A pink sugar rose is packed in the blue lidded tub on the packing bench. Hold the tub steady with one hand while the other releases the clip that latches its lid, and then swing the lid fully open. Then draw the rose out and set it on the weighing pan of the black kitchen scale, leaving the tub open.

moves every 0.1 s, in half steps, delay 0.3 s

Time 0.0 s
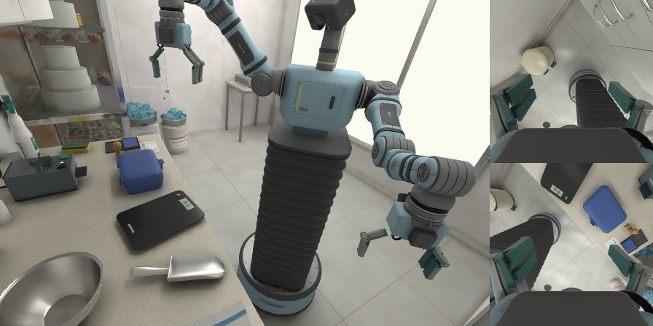C530 R452536427500600500404500527120e477485482 L590605331500600500404500527120e606565386

hold
R500494500 L500494500
R500482500e500482500 L500482500e500482500
R502466501e499464502 L500466500e500464500
R502450501e500450500 L500448500e500450500
R502442501e504450498 L501444503e500448500
R500446500e502452497 L502448501e500452500
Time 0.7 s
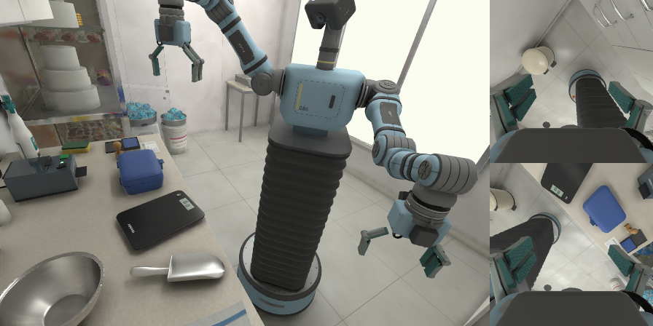C530 R452534427500600500404500527120e477484481 L590602331500600500404500527120e606564386

R500456500e500456500 L500456500e500454500
R500460500e499458502 L500460500e500458500
R500460500e499458502 L500460500e500458500
R500468500e496460502 L500466500e501462503
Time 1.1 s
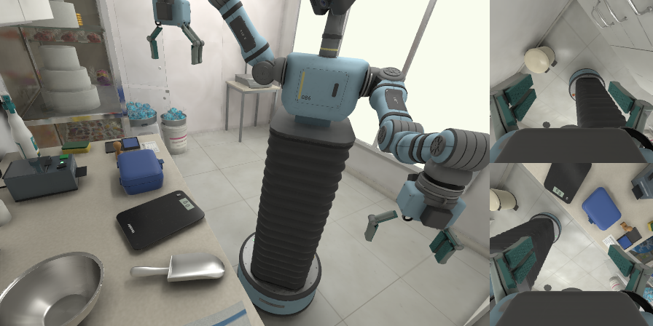C530 R452522427500600500404500527120e478474481 L590591331500600500404500527120e606553386

R500478500e493468503 L500478500e501472503
hold
hold
hold
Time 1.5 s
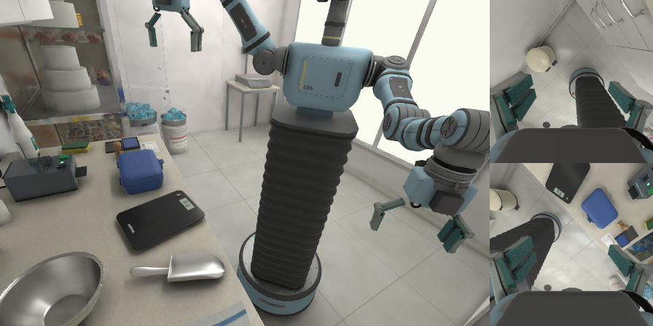C530 R452515427500600500404500527120e478465481 L590583331500600500404500527120e606544386

R500498500 L500498500
hold
R499500502
R487510506501506503500
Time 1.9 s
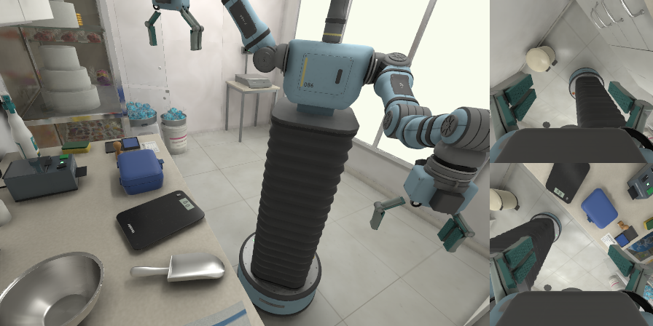C530 R452514427500600500404500527120e477463482 L590583331500600500404500527120e606543386

R464528513503514507500
R438548521506522513500
R415570529508530519500
R401590534507536523500
R390608537504540528500
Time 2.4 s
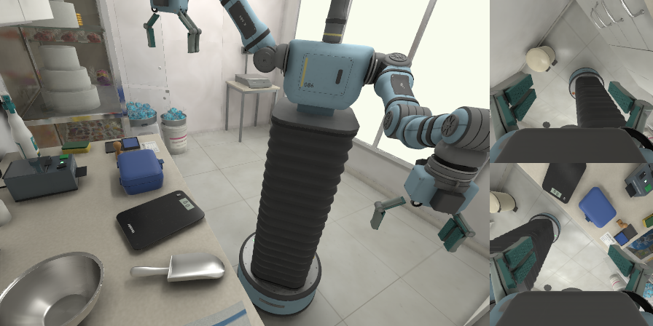C530 R449517428498600501405498531120e475465482 L590583331500600500404500527120e606543386

R387624537500542535500
R391634530495542539500
R403638521489540542500
R417640511482538543500
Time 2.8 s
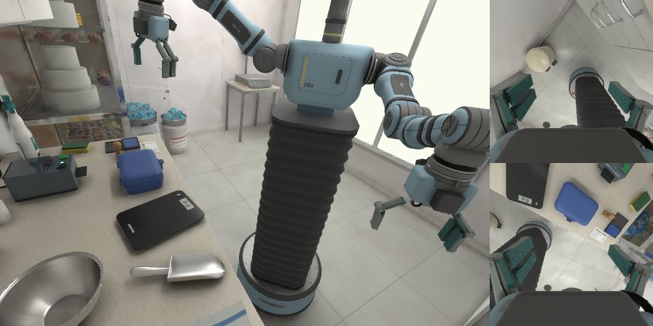C530 R430535435486599507417484553120e463478485 L590583331500600500404500527120e606543386

R437636497473534542500
R455628485465528540500
R476616474458524535500e494648534
R494598466455522529500
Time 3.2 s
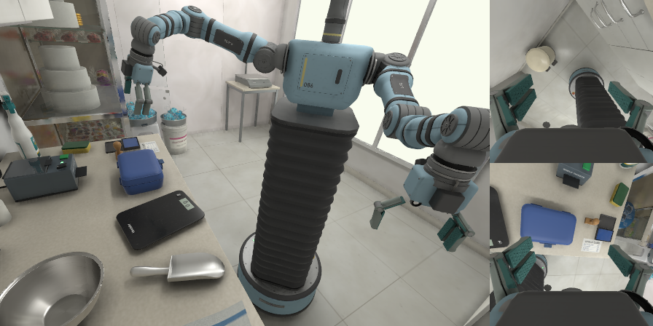C530 R409564440463593508442470576120e452501491 L590583331500600500404500527120e606543386

R508580463455518524500
R514562464458514519500
R518546469463510515500
R517530475472508511500
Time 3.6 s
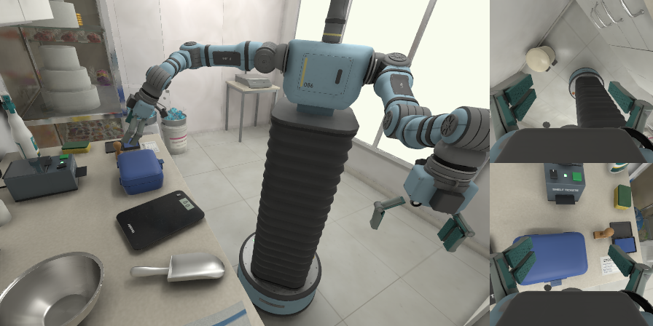C530 R402588436443582494465482592120e451529497 L590583331500600500404500527120e606543386

R514520485480504507500
R507510492489502503500
R503502499496500502500
hold
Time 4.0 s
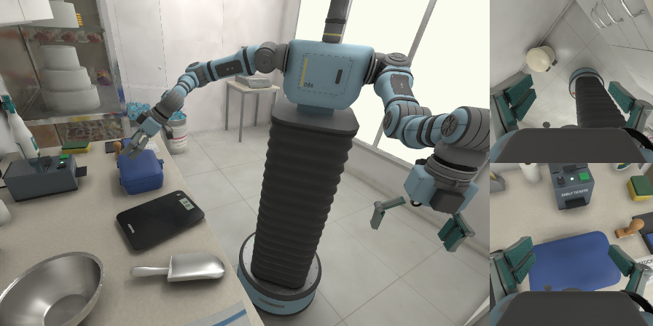C530 R405599430433571480475503597120e455546500 L590583331500600500404500527120e606543386

hold
hold
R501506498500492500500
R502514497499482502500
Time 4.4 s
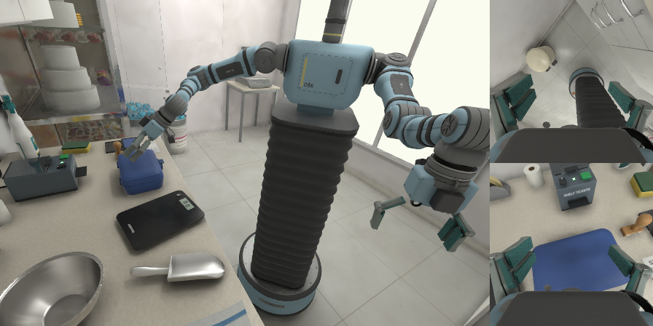C530 R406600429431569478476507597120e456548500 L590583331500600500404500527120e606543386

R505524496498472503500
R508528495498466503500
R509532496499468502500
R507534497499474502500
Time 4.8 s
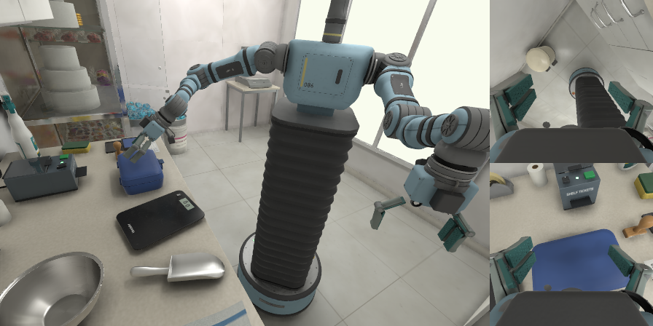C530 R407601429432569473470507595120e456546501 L590583331500600500404500527120e606543386

R504530498
R503524499500494500500
R500514500
R500506500
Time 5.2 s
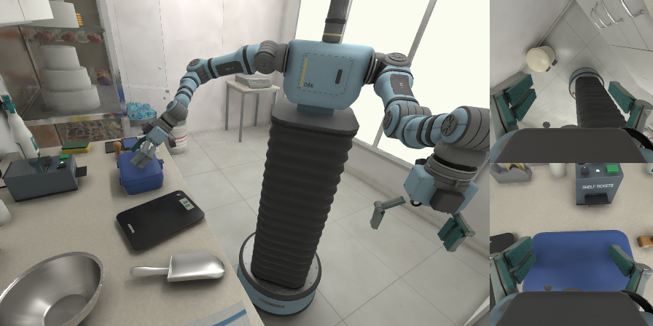C530 R408608428438567459450507586120e456543504 L590583331500600500404500527120e606543386

hold
hold
hold
R499506502
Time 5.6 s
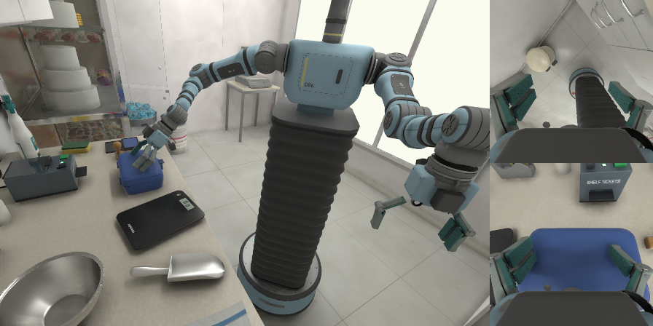C530 R408610428439566457448508585120e457547505 L590583331500600500404500527120e606543386

R501506503501502498500
R511506509501512498500
R524506514502524501500
R534508518500530500500
R536508522501534498500
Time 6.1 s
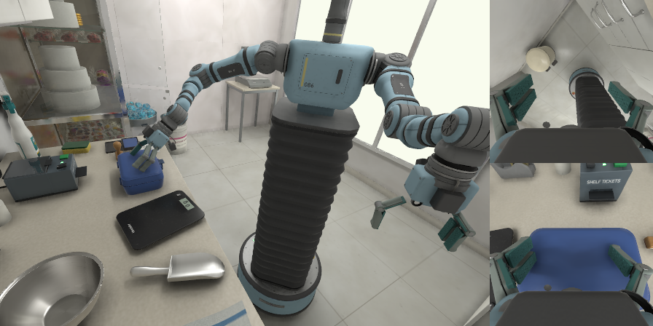C530 R408610428439566457448508585120e457547505 L590583331500600500404500527120e606543386

R538506523501538498500
R539506521501538498500
R538506518500538500500
R539506521501538498500
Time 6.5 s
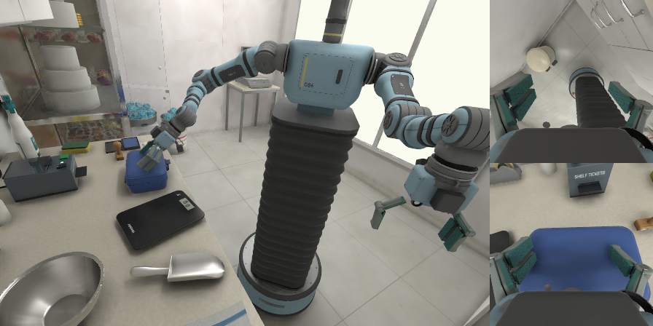C530 R414610431432566469465507593120e461554506 L590583331500600500404500527120e606543386

R541508522501538498500
R541506522501538498500
R542506520501538498500
R541506522501538498500
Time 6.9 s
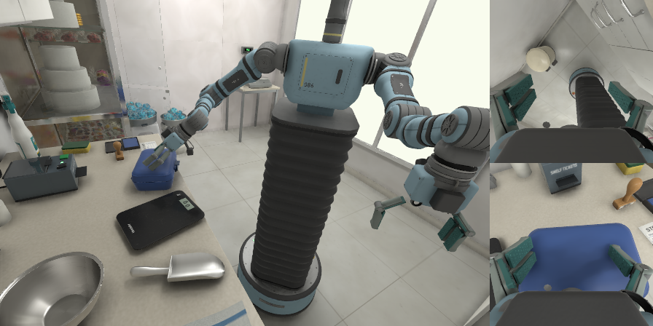C530 R422610435426566488491507599120e469568502 L590583331500600500404500527120e606543386

R535508519501532498500
R530506516501528498500
R520506510501518498500
hold
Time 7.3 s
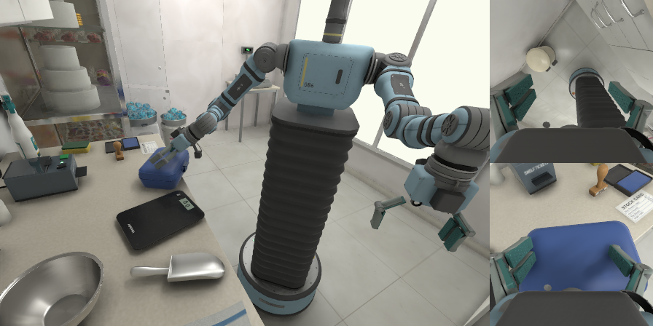C530 R431610439426566507516508598120e478579495 L590583331500600500404500527120e606543386

R501506503
hold
R499504502503500499500
R499488502509494505500
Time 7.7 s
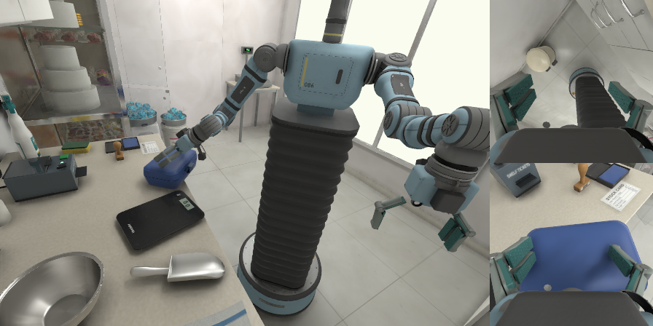C530 R435610441427566517529508595120e483583490 L590583331500600500404500527120e606543386

R500472504514486511497
R504464512519480516500
R512470519521478520497
R519478527523476523500
R522482534523476523497
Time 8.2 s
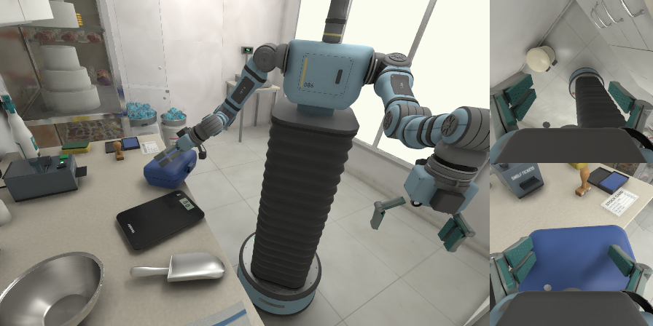C530 R435608441424563516524504597120e484583491 L590583331500600500404500527120e606543386

R522486537524476522500
R522486537524476522500
R522486537523476523500
R523488535523476523496
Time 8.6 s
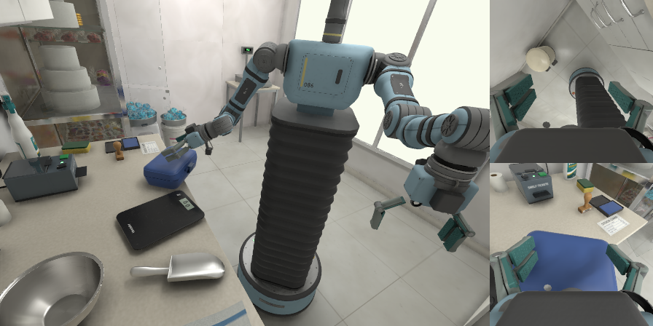C530 R438603446414549511507491599114e491585499 L590583331500600500404500527120e606543386

R523488535523476523500
R523486535523476523500
R525486536522476522500
R523488535523476521496
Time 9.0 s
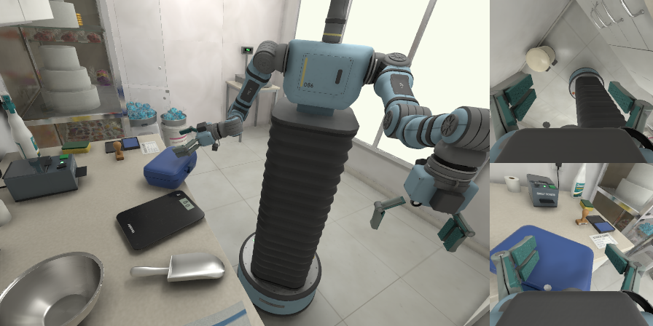C530 R443600454406535501492475596110e500584513 L590583331500600500404500527120e606543386

R523488535523476521500
R523488535523476523497
R523488535522476522500
R523488535522476522500
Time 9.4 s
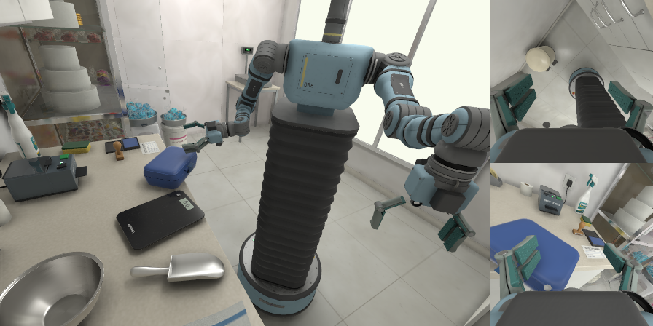C530 R448597461403521489480457588106e507578527 L590583331500600500404500527120e606543386

R524490533523476523500
R522492529523476523497
R518502525523476521500
R512510519523476521500
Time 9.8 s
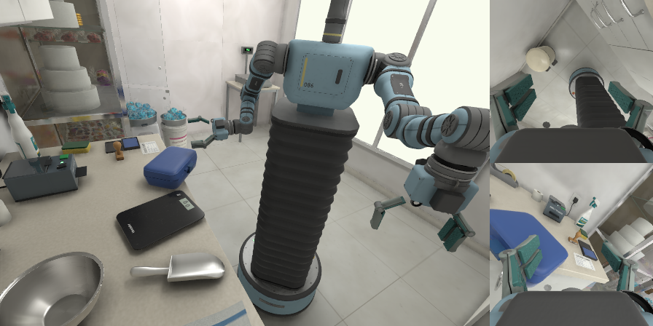C530 R453595468404510474474441576103e512567539 L590583331500600500404500527120e606543386

R507522511522476522500
R504532505522476522500
R503538499523476521500
R503540499523476521500
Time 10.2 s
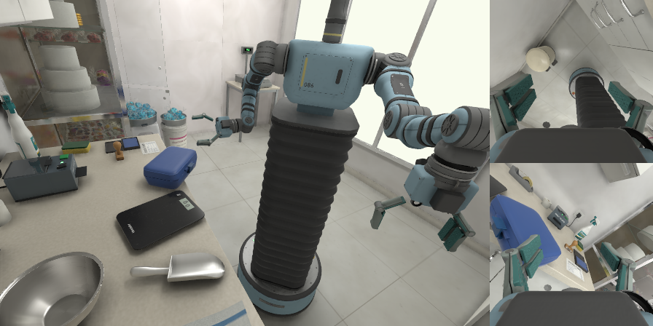C530 R457595473409501458472425560100e512558545 L590583331500600500404500527120e606543386

R503540499524476519500
R501542498524476519500
R501542498524476519500
R501542498523476521500
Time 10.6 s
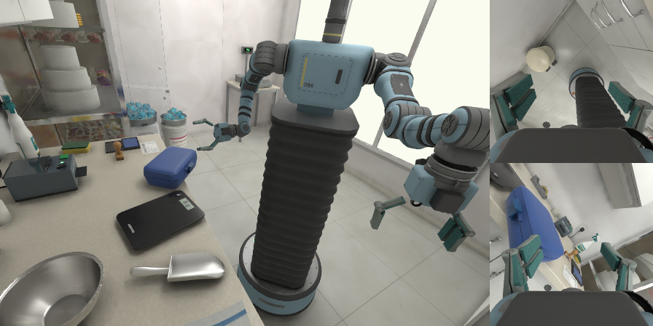C530 R457602473419495442476413542100e510559544 L590583331500600500404500527120e606543386

R501542498524478519500
R500542500524478519500
R500540500522476518500
R501538498522478518500
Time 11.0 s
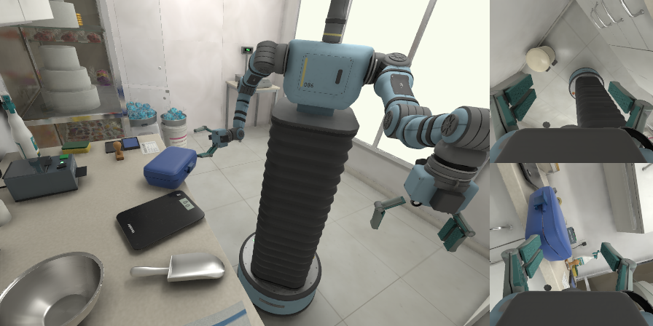C530 R458611473431494428484404523100e507562542 L590583331500600500404500527120e606543386

R503530499518484513500
R503522499513488510500
R500512500
hold
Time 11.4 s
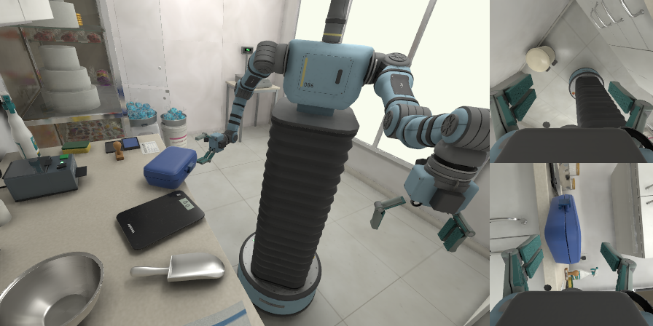C530 R458620473445497417496400506100e503565538 L590583331500600500404500527120e606543386

hold
hold
R492498486
R485498470500500500496
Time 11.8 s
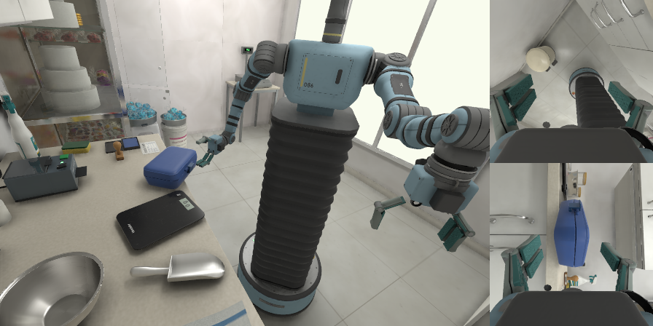C530 R458623473450500414500400500100e502567537 L590583331500600500404500527120e606543386

R479498457
R473498451500500500497
R471498450
R474498450
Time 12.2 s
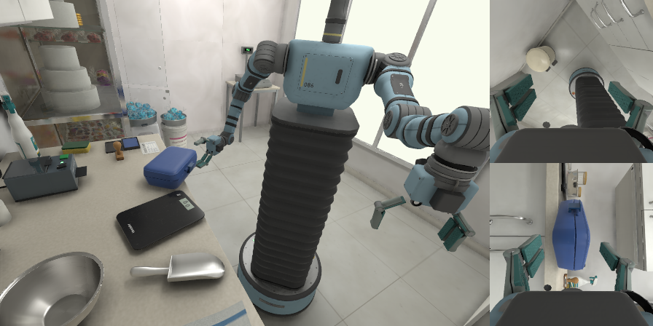C530 R456623469450499414500400501096e501567536 L590583331500600500404500527120e606543386

R477498456
R482500468
R490500482
hold
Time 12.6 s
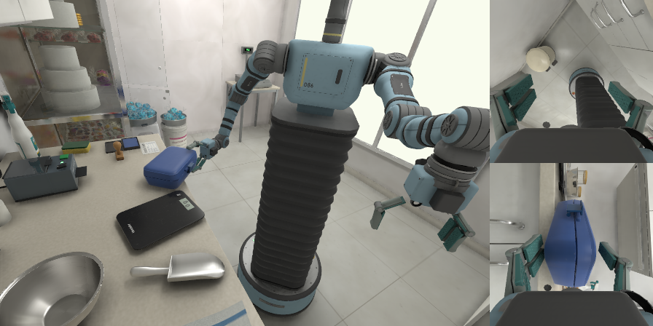C530 R450622458450499414500400501095e497570532 L590583331500600500404500527120e606543386

hold
R502498501502500501468
hold
R500500500
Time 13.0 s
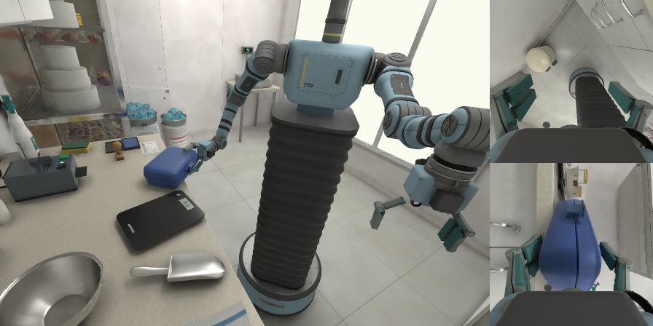C530 R448622455450500414500400501095e496571530 L590583331500600500404500527120e606543386

hold
hold
hold
hold
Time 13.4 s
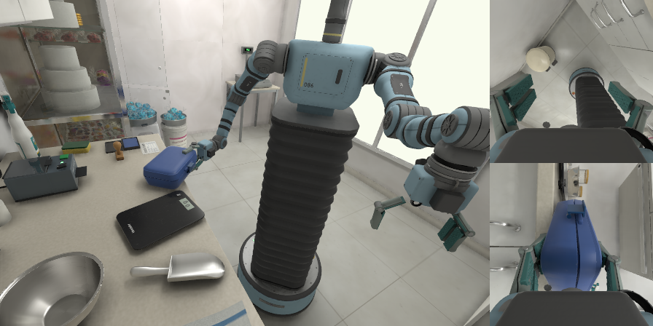C530 R448622455450500414501400500074e495570530 L590583331500600500404500527120e606543386

hold
R500478500 L489506498498500508497
R503456495 L474512496494498515492
R512432477 L457522493491498523500
R519414456 L444526492487498530494
R525408443 L440526492487496534500
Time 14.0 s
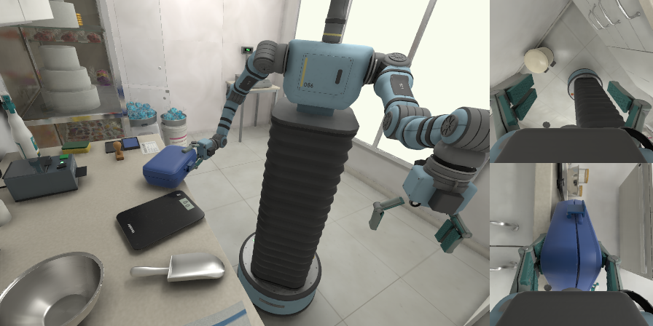C530 R448620455449502414500400498074e495569531 L588584330497600499404497527115e606543386

R528406438 L437524493487494537493
R530406434493498503500 L436520494488494539500
R530408434 L440514499488494539494
R531412432495496501500 L442506503489492538500
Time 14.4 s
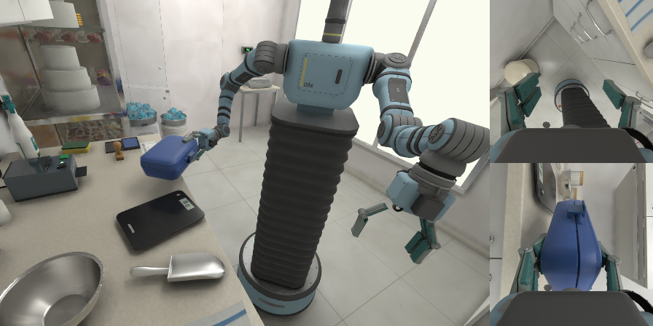C530 R452603446449503414499400497074e487558535 L577589329477597490405480525104e606551389

R536418428496494502500 L443500506491492539494
R541430420496490502500 L447496508494492541500
R546444416496488502500 L453492509495492539494
R553456408496484502500 L455486513497490540500
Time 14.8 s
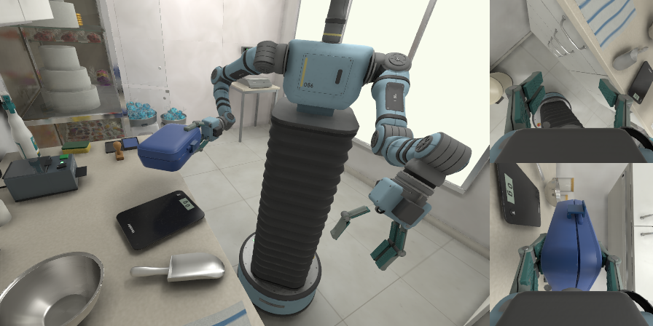C530 R458585432450502414499400498074e477552531 L564591329453586482413457523093e607559394

R557470408496480502500 L461482514497490540495
R560480403497478501500 L465478516499492541500
R563486402497476501500 L466476517499492541494
R564488401497474501500 L471474518501490540500
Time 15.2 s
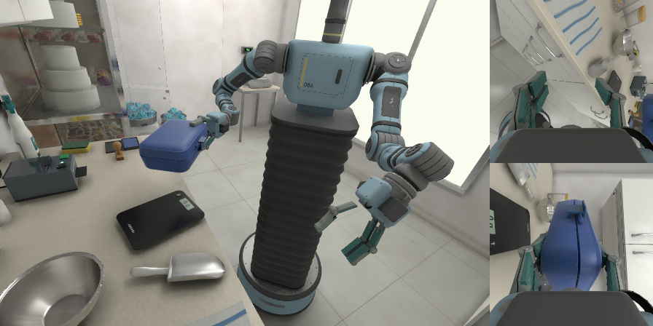C530 R468575414457501410500400499074e479563525 L554589331433570476426436519082e608567399

R563488402497476501500 L477470519502490539495
R561488401500476500500 L480466521504492540500
R563488402498476499500 L485466521504492540494
R562490404498474499500 L489464522505492538500
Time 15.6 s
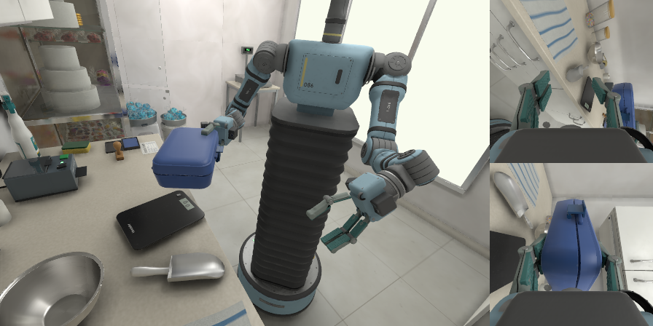C530 R480573394471501404500400499075e496584510 L547584334418550470445418515071e610575405

R560490403498476499500 L494462522507492539495
R560490403500476500500 L497460524509492540500
R562492404500476500500 L498460522509492540495
R559492409498478499500 L494462518508494537500
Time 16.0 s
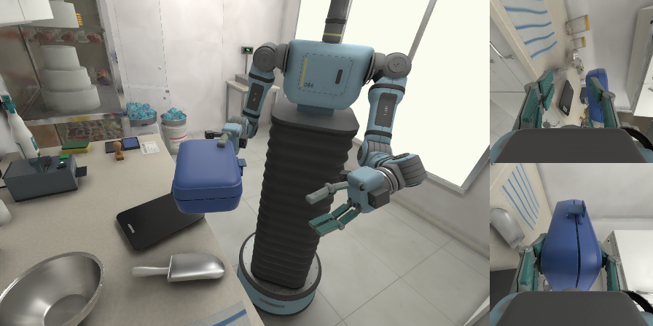C530 R493571373487501401500400499074e510593488 L544577339410528466467406509061e611580412

R556492414498480499500 L484464511508494533500
R544494433500484500500 L471476501506496522500
R529496455500490500500 L466490491
R513498478 L475498492
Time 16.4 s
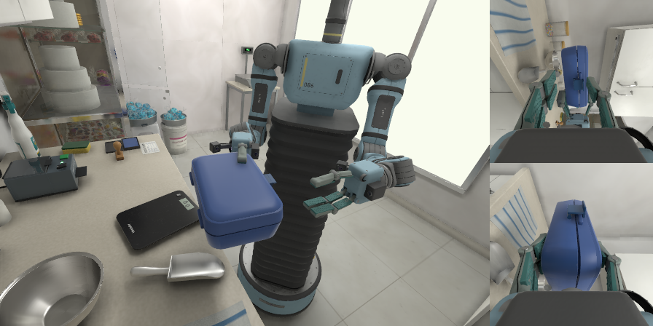C530 R505569353503500400500400500074e518593466 L543569342408506462493400501054e612585419

R504500493499498497500
hold
hold
hold
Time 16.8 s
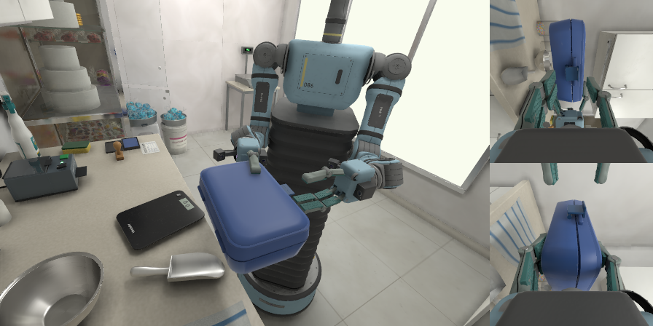C530 R510569345509500400500400500074e520590456 L537567341408500461500400500054e607584419

R503498499
L492498498500500500495
R500498500497500501500 L481498493
L470496491500498500491
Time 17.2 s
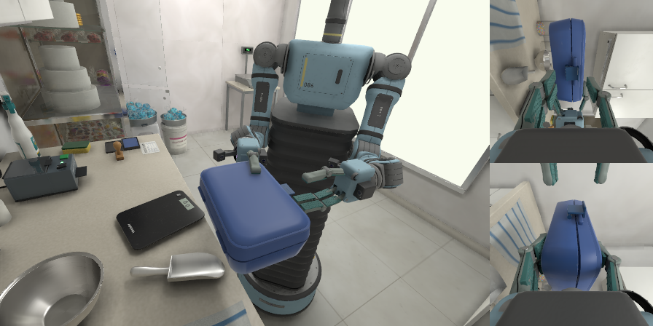C530 R510569345510500400500400500074e520590456 L538567341408500461500400500054e607584419

L465496488
L467498489
L475498492
L484498495
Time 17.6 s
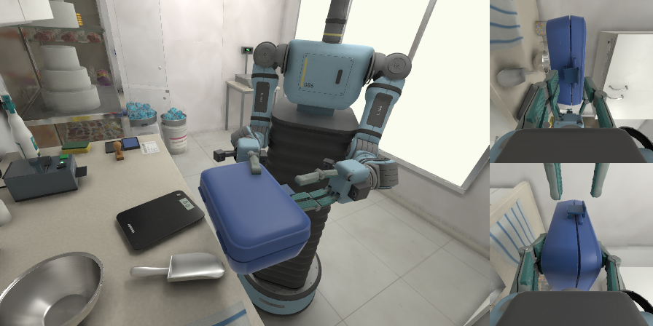C530 R510569344509500400500400500074e520590456 L533567340408500460500400500045e604582418

L495498497
hold
hold
L501500503500500500472
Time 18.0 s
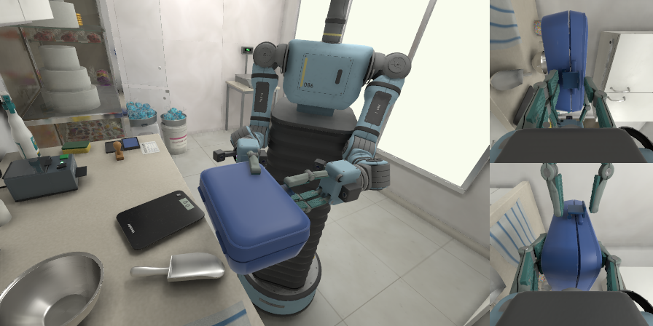C530 R510569344509500400500400500074e520590456 L528567338408500460500400500045e600580416

hold
hold
hold
hold
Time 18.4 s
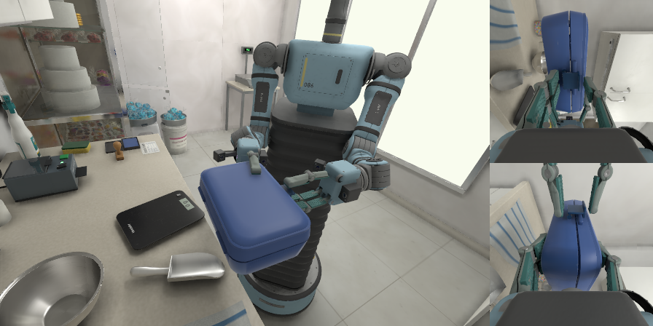C530 R510569344510500400500400500074e520590456 L528567338408500460500400500038e600580416

hold
L502498501498500503500
L502500501495500509500
L501500503493500512500
L501502503492500516500
L502502501490500520500
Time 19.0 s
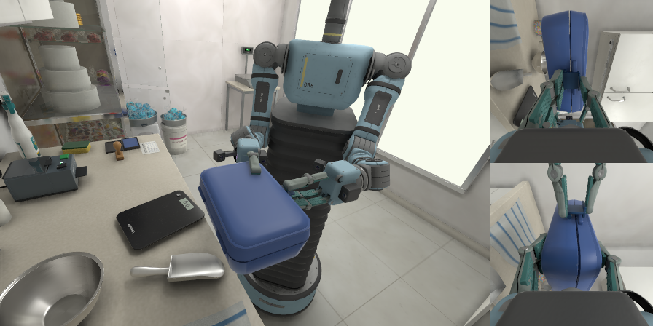C530 R510569344509500400500400500074e520590456 L528567338408499460501400500029e600580416

L503502502490500520500
L502502501491500518500
R502500501500500500500 L501502503492500516500
L502502501493500512500
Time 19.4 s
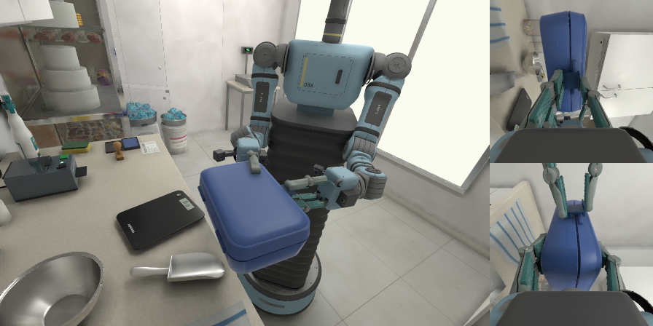C530 R510568345509500400499400500074e520590456 L528567338409486461513401505029e601580417

hold
L500498500497500501500
hold
hold
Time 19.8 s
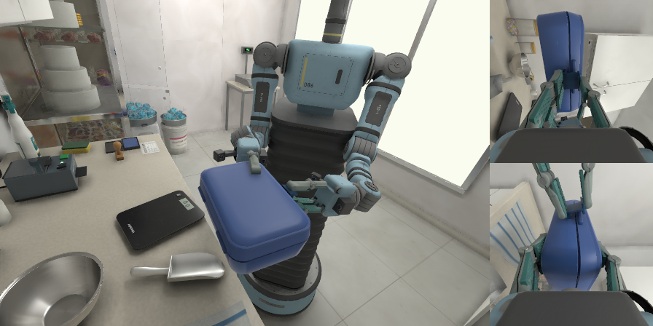C530 R510569345509500400499400500074e520590456 L529568338412473461525404510029e601580417

hold
L499498502500500500510
hold
hold
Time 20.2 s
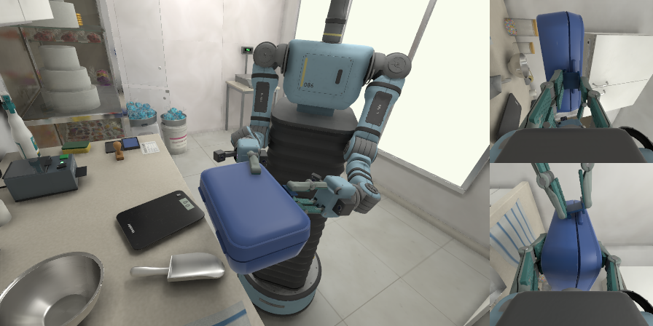C530 R510569344509500400499400500074e520590456 L529568338412473462525404511029e601580416

hold
R502496501497500501500 L505506503500500496503
L509516505505500487500
L511528504509500482500
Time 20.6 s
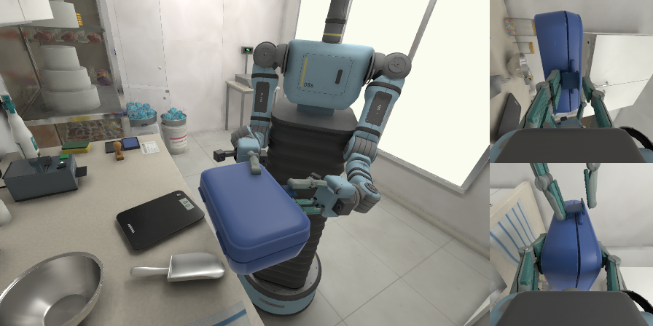C530 R510569344510501400500400499074e520590456 L529568338412473462525404510039e601580416

R501498503 L511536504507500481500
R501494503 L509540505508500484500
L502538504506500485500
L502530504504500489500
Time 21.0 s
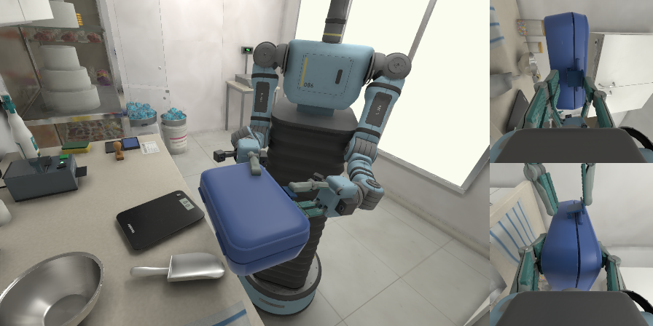C530 R510569344509501400501400499074e520590456 L531572338410482461516402507044e603581418

L506516506502500492500
R497498512498500499500 L524498514502500492500
R485500529497506501500 L550484525502500492500
R471500553497512501500 L561468530503500495511
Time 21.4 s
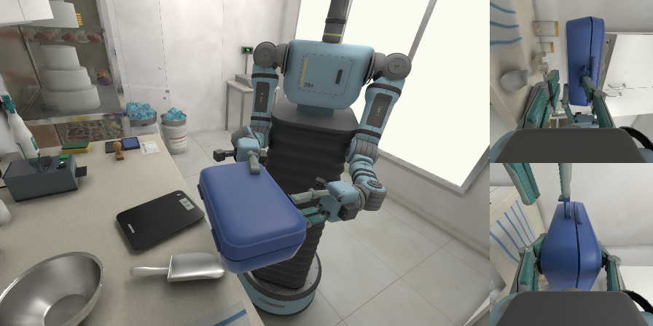C530 R510569344509500400500400500074e520590456 L533578339409491460508400503042e605583419

R457502577497516501500 L554452527502500497500
R445504593500520500500 L545436522502500497527
R439506599497522501500 L543426521499502497500
R437506598497522501500 L542426520499502497516
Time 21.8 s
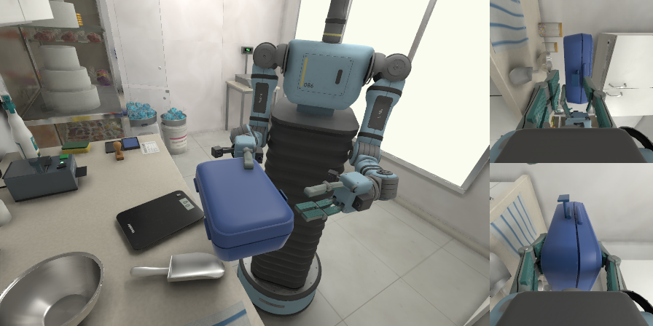C530 R506569352504500400500400500074e519592461 L542574343409497459503400501045e611587424

R438506596497524501500 L540432519501502498500
R441504595497524501500 L529450515
R442504598497524501500 L514474508
R441506600497524501500 L502492504499500502500
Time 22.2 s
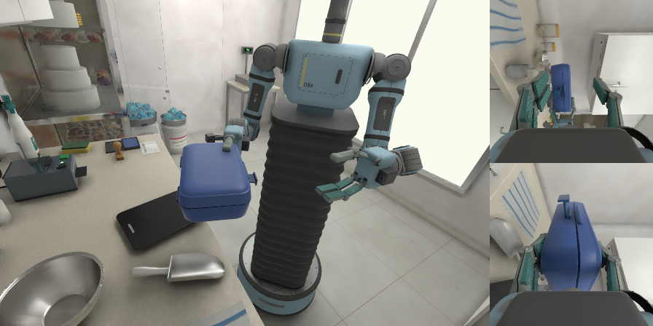C530 R493571372489501401500400499074e511594482 L551560348409500460500400500080e618588423

R438506600497524501500
R438506600497524501500
R440506597499524502500
R443510596496524502500
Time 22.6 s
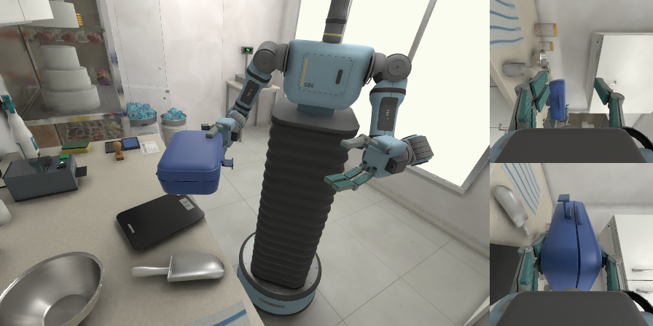C530 R481573393473501404499400499074e498587504 L554555349408500460500400500080e622587421

R445516593496522502500
R449526589496518502500
R453538583499514502500
R458550578499512502500
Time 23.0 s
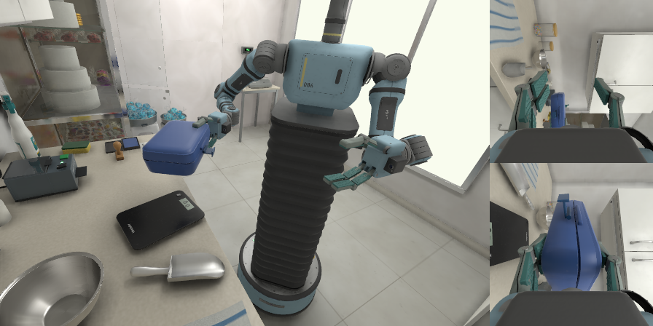C530 R468575413459501409499400500074e482567523 L554555349408500460500400500080e622587421

R462560571499510502500
R468566565
R474570559
R477576558
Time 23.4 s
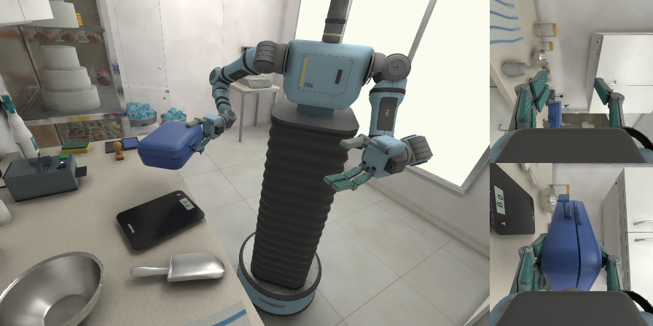C530 R459584430451500413500400500074e475552529 L554555349408500460500400500080e622587421

R478578557
R477576554
R477576554
R478572548
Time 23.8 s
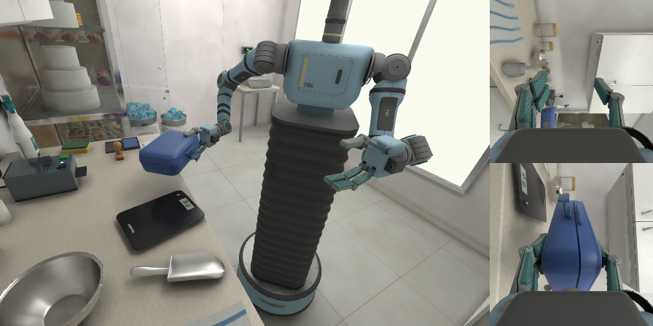C530 R454599442451498413500400501074e484556534 L554555349408500460500400500080e622587421

R485564537
R490552524
R496538511
R499524502
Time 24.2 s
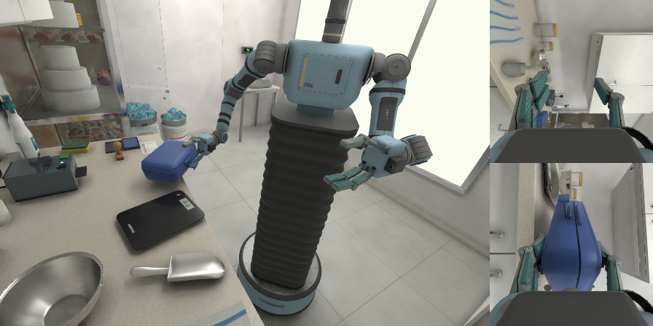C530 R449615453451499413500400501074e491564533 L554555349408500460500400500080e622587421

R501510498
hold
hold
R499500502502500497500
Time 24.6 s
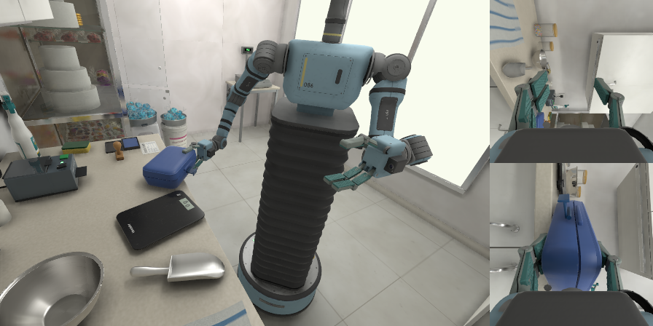C530 R449622455450498413501400501074e495571530 L554555349408500460500400500080e622587421

hold
hold
R500502500503500499522
hold
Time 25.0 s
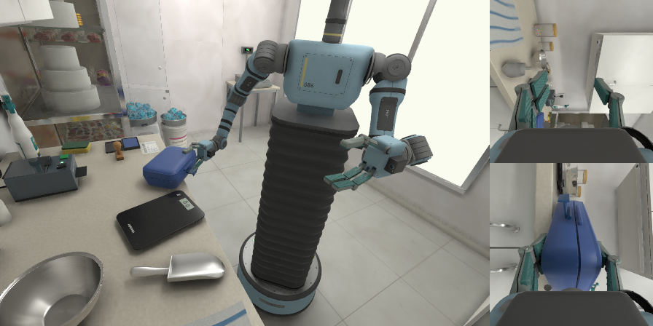C530 R449622455450499414500400501074e496571530 L554555349408500460500400500080e622587421

hold
hold
hold
hold
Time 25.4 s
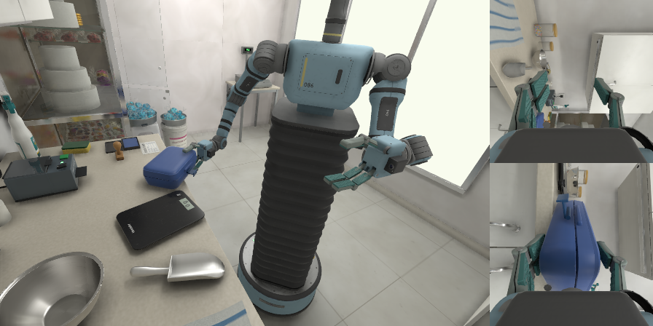C530 R449622455450499413501400500093e495571530 L554555349408500460500400500080e622587421

R506500510
R514500527
R528500547500500500505
R538500565
R541494569497504498507
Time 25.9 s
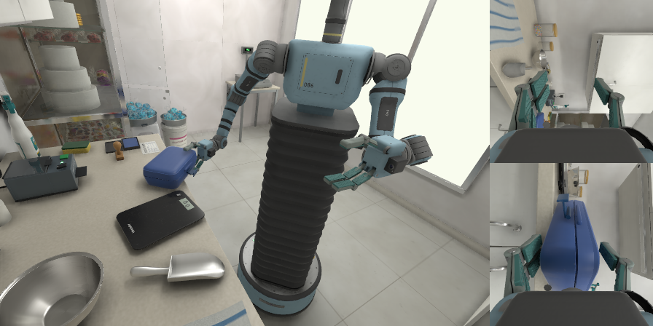C530 R449622456450500414500400500096e495570530 L554555349408500460500400500080e622587421

R534488555491510492500
R523480535485516486500
R511476516481520482500 L501500498
R503474502479522480500
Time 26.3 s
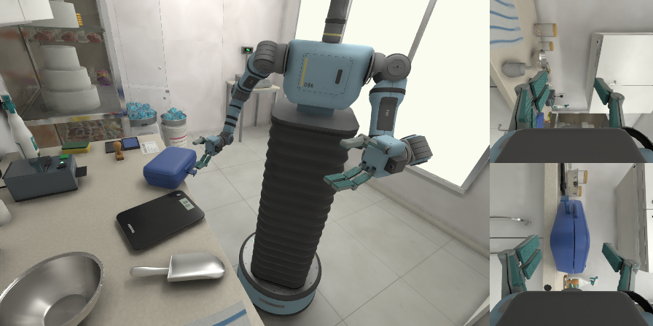C530 R456622469448500415499400501105e500567536 L554555349408500460500400500080e622587421

R502472497477524479500
R502470497477524479500
R502472497476522481500
R503474499478522482503
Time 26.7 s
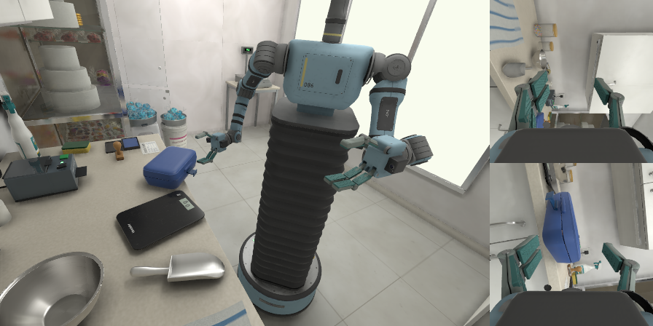C530 R459617472436497423486402515105e506564540 L554555349408500460500400500080e622587421

R503472499479522480500
R503472499478524478500
R502472497477524479500
R502472497477524479500
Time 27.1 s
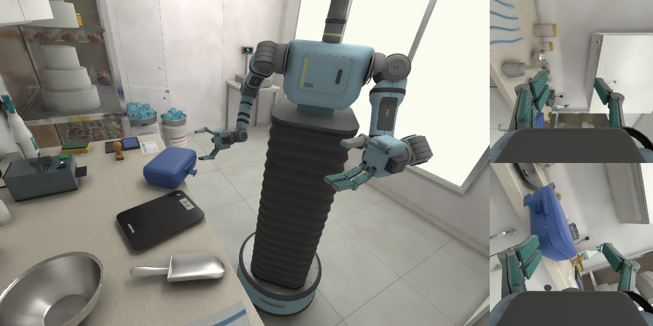C530 R459611471423496436477409533107e511564541 L554555349408500460500400500080e622587421

R502472497478522482500
R503472499479522480500
R503472499479522480500
R502474497477522479503
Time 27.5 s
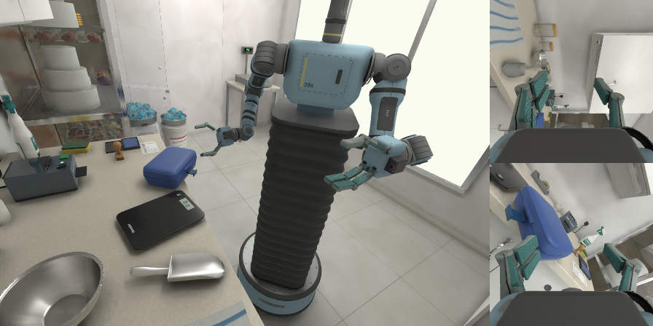C530 R460605471413501450470420551108e516563542 L554555349408500460500400500080e622587421

R502474497477524479503
R499476495479524480500
R494480490478522482500
R488488486478522482500
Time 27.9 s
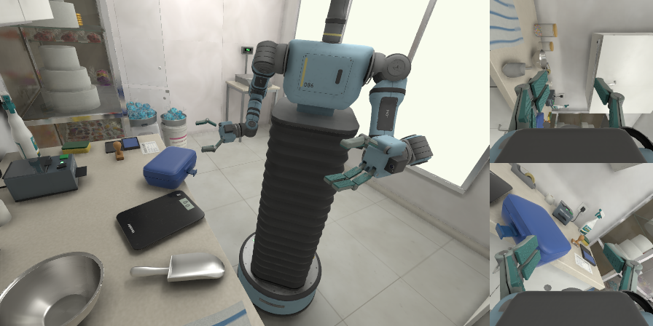C530 R460600470407508465469434568110e521564542 L554555349408500460500400500080e622587421

R480496479479524480500
R474504473479524480500
R468508467480522479503
R468510464480522479500
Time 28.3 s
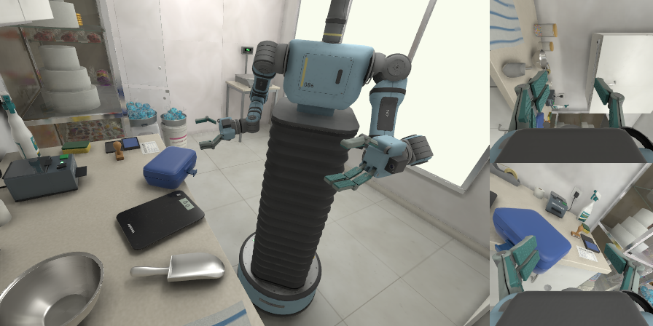C530 R459596468404517479473449582111e523569538 L554555349408500460500400500080e622587421

R466512463478524478500
R466512463478524478500
R466512463478522478500
R468512464480522479503
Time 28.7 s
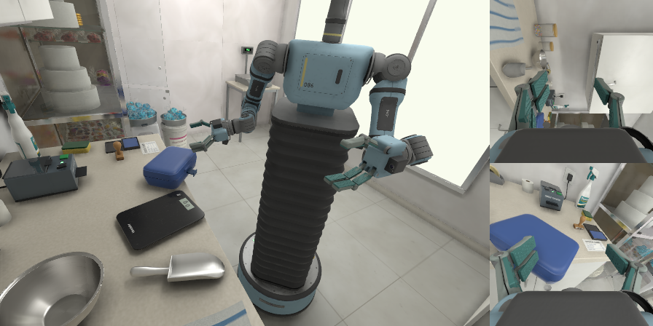C530 R452598461405529492482466592114e514579528 L554555349408500460500400500080e622587421

R468510464478524478500
R468510464478524478500
R468510464478522478500
R469512463478522478500
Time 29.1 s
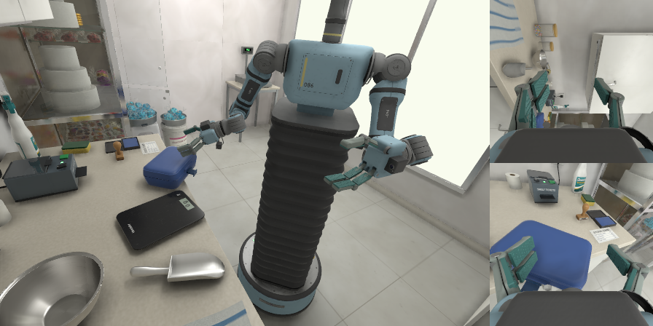C530 R445601454410543502494483598117e500584514 L554555349408500460500400500080e622587421

R469510463478522478500
R469512465479520480503
R475518471482518483500
R483524478487512487500
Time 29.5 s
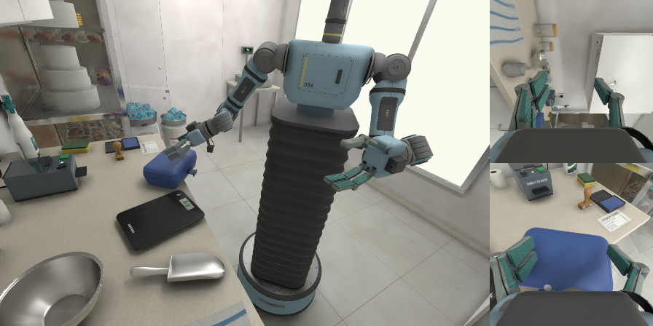C530 R438604446418557510510498599117e487583501 L554555349408500460500400500080e622587421

R493528489492504493500
R499524497
hold
hold
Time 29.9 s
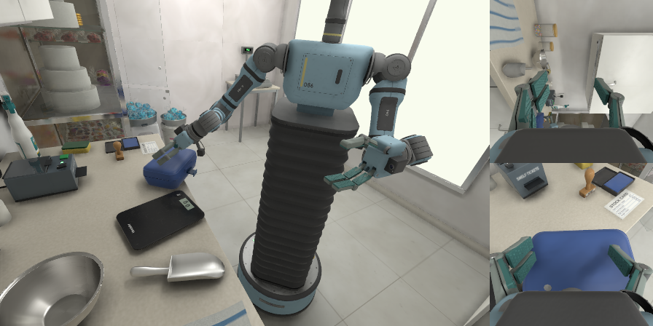C530 R433608440426566513522507597120e480580493 L554555349408500460500400500080e622587421

R502500501
hold
R500502500
R500504500
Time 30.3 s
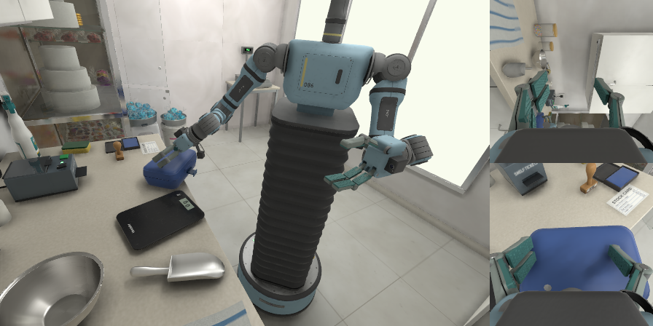C530 R433610440427567512522507597120e480581493 L554555349408500460500400500080e622587421

R500508500
R500508500
hold
R500508500
R495508497501494498500
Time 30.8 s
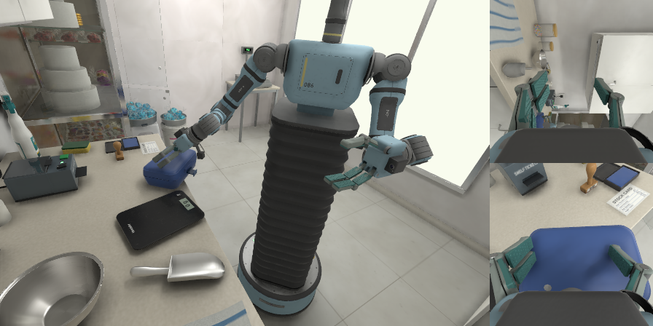C530 R433610440426567511522508597120e481581493 L554555349408500460500400500080e622587421

R485508494501484498500
R475508487501476498500
R465508484502468501500
R461508484502466501500
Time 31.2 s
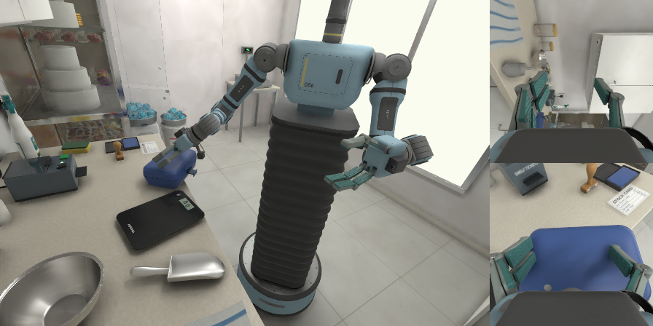C530 R433610440426567510521508598120e480581494 L555555349408500460500400500080e622587421

R461510484501466498500
R461510484501464498500
R461510484503464499500
R461510484502464501500
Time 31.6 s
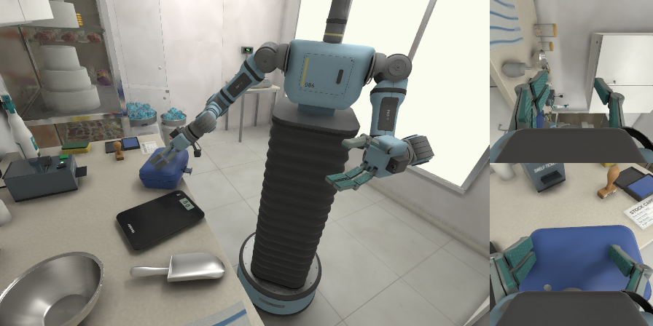C530 R427610437425566495501508600120e474573500 L555555349408500460500400500080e622587421

R459510483502464501500
R459510483503466499500
R461510484503466499500
R463510485502468501500
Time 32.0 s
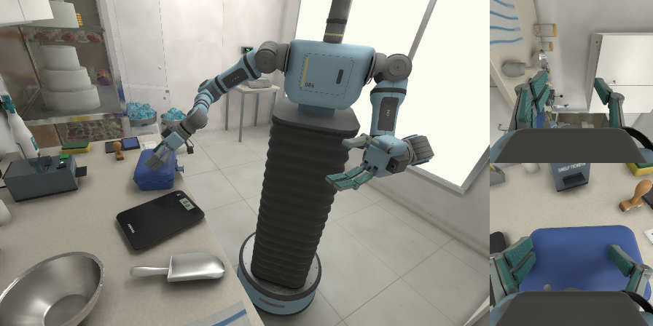C530 R421610434429566477476508597120e464560506 L555555349408500460500400500080e622587421

R468510488502472501500
R475510492502480501500
hold
hold
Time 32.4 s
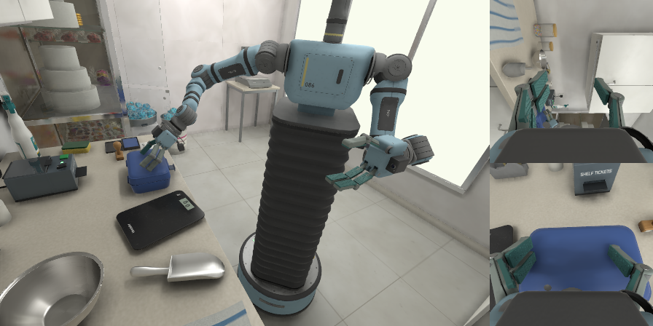C530 R414610430437567460454508588120e458547506 L555555349408500460500400500080e622587421

hold
R493492503507510504500
R497474505514518508490
R503462507521520512493
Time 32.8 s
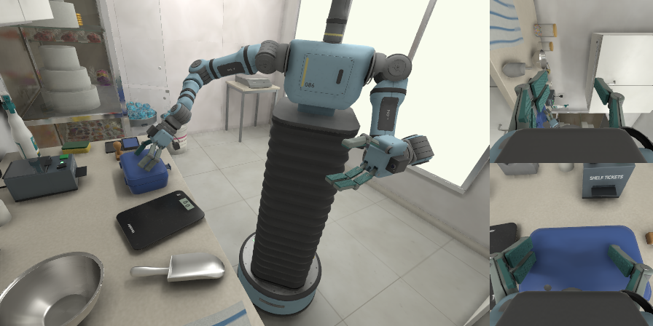C530 R412610429440567455446508584120e456543506 L555555349408500460500400500080e622587421

R513464510526514515483
R520470510531506518500
R522478511534500521480
R520484510534498521500
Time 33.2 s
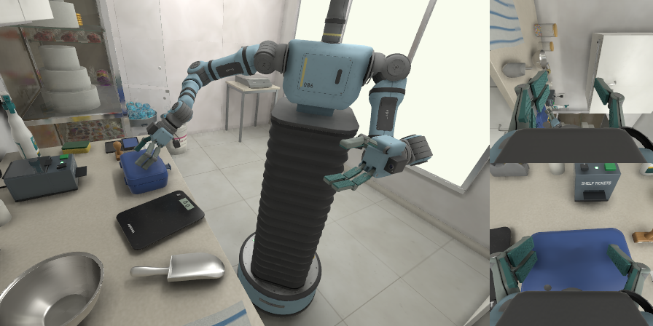C530 R411606430434567467454499589114e456545504 L554555349408500460500400500080e622587421

R518488509534498521488
R518488509535498519500
R518488509535498519486
R520486510536498522500
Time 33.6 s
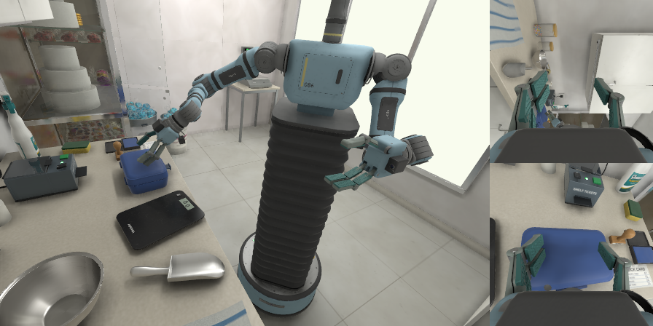C530 R415601432425564483457473586093e462558501 L554555349408500460500400500080e622587421

R520486510534498521487
R522484511534496521500
R520484510534496521487
R518486509536498522500
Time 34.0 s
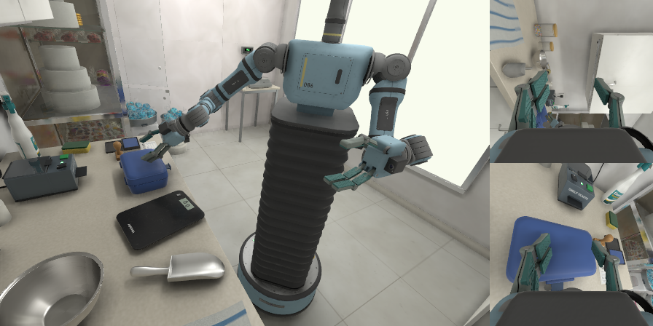C530 R419599434417556496461447575072e470572496 L554555349408500460500400500080e622587421

R518486509534498521487
R520486510534498521500
R520486510536498522490
R522492511536498522500
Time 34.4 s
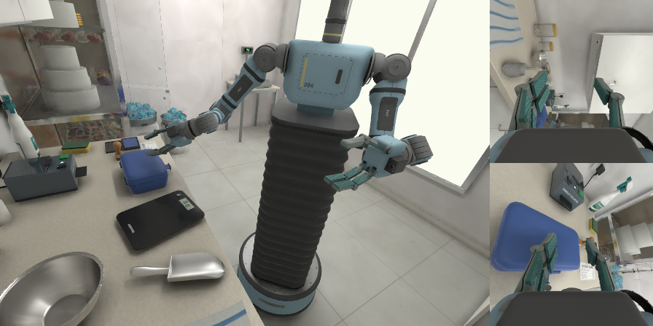C530 R423596435410544506467425558051e481581491 L554555349408500460500400500080e622587421

R525500513534498521496
R532514517534498521500
R537528520536498522500
R539542524534500521500
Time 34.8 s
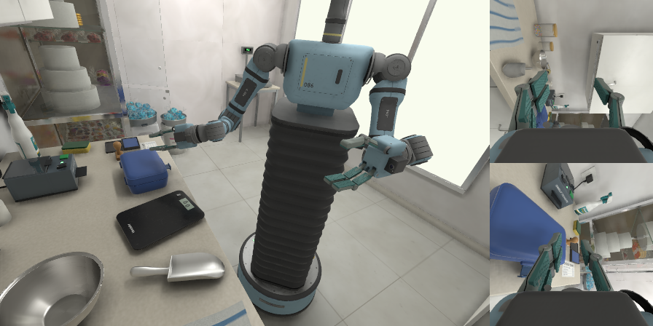C530 R427594437405529513478410537034e491587488 L554555349408500460500400500080e622587421

R541552525532500521511
R534566521526500515500
R525572513517500510517
R510564506
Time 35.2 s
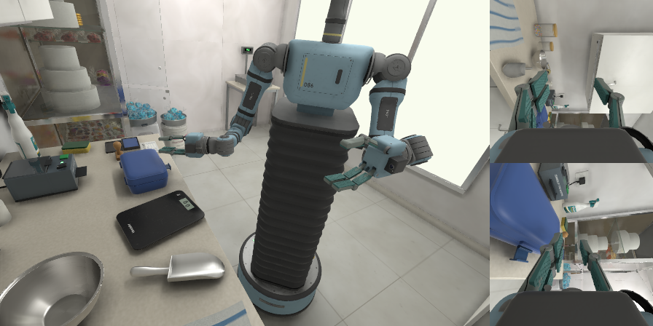C530 R434599441402511517491401514030e505592490 L554555349408500460500400500080e622587421

R503552502
R500530500
hold
hold
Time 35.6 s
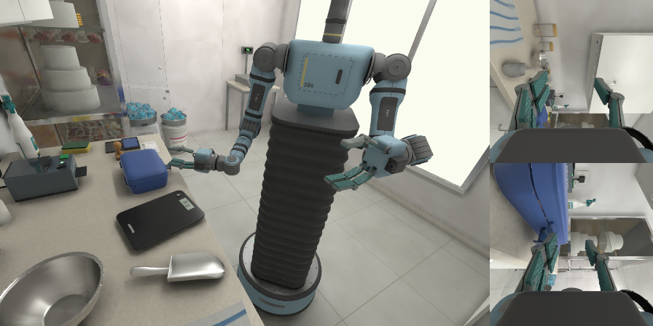C530 R440612444402499518501400500050e513594488 L554555349408500460500400500080e622587421

hold
hold
R490498494
R481496489
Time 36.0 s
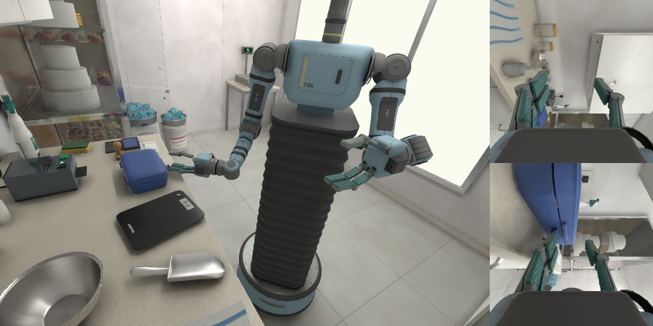C530 R440616444402500518500400500050e513594487 L554555349408500460500400500080e622587421

R480490486
R485482486
R491470492500498500500
R493458496502494501500
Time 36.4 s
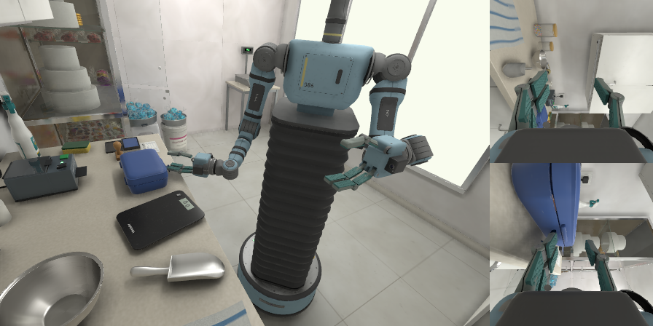C530 R438616443402500518500400500050e512594486 L554555349408500460500400500080e622587421

R492448498502492501500
R487442495499492502500
R481444493499492502500
R477444488501492503500
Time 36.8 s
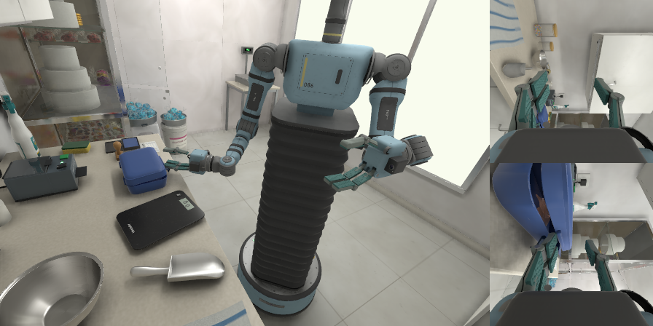C530 R435610441401501517499400500050e509593487 L554555349408500460500400500080e622587421

R471446485501490503500
R468448483499490502500
R465452481500490500500
R462456477500492500500
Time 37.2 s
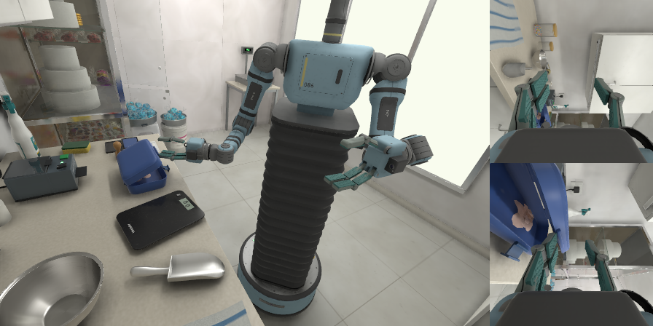C530 R432598440401501511499400500050e504592491 L554555349408500460500400500080e622587421

R459462475499492502500
R455466473499490502500
R454472472502490501500
R450476470500490500500
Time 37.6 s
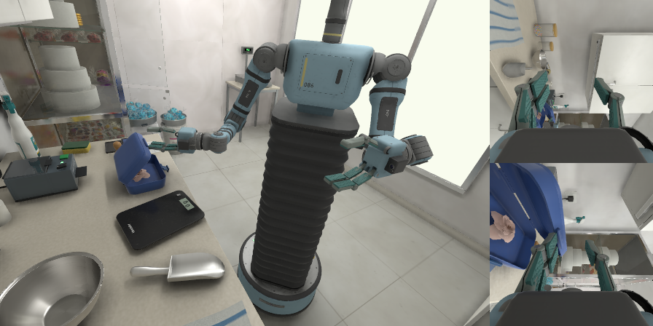C530 R424588436400501504499400500050e494588492 L554555349408500460500400500080e622587421

R449482472500490500500
R447488471500490500500
R447494468500490500500
R448498469500492500500
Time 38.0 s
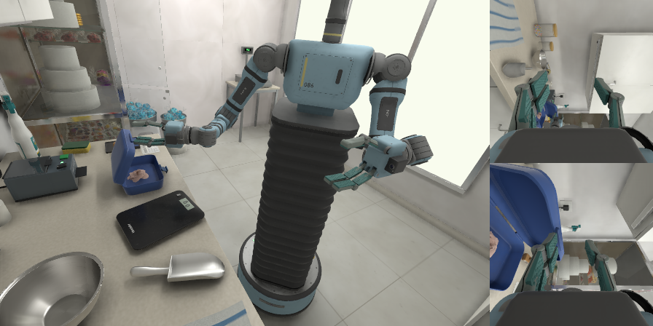C530 R415582430400500497500400500049e485584490 L554555349408500460500400500080e622587421

R455502473500492500500
R466504479501492498500
R481504489
hold
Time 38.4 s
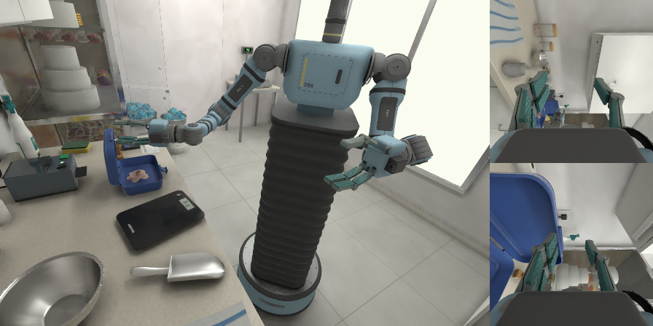C530 R403580423400499491501400500050e478580486 L554555349408500460500400500080e622587421

hold
hold
R505514508497500493504
R511530516492502486510
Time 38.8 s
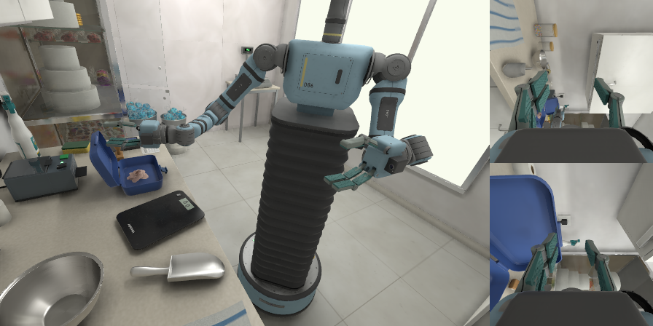C530 R398580420401500488500400500050e476578484 L554555349408500460500400500080e622587421

R519546527488504477500
R523558535487506471508
R523564539486506466500
R521560536484506465505
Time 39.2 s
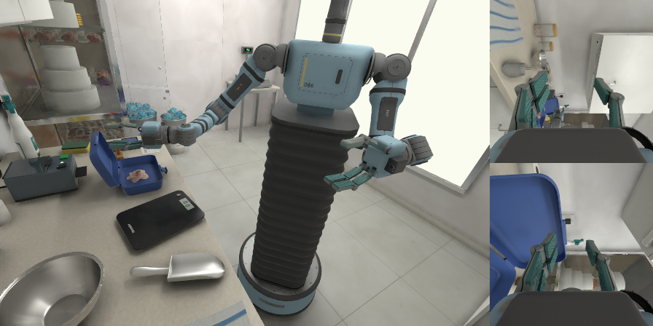C530 R400584422401504488495400502057e476579486 L554555349408500460500400500080e622587421

R518554529485508463500
R513546524485508463500
R509538520483508462500
R505530515483506462504
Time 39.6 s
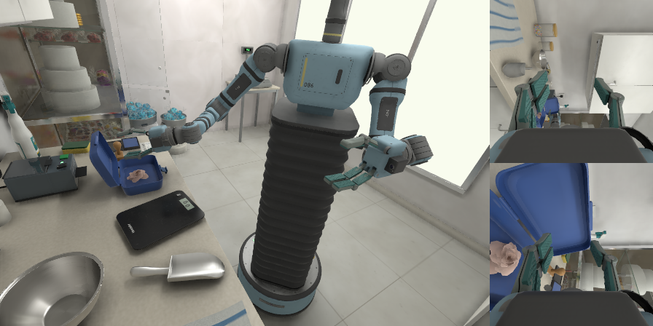C530 R404596429404525490474404513070e476577493 L554555349408500460500400500080e622587421

R501522510485506463500
R500518507485506463500
R501514505484508465500
R501512503484508465500
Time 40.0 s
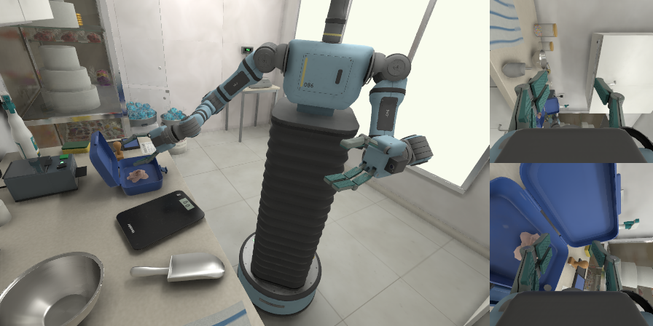C530 R407604433413548490451416526074e470570498 L554555349408500460500400500080e622587421

R501512503485506463500
R498514503485504463504
R500514504485506463500
R501512503485506463504
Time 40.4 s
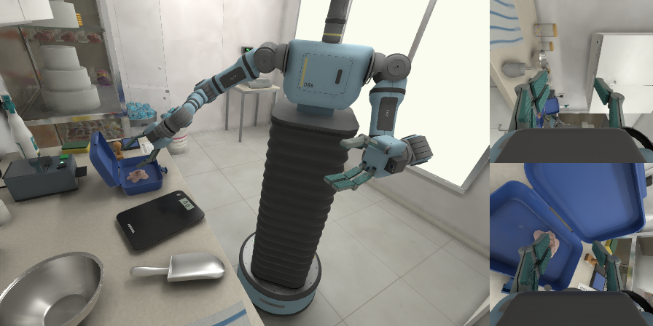C530 R407608435427567487434435537074e462559500 L554555349408500460500400500080e622587421

R502512504485506463500
R500512504483506462500
R500512504484506465500
R501510503484506465500
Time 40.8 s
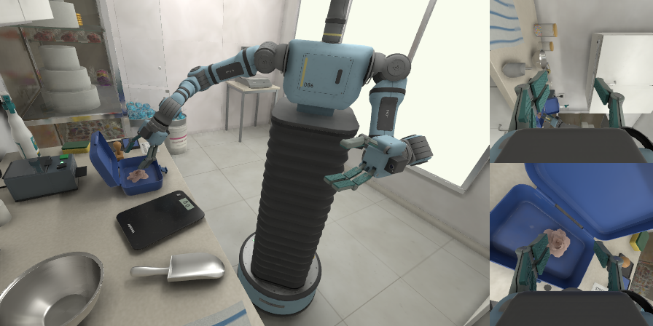C530 R407611435445582482422458546079e456547501 L554555349408500460500400500080e622587421

R502512504486506466500
R502510504484506467503
R502508501488504474500
R502506501491504483500
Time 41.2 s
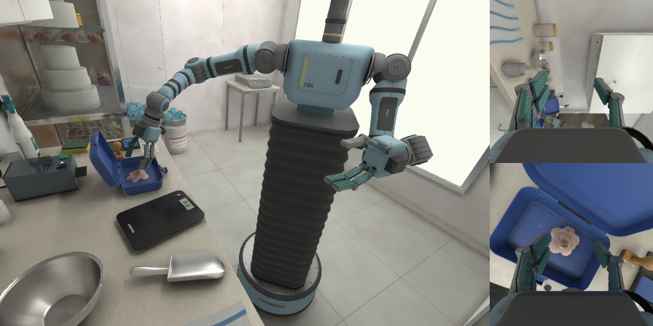C530 R406613436466590473417485553079e454540500 L554555349408500460500400500080e622587421

R503504499496502491500
hold
hold
hold
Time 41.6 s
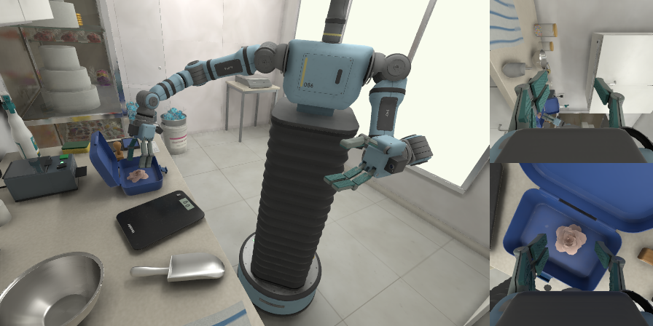C530 R407615436483592466418506556082e454543499 L554555349408500460500400500080e622587421

hold
hold
R497512498500500500504
R492524493
R493532489
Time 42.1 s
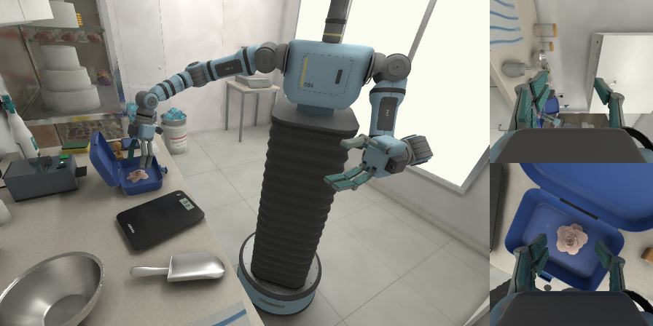C530 R407615436484593465418507557082e454544499 L554555349408500460500400500080e622587421

R494532487
R496532488
R496528491
R499516495
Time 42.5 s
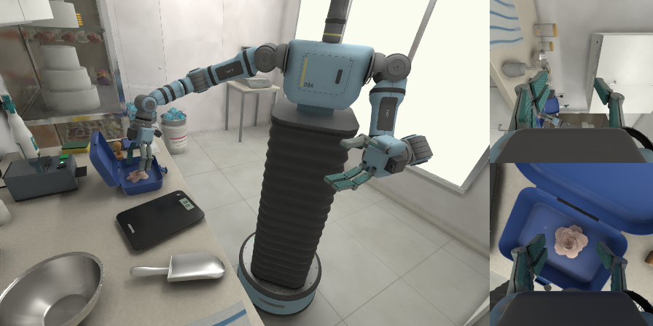C530 R406619435485593465418508556086e456550495 L554555349408500460500400500080e622587421

hold
hold
R500500500500500500480
hold
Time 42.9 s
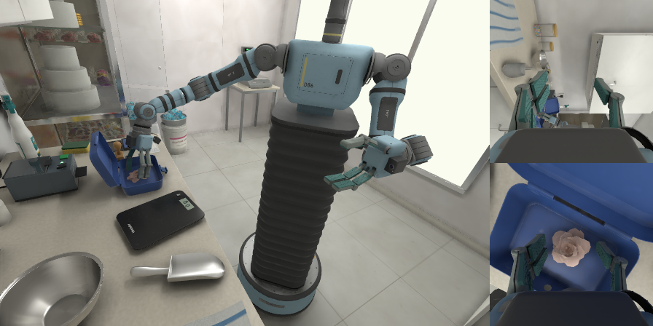C530 R405625433485593465418508556086e458556490 L554555349408500460500400500080e622587421

hold
hold
R500498500
hold
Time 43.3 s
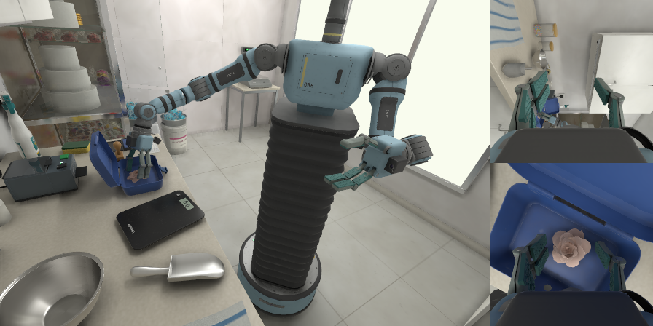C530 R405625433485593465418508556077e458557490 L554555349408500460500400500080e622587421

hold
hold
R500500500500500500497
hold
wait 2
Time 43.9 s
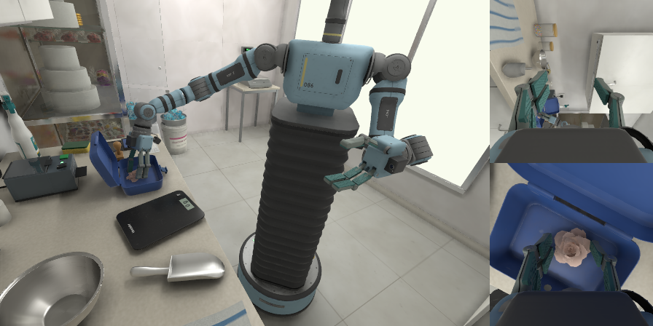C530 R405625433485593465418508556066e458556490 L554555349408500460500400500080e622587421

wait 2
R500486500
R500472500
R502460501
R502456501
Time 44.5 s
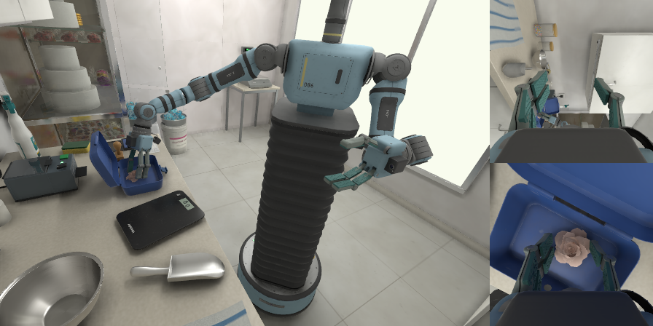C530 R405625433485593465418508556064e458556490 L554555349408500460500400500080e622587421

R502458501500500500500
R500468500
R500482500
R500494500
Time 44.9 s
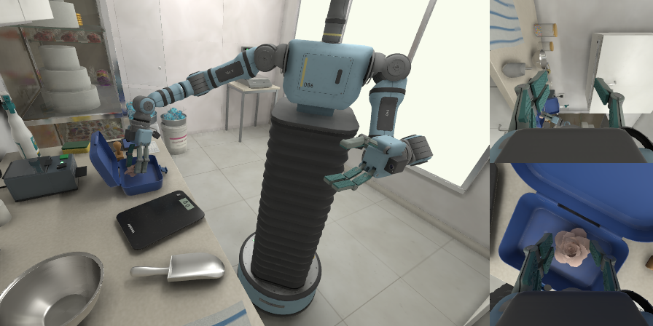C530 R405618433484593466418507557064e456551494 L554555349408500460500400500080e622587421

hold
hold
R511494486
R523488469500502500500
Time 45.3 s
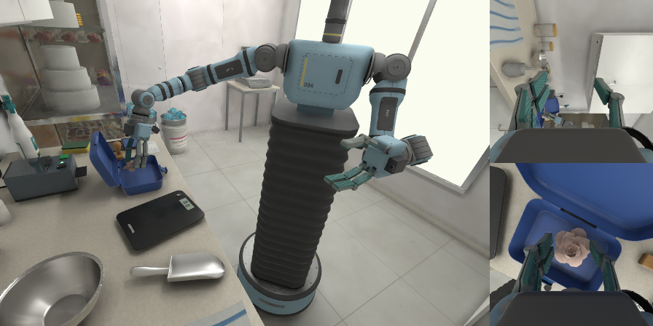C530 R405613433484593466418507557064e455547495 L554555349408500460500400500080e622587421

R535480449500504500500
R545478432
R553480420500504500500
R556486414500504500500
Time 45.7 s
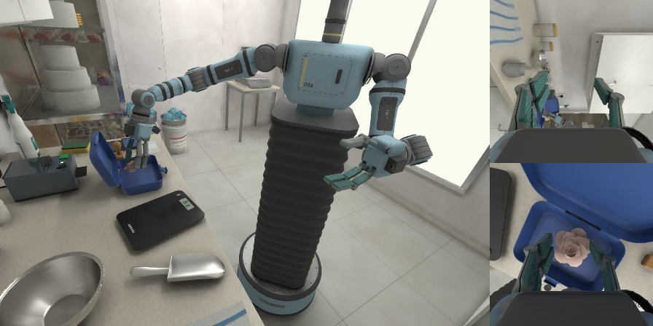C530 R407612430484593466418507557064e455548494 L554555349408500460500400500080e622587421

R559494412498504499500
R558502414498504499500
R559506412498506499500
R558506414497506501500
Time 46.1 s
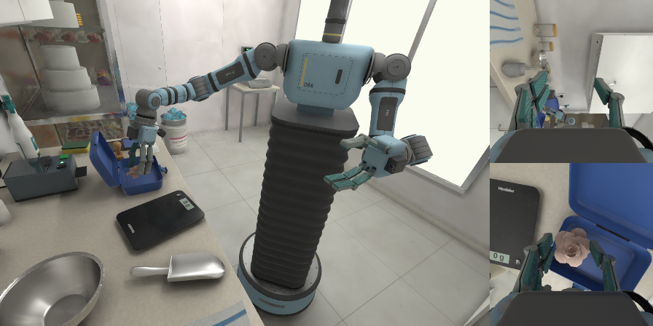C530 R417608415483593467420507560064e458557485 L554555349409500460500400500080e622587421

R558508414499504502500
R557510415500504500500
R552518424498504499500
R546528434
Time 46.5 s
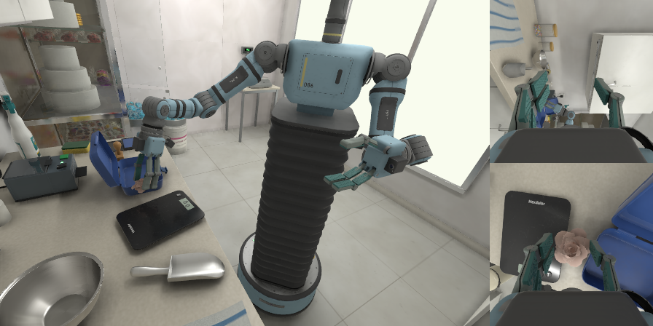C530 R429609397482593467423507563064e467567468 L554555349409500460500400500080e622587421

R532540454499502502500
R519544472
R509540489
R501528498
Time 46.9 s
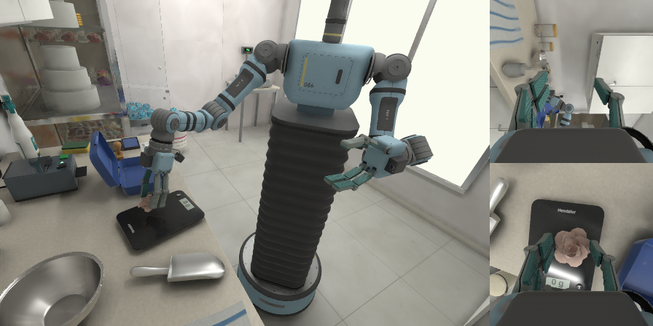C530 R440613380481593468424507565064e478571451 L554555349409500460500400500080e622587421

R498516503
hold
hold
R500502500
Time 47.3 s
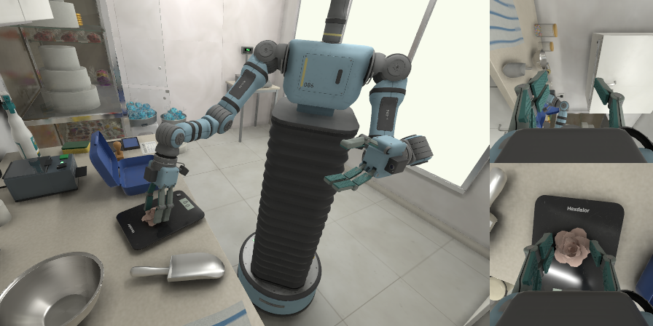C530 R442621376481593468425507565064e482572448 L554555349408500460500400500080e622587421

R500502500500500500517
hold
hold
hold
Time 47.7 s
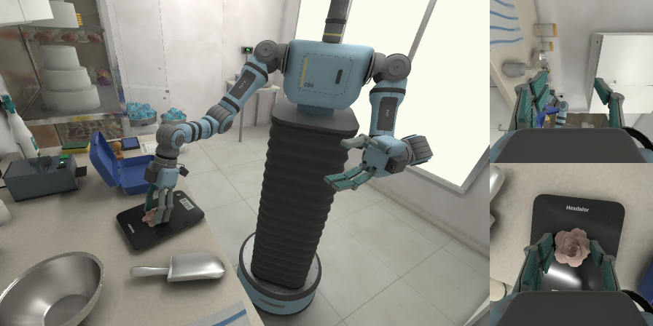C530 R442621376480593468425507565064e482572448 L554555349408500460500400500080e622587421

R502496501500500500504
R504482505
R504462509500500500504
R506442510
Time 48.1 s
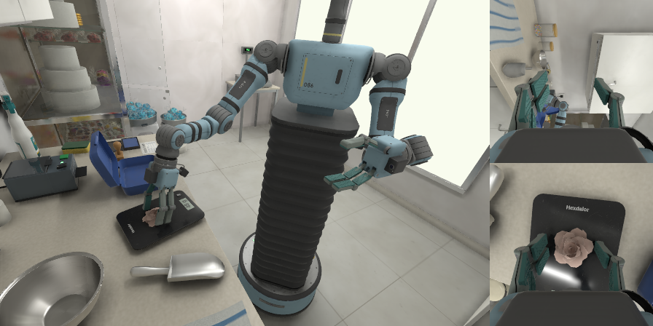C530 R442622376480593468425507565081e482572448 L554555349408500460500400500080e622587421

R506426510
R503414507
R501412503
R500426500
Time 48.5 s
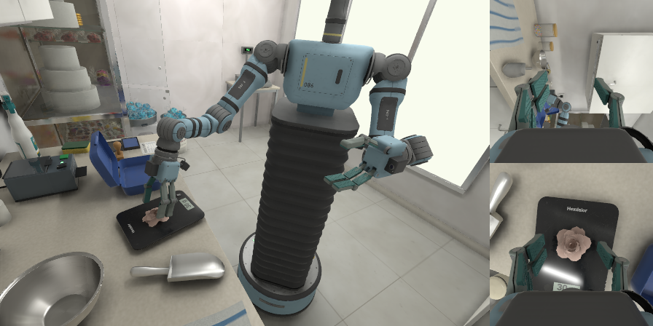C530 R443615378480592467425507565089e481572450 L554555349408500460500400500080e622587421

R498446499
R498470499
R500490500
hold
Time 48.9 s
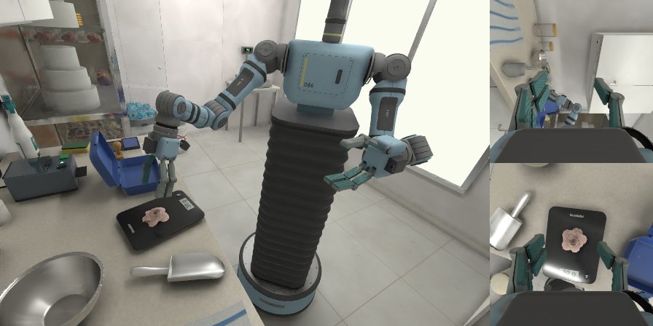C530 R444598379480592467424507565089e477568448 L554555349408500460500400500080e622587421

hold
hold
hold
hold
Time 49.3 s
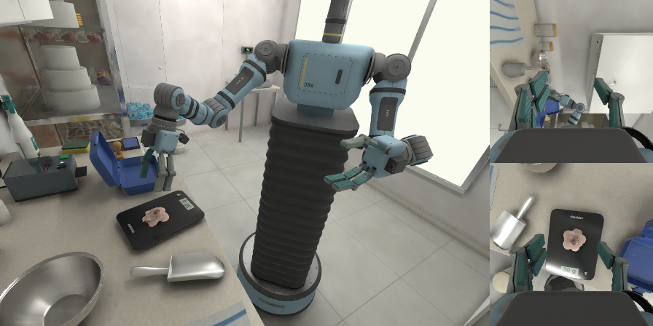C530 R444594379480593468425507565089e477567447 L554555349408500460500400500080e622587421

hold
hold
hold
hold
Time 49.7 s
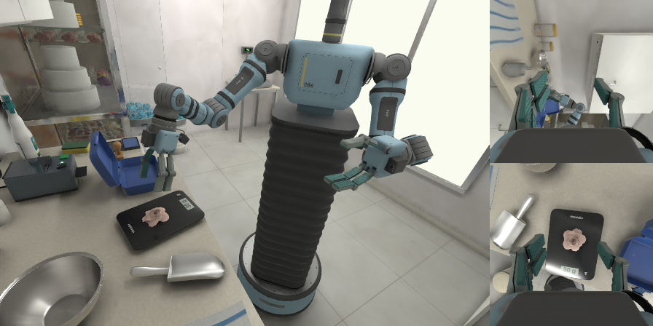C530 R444594379480593468425507565089e477567447 L554555349408500460500400500080e622587421

hold
hold
hold
hold
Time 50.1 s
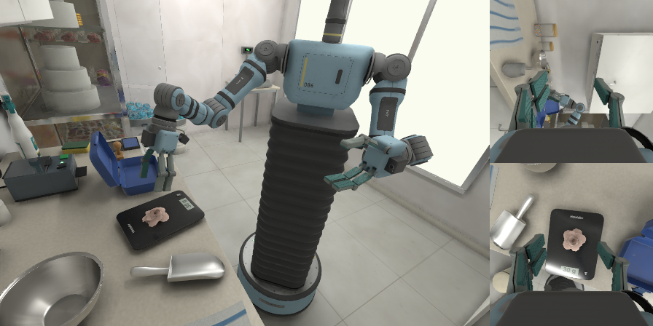C530 R444594379480593468425507565089e477567447 L554555349408500460500400500080e622587421

done
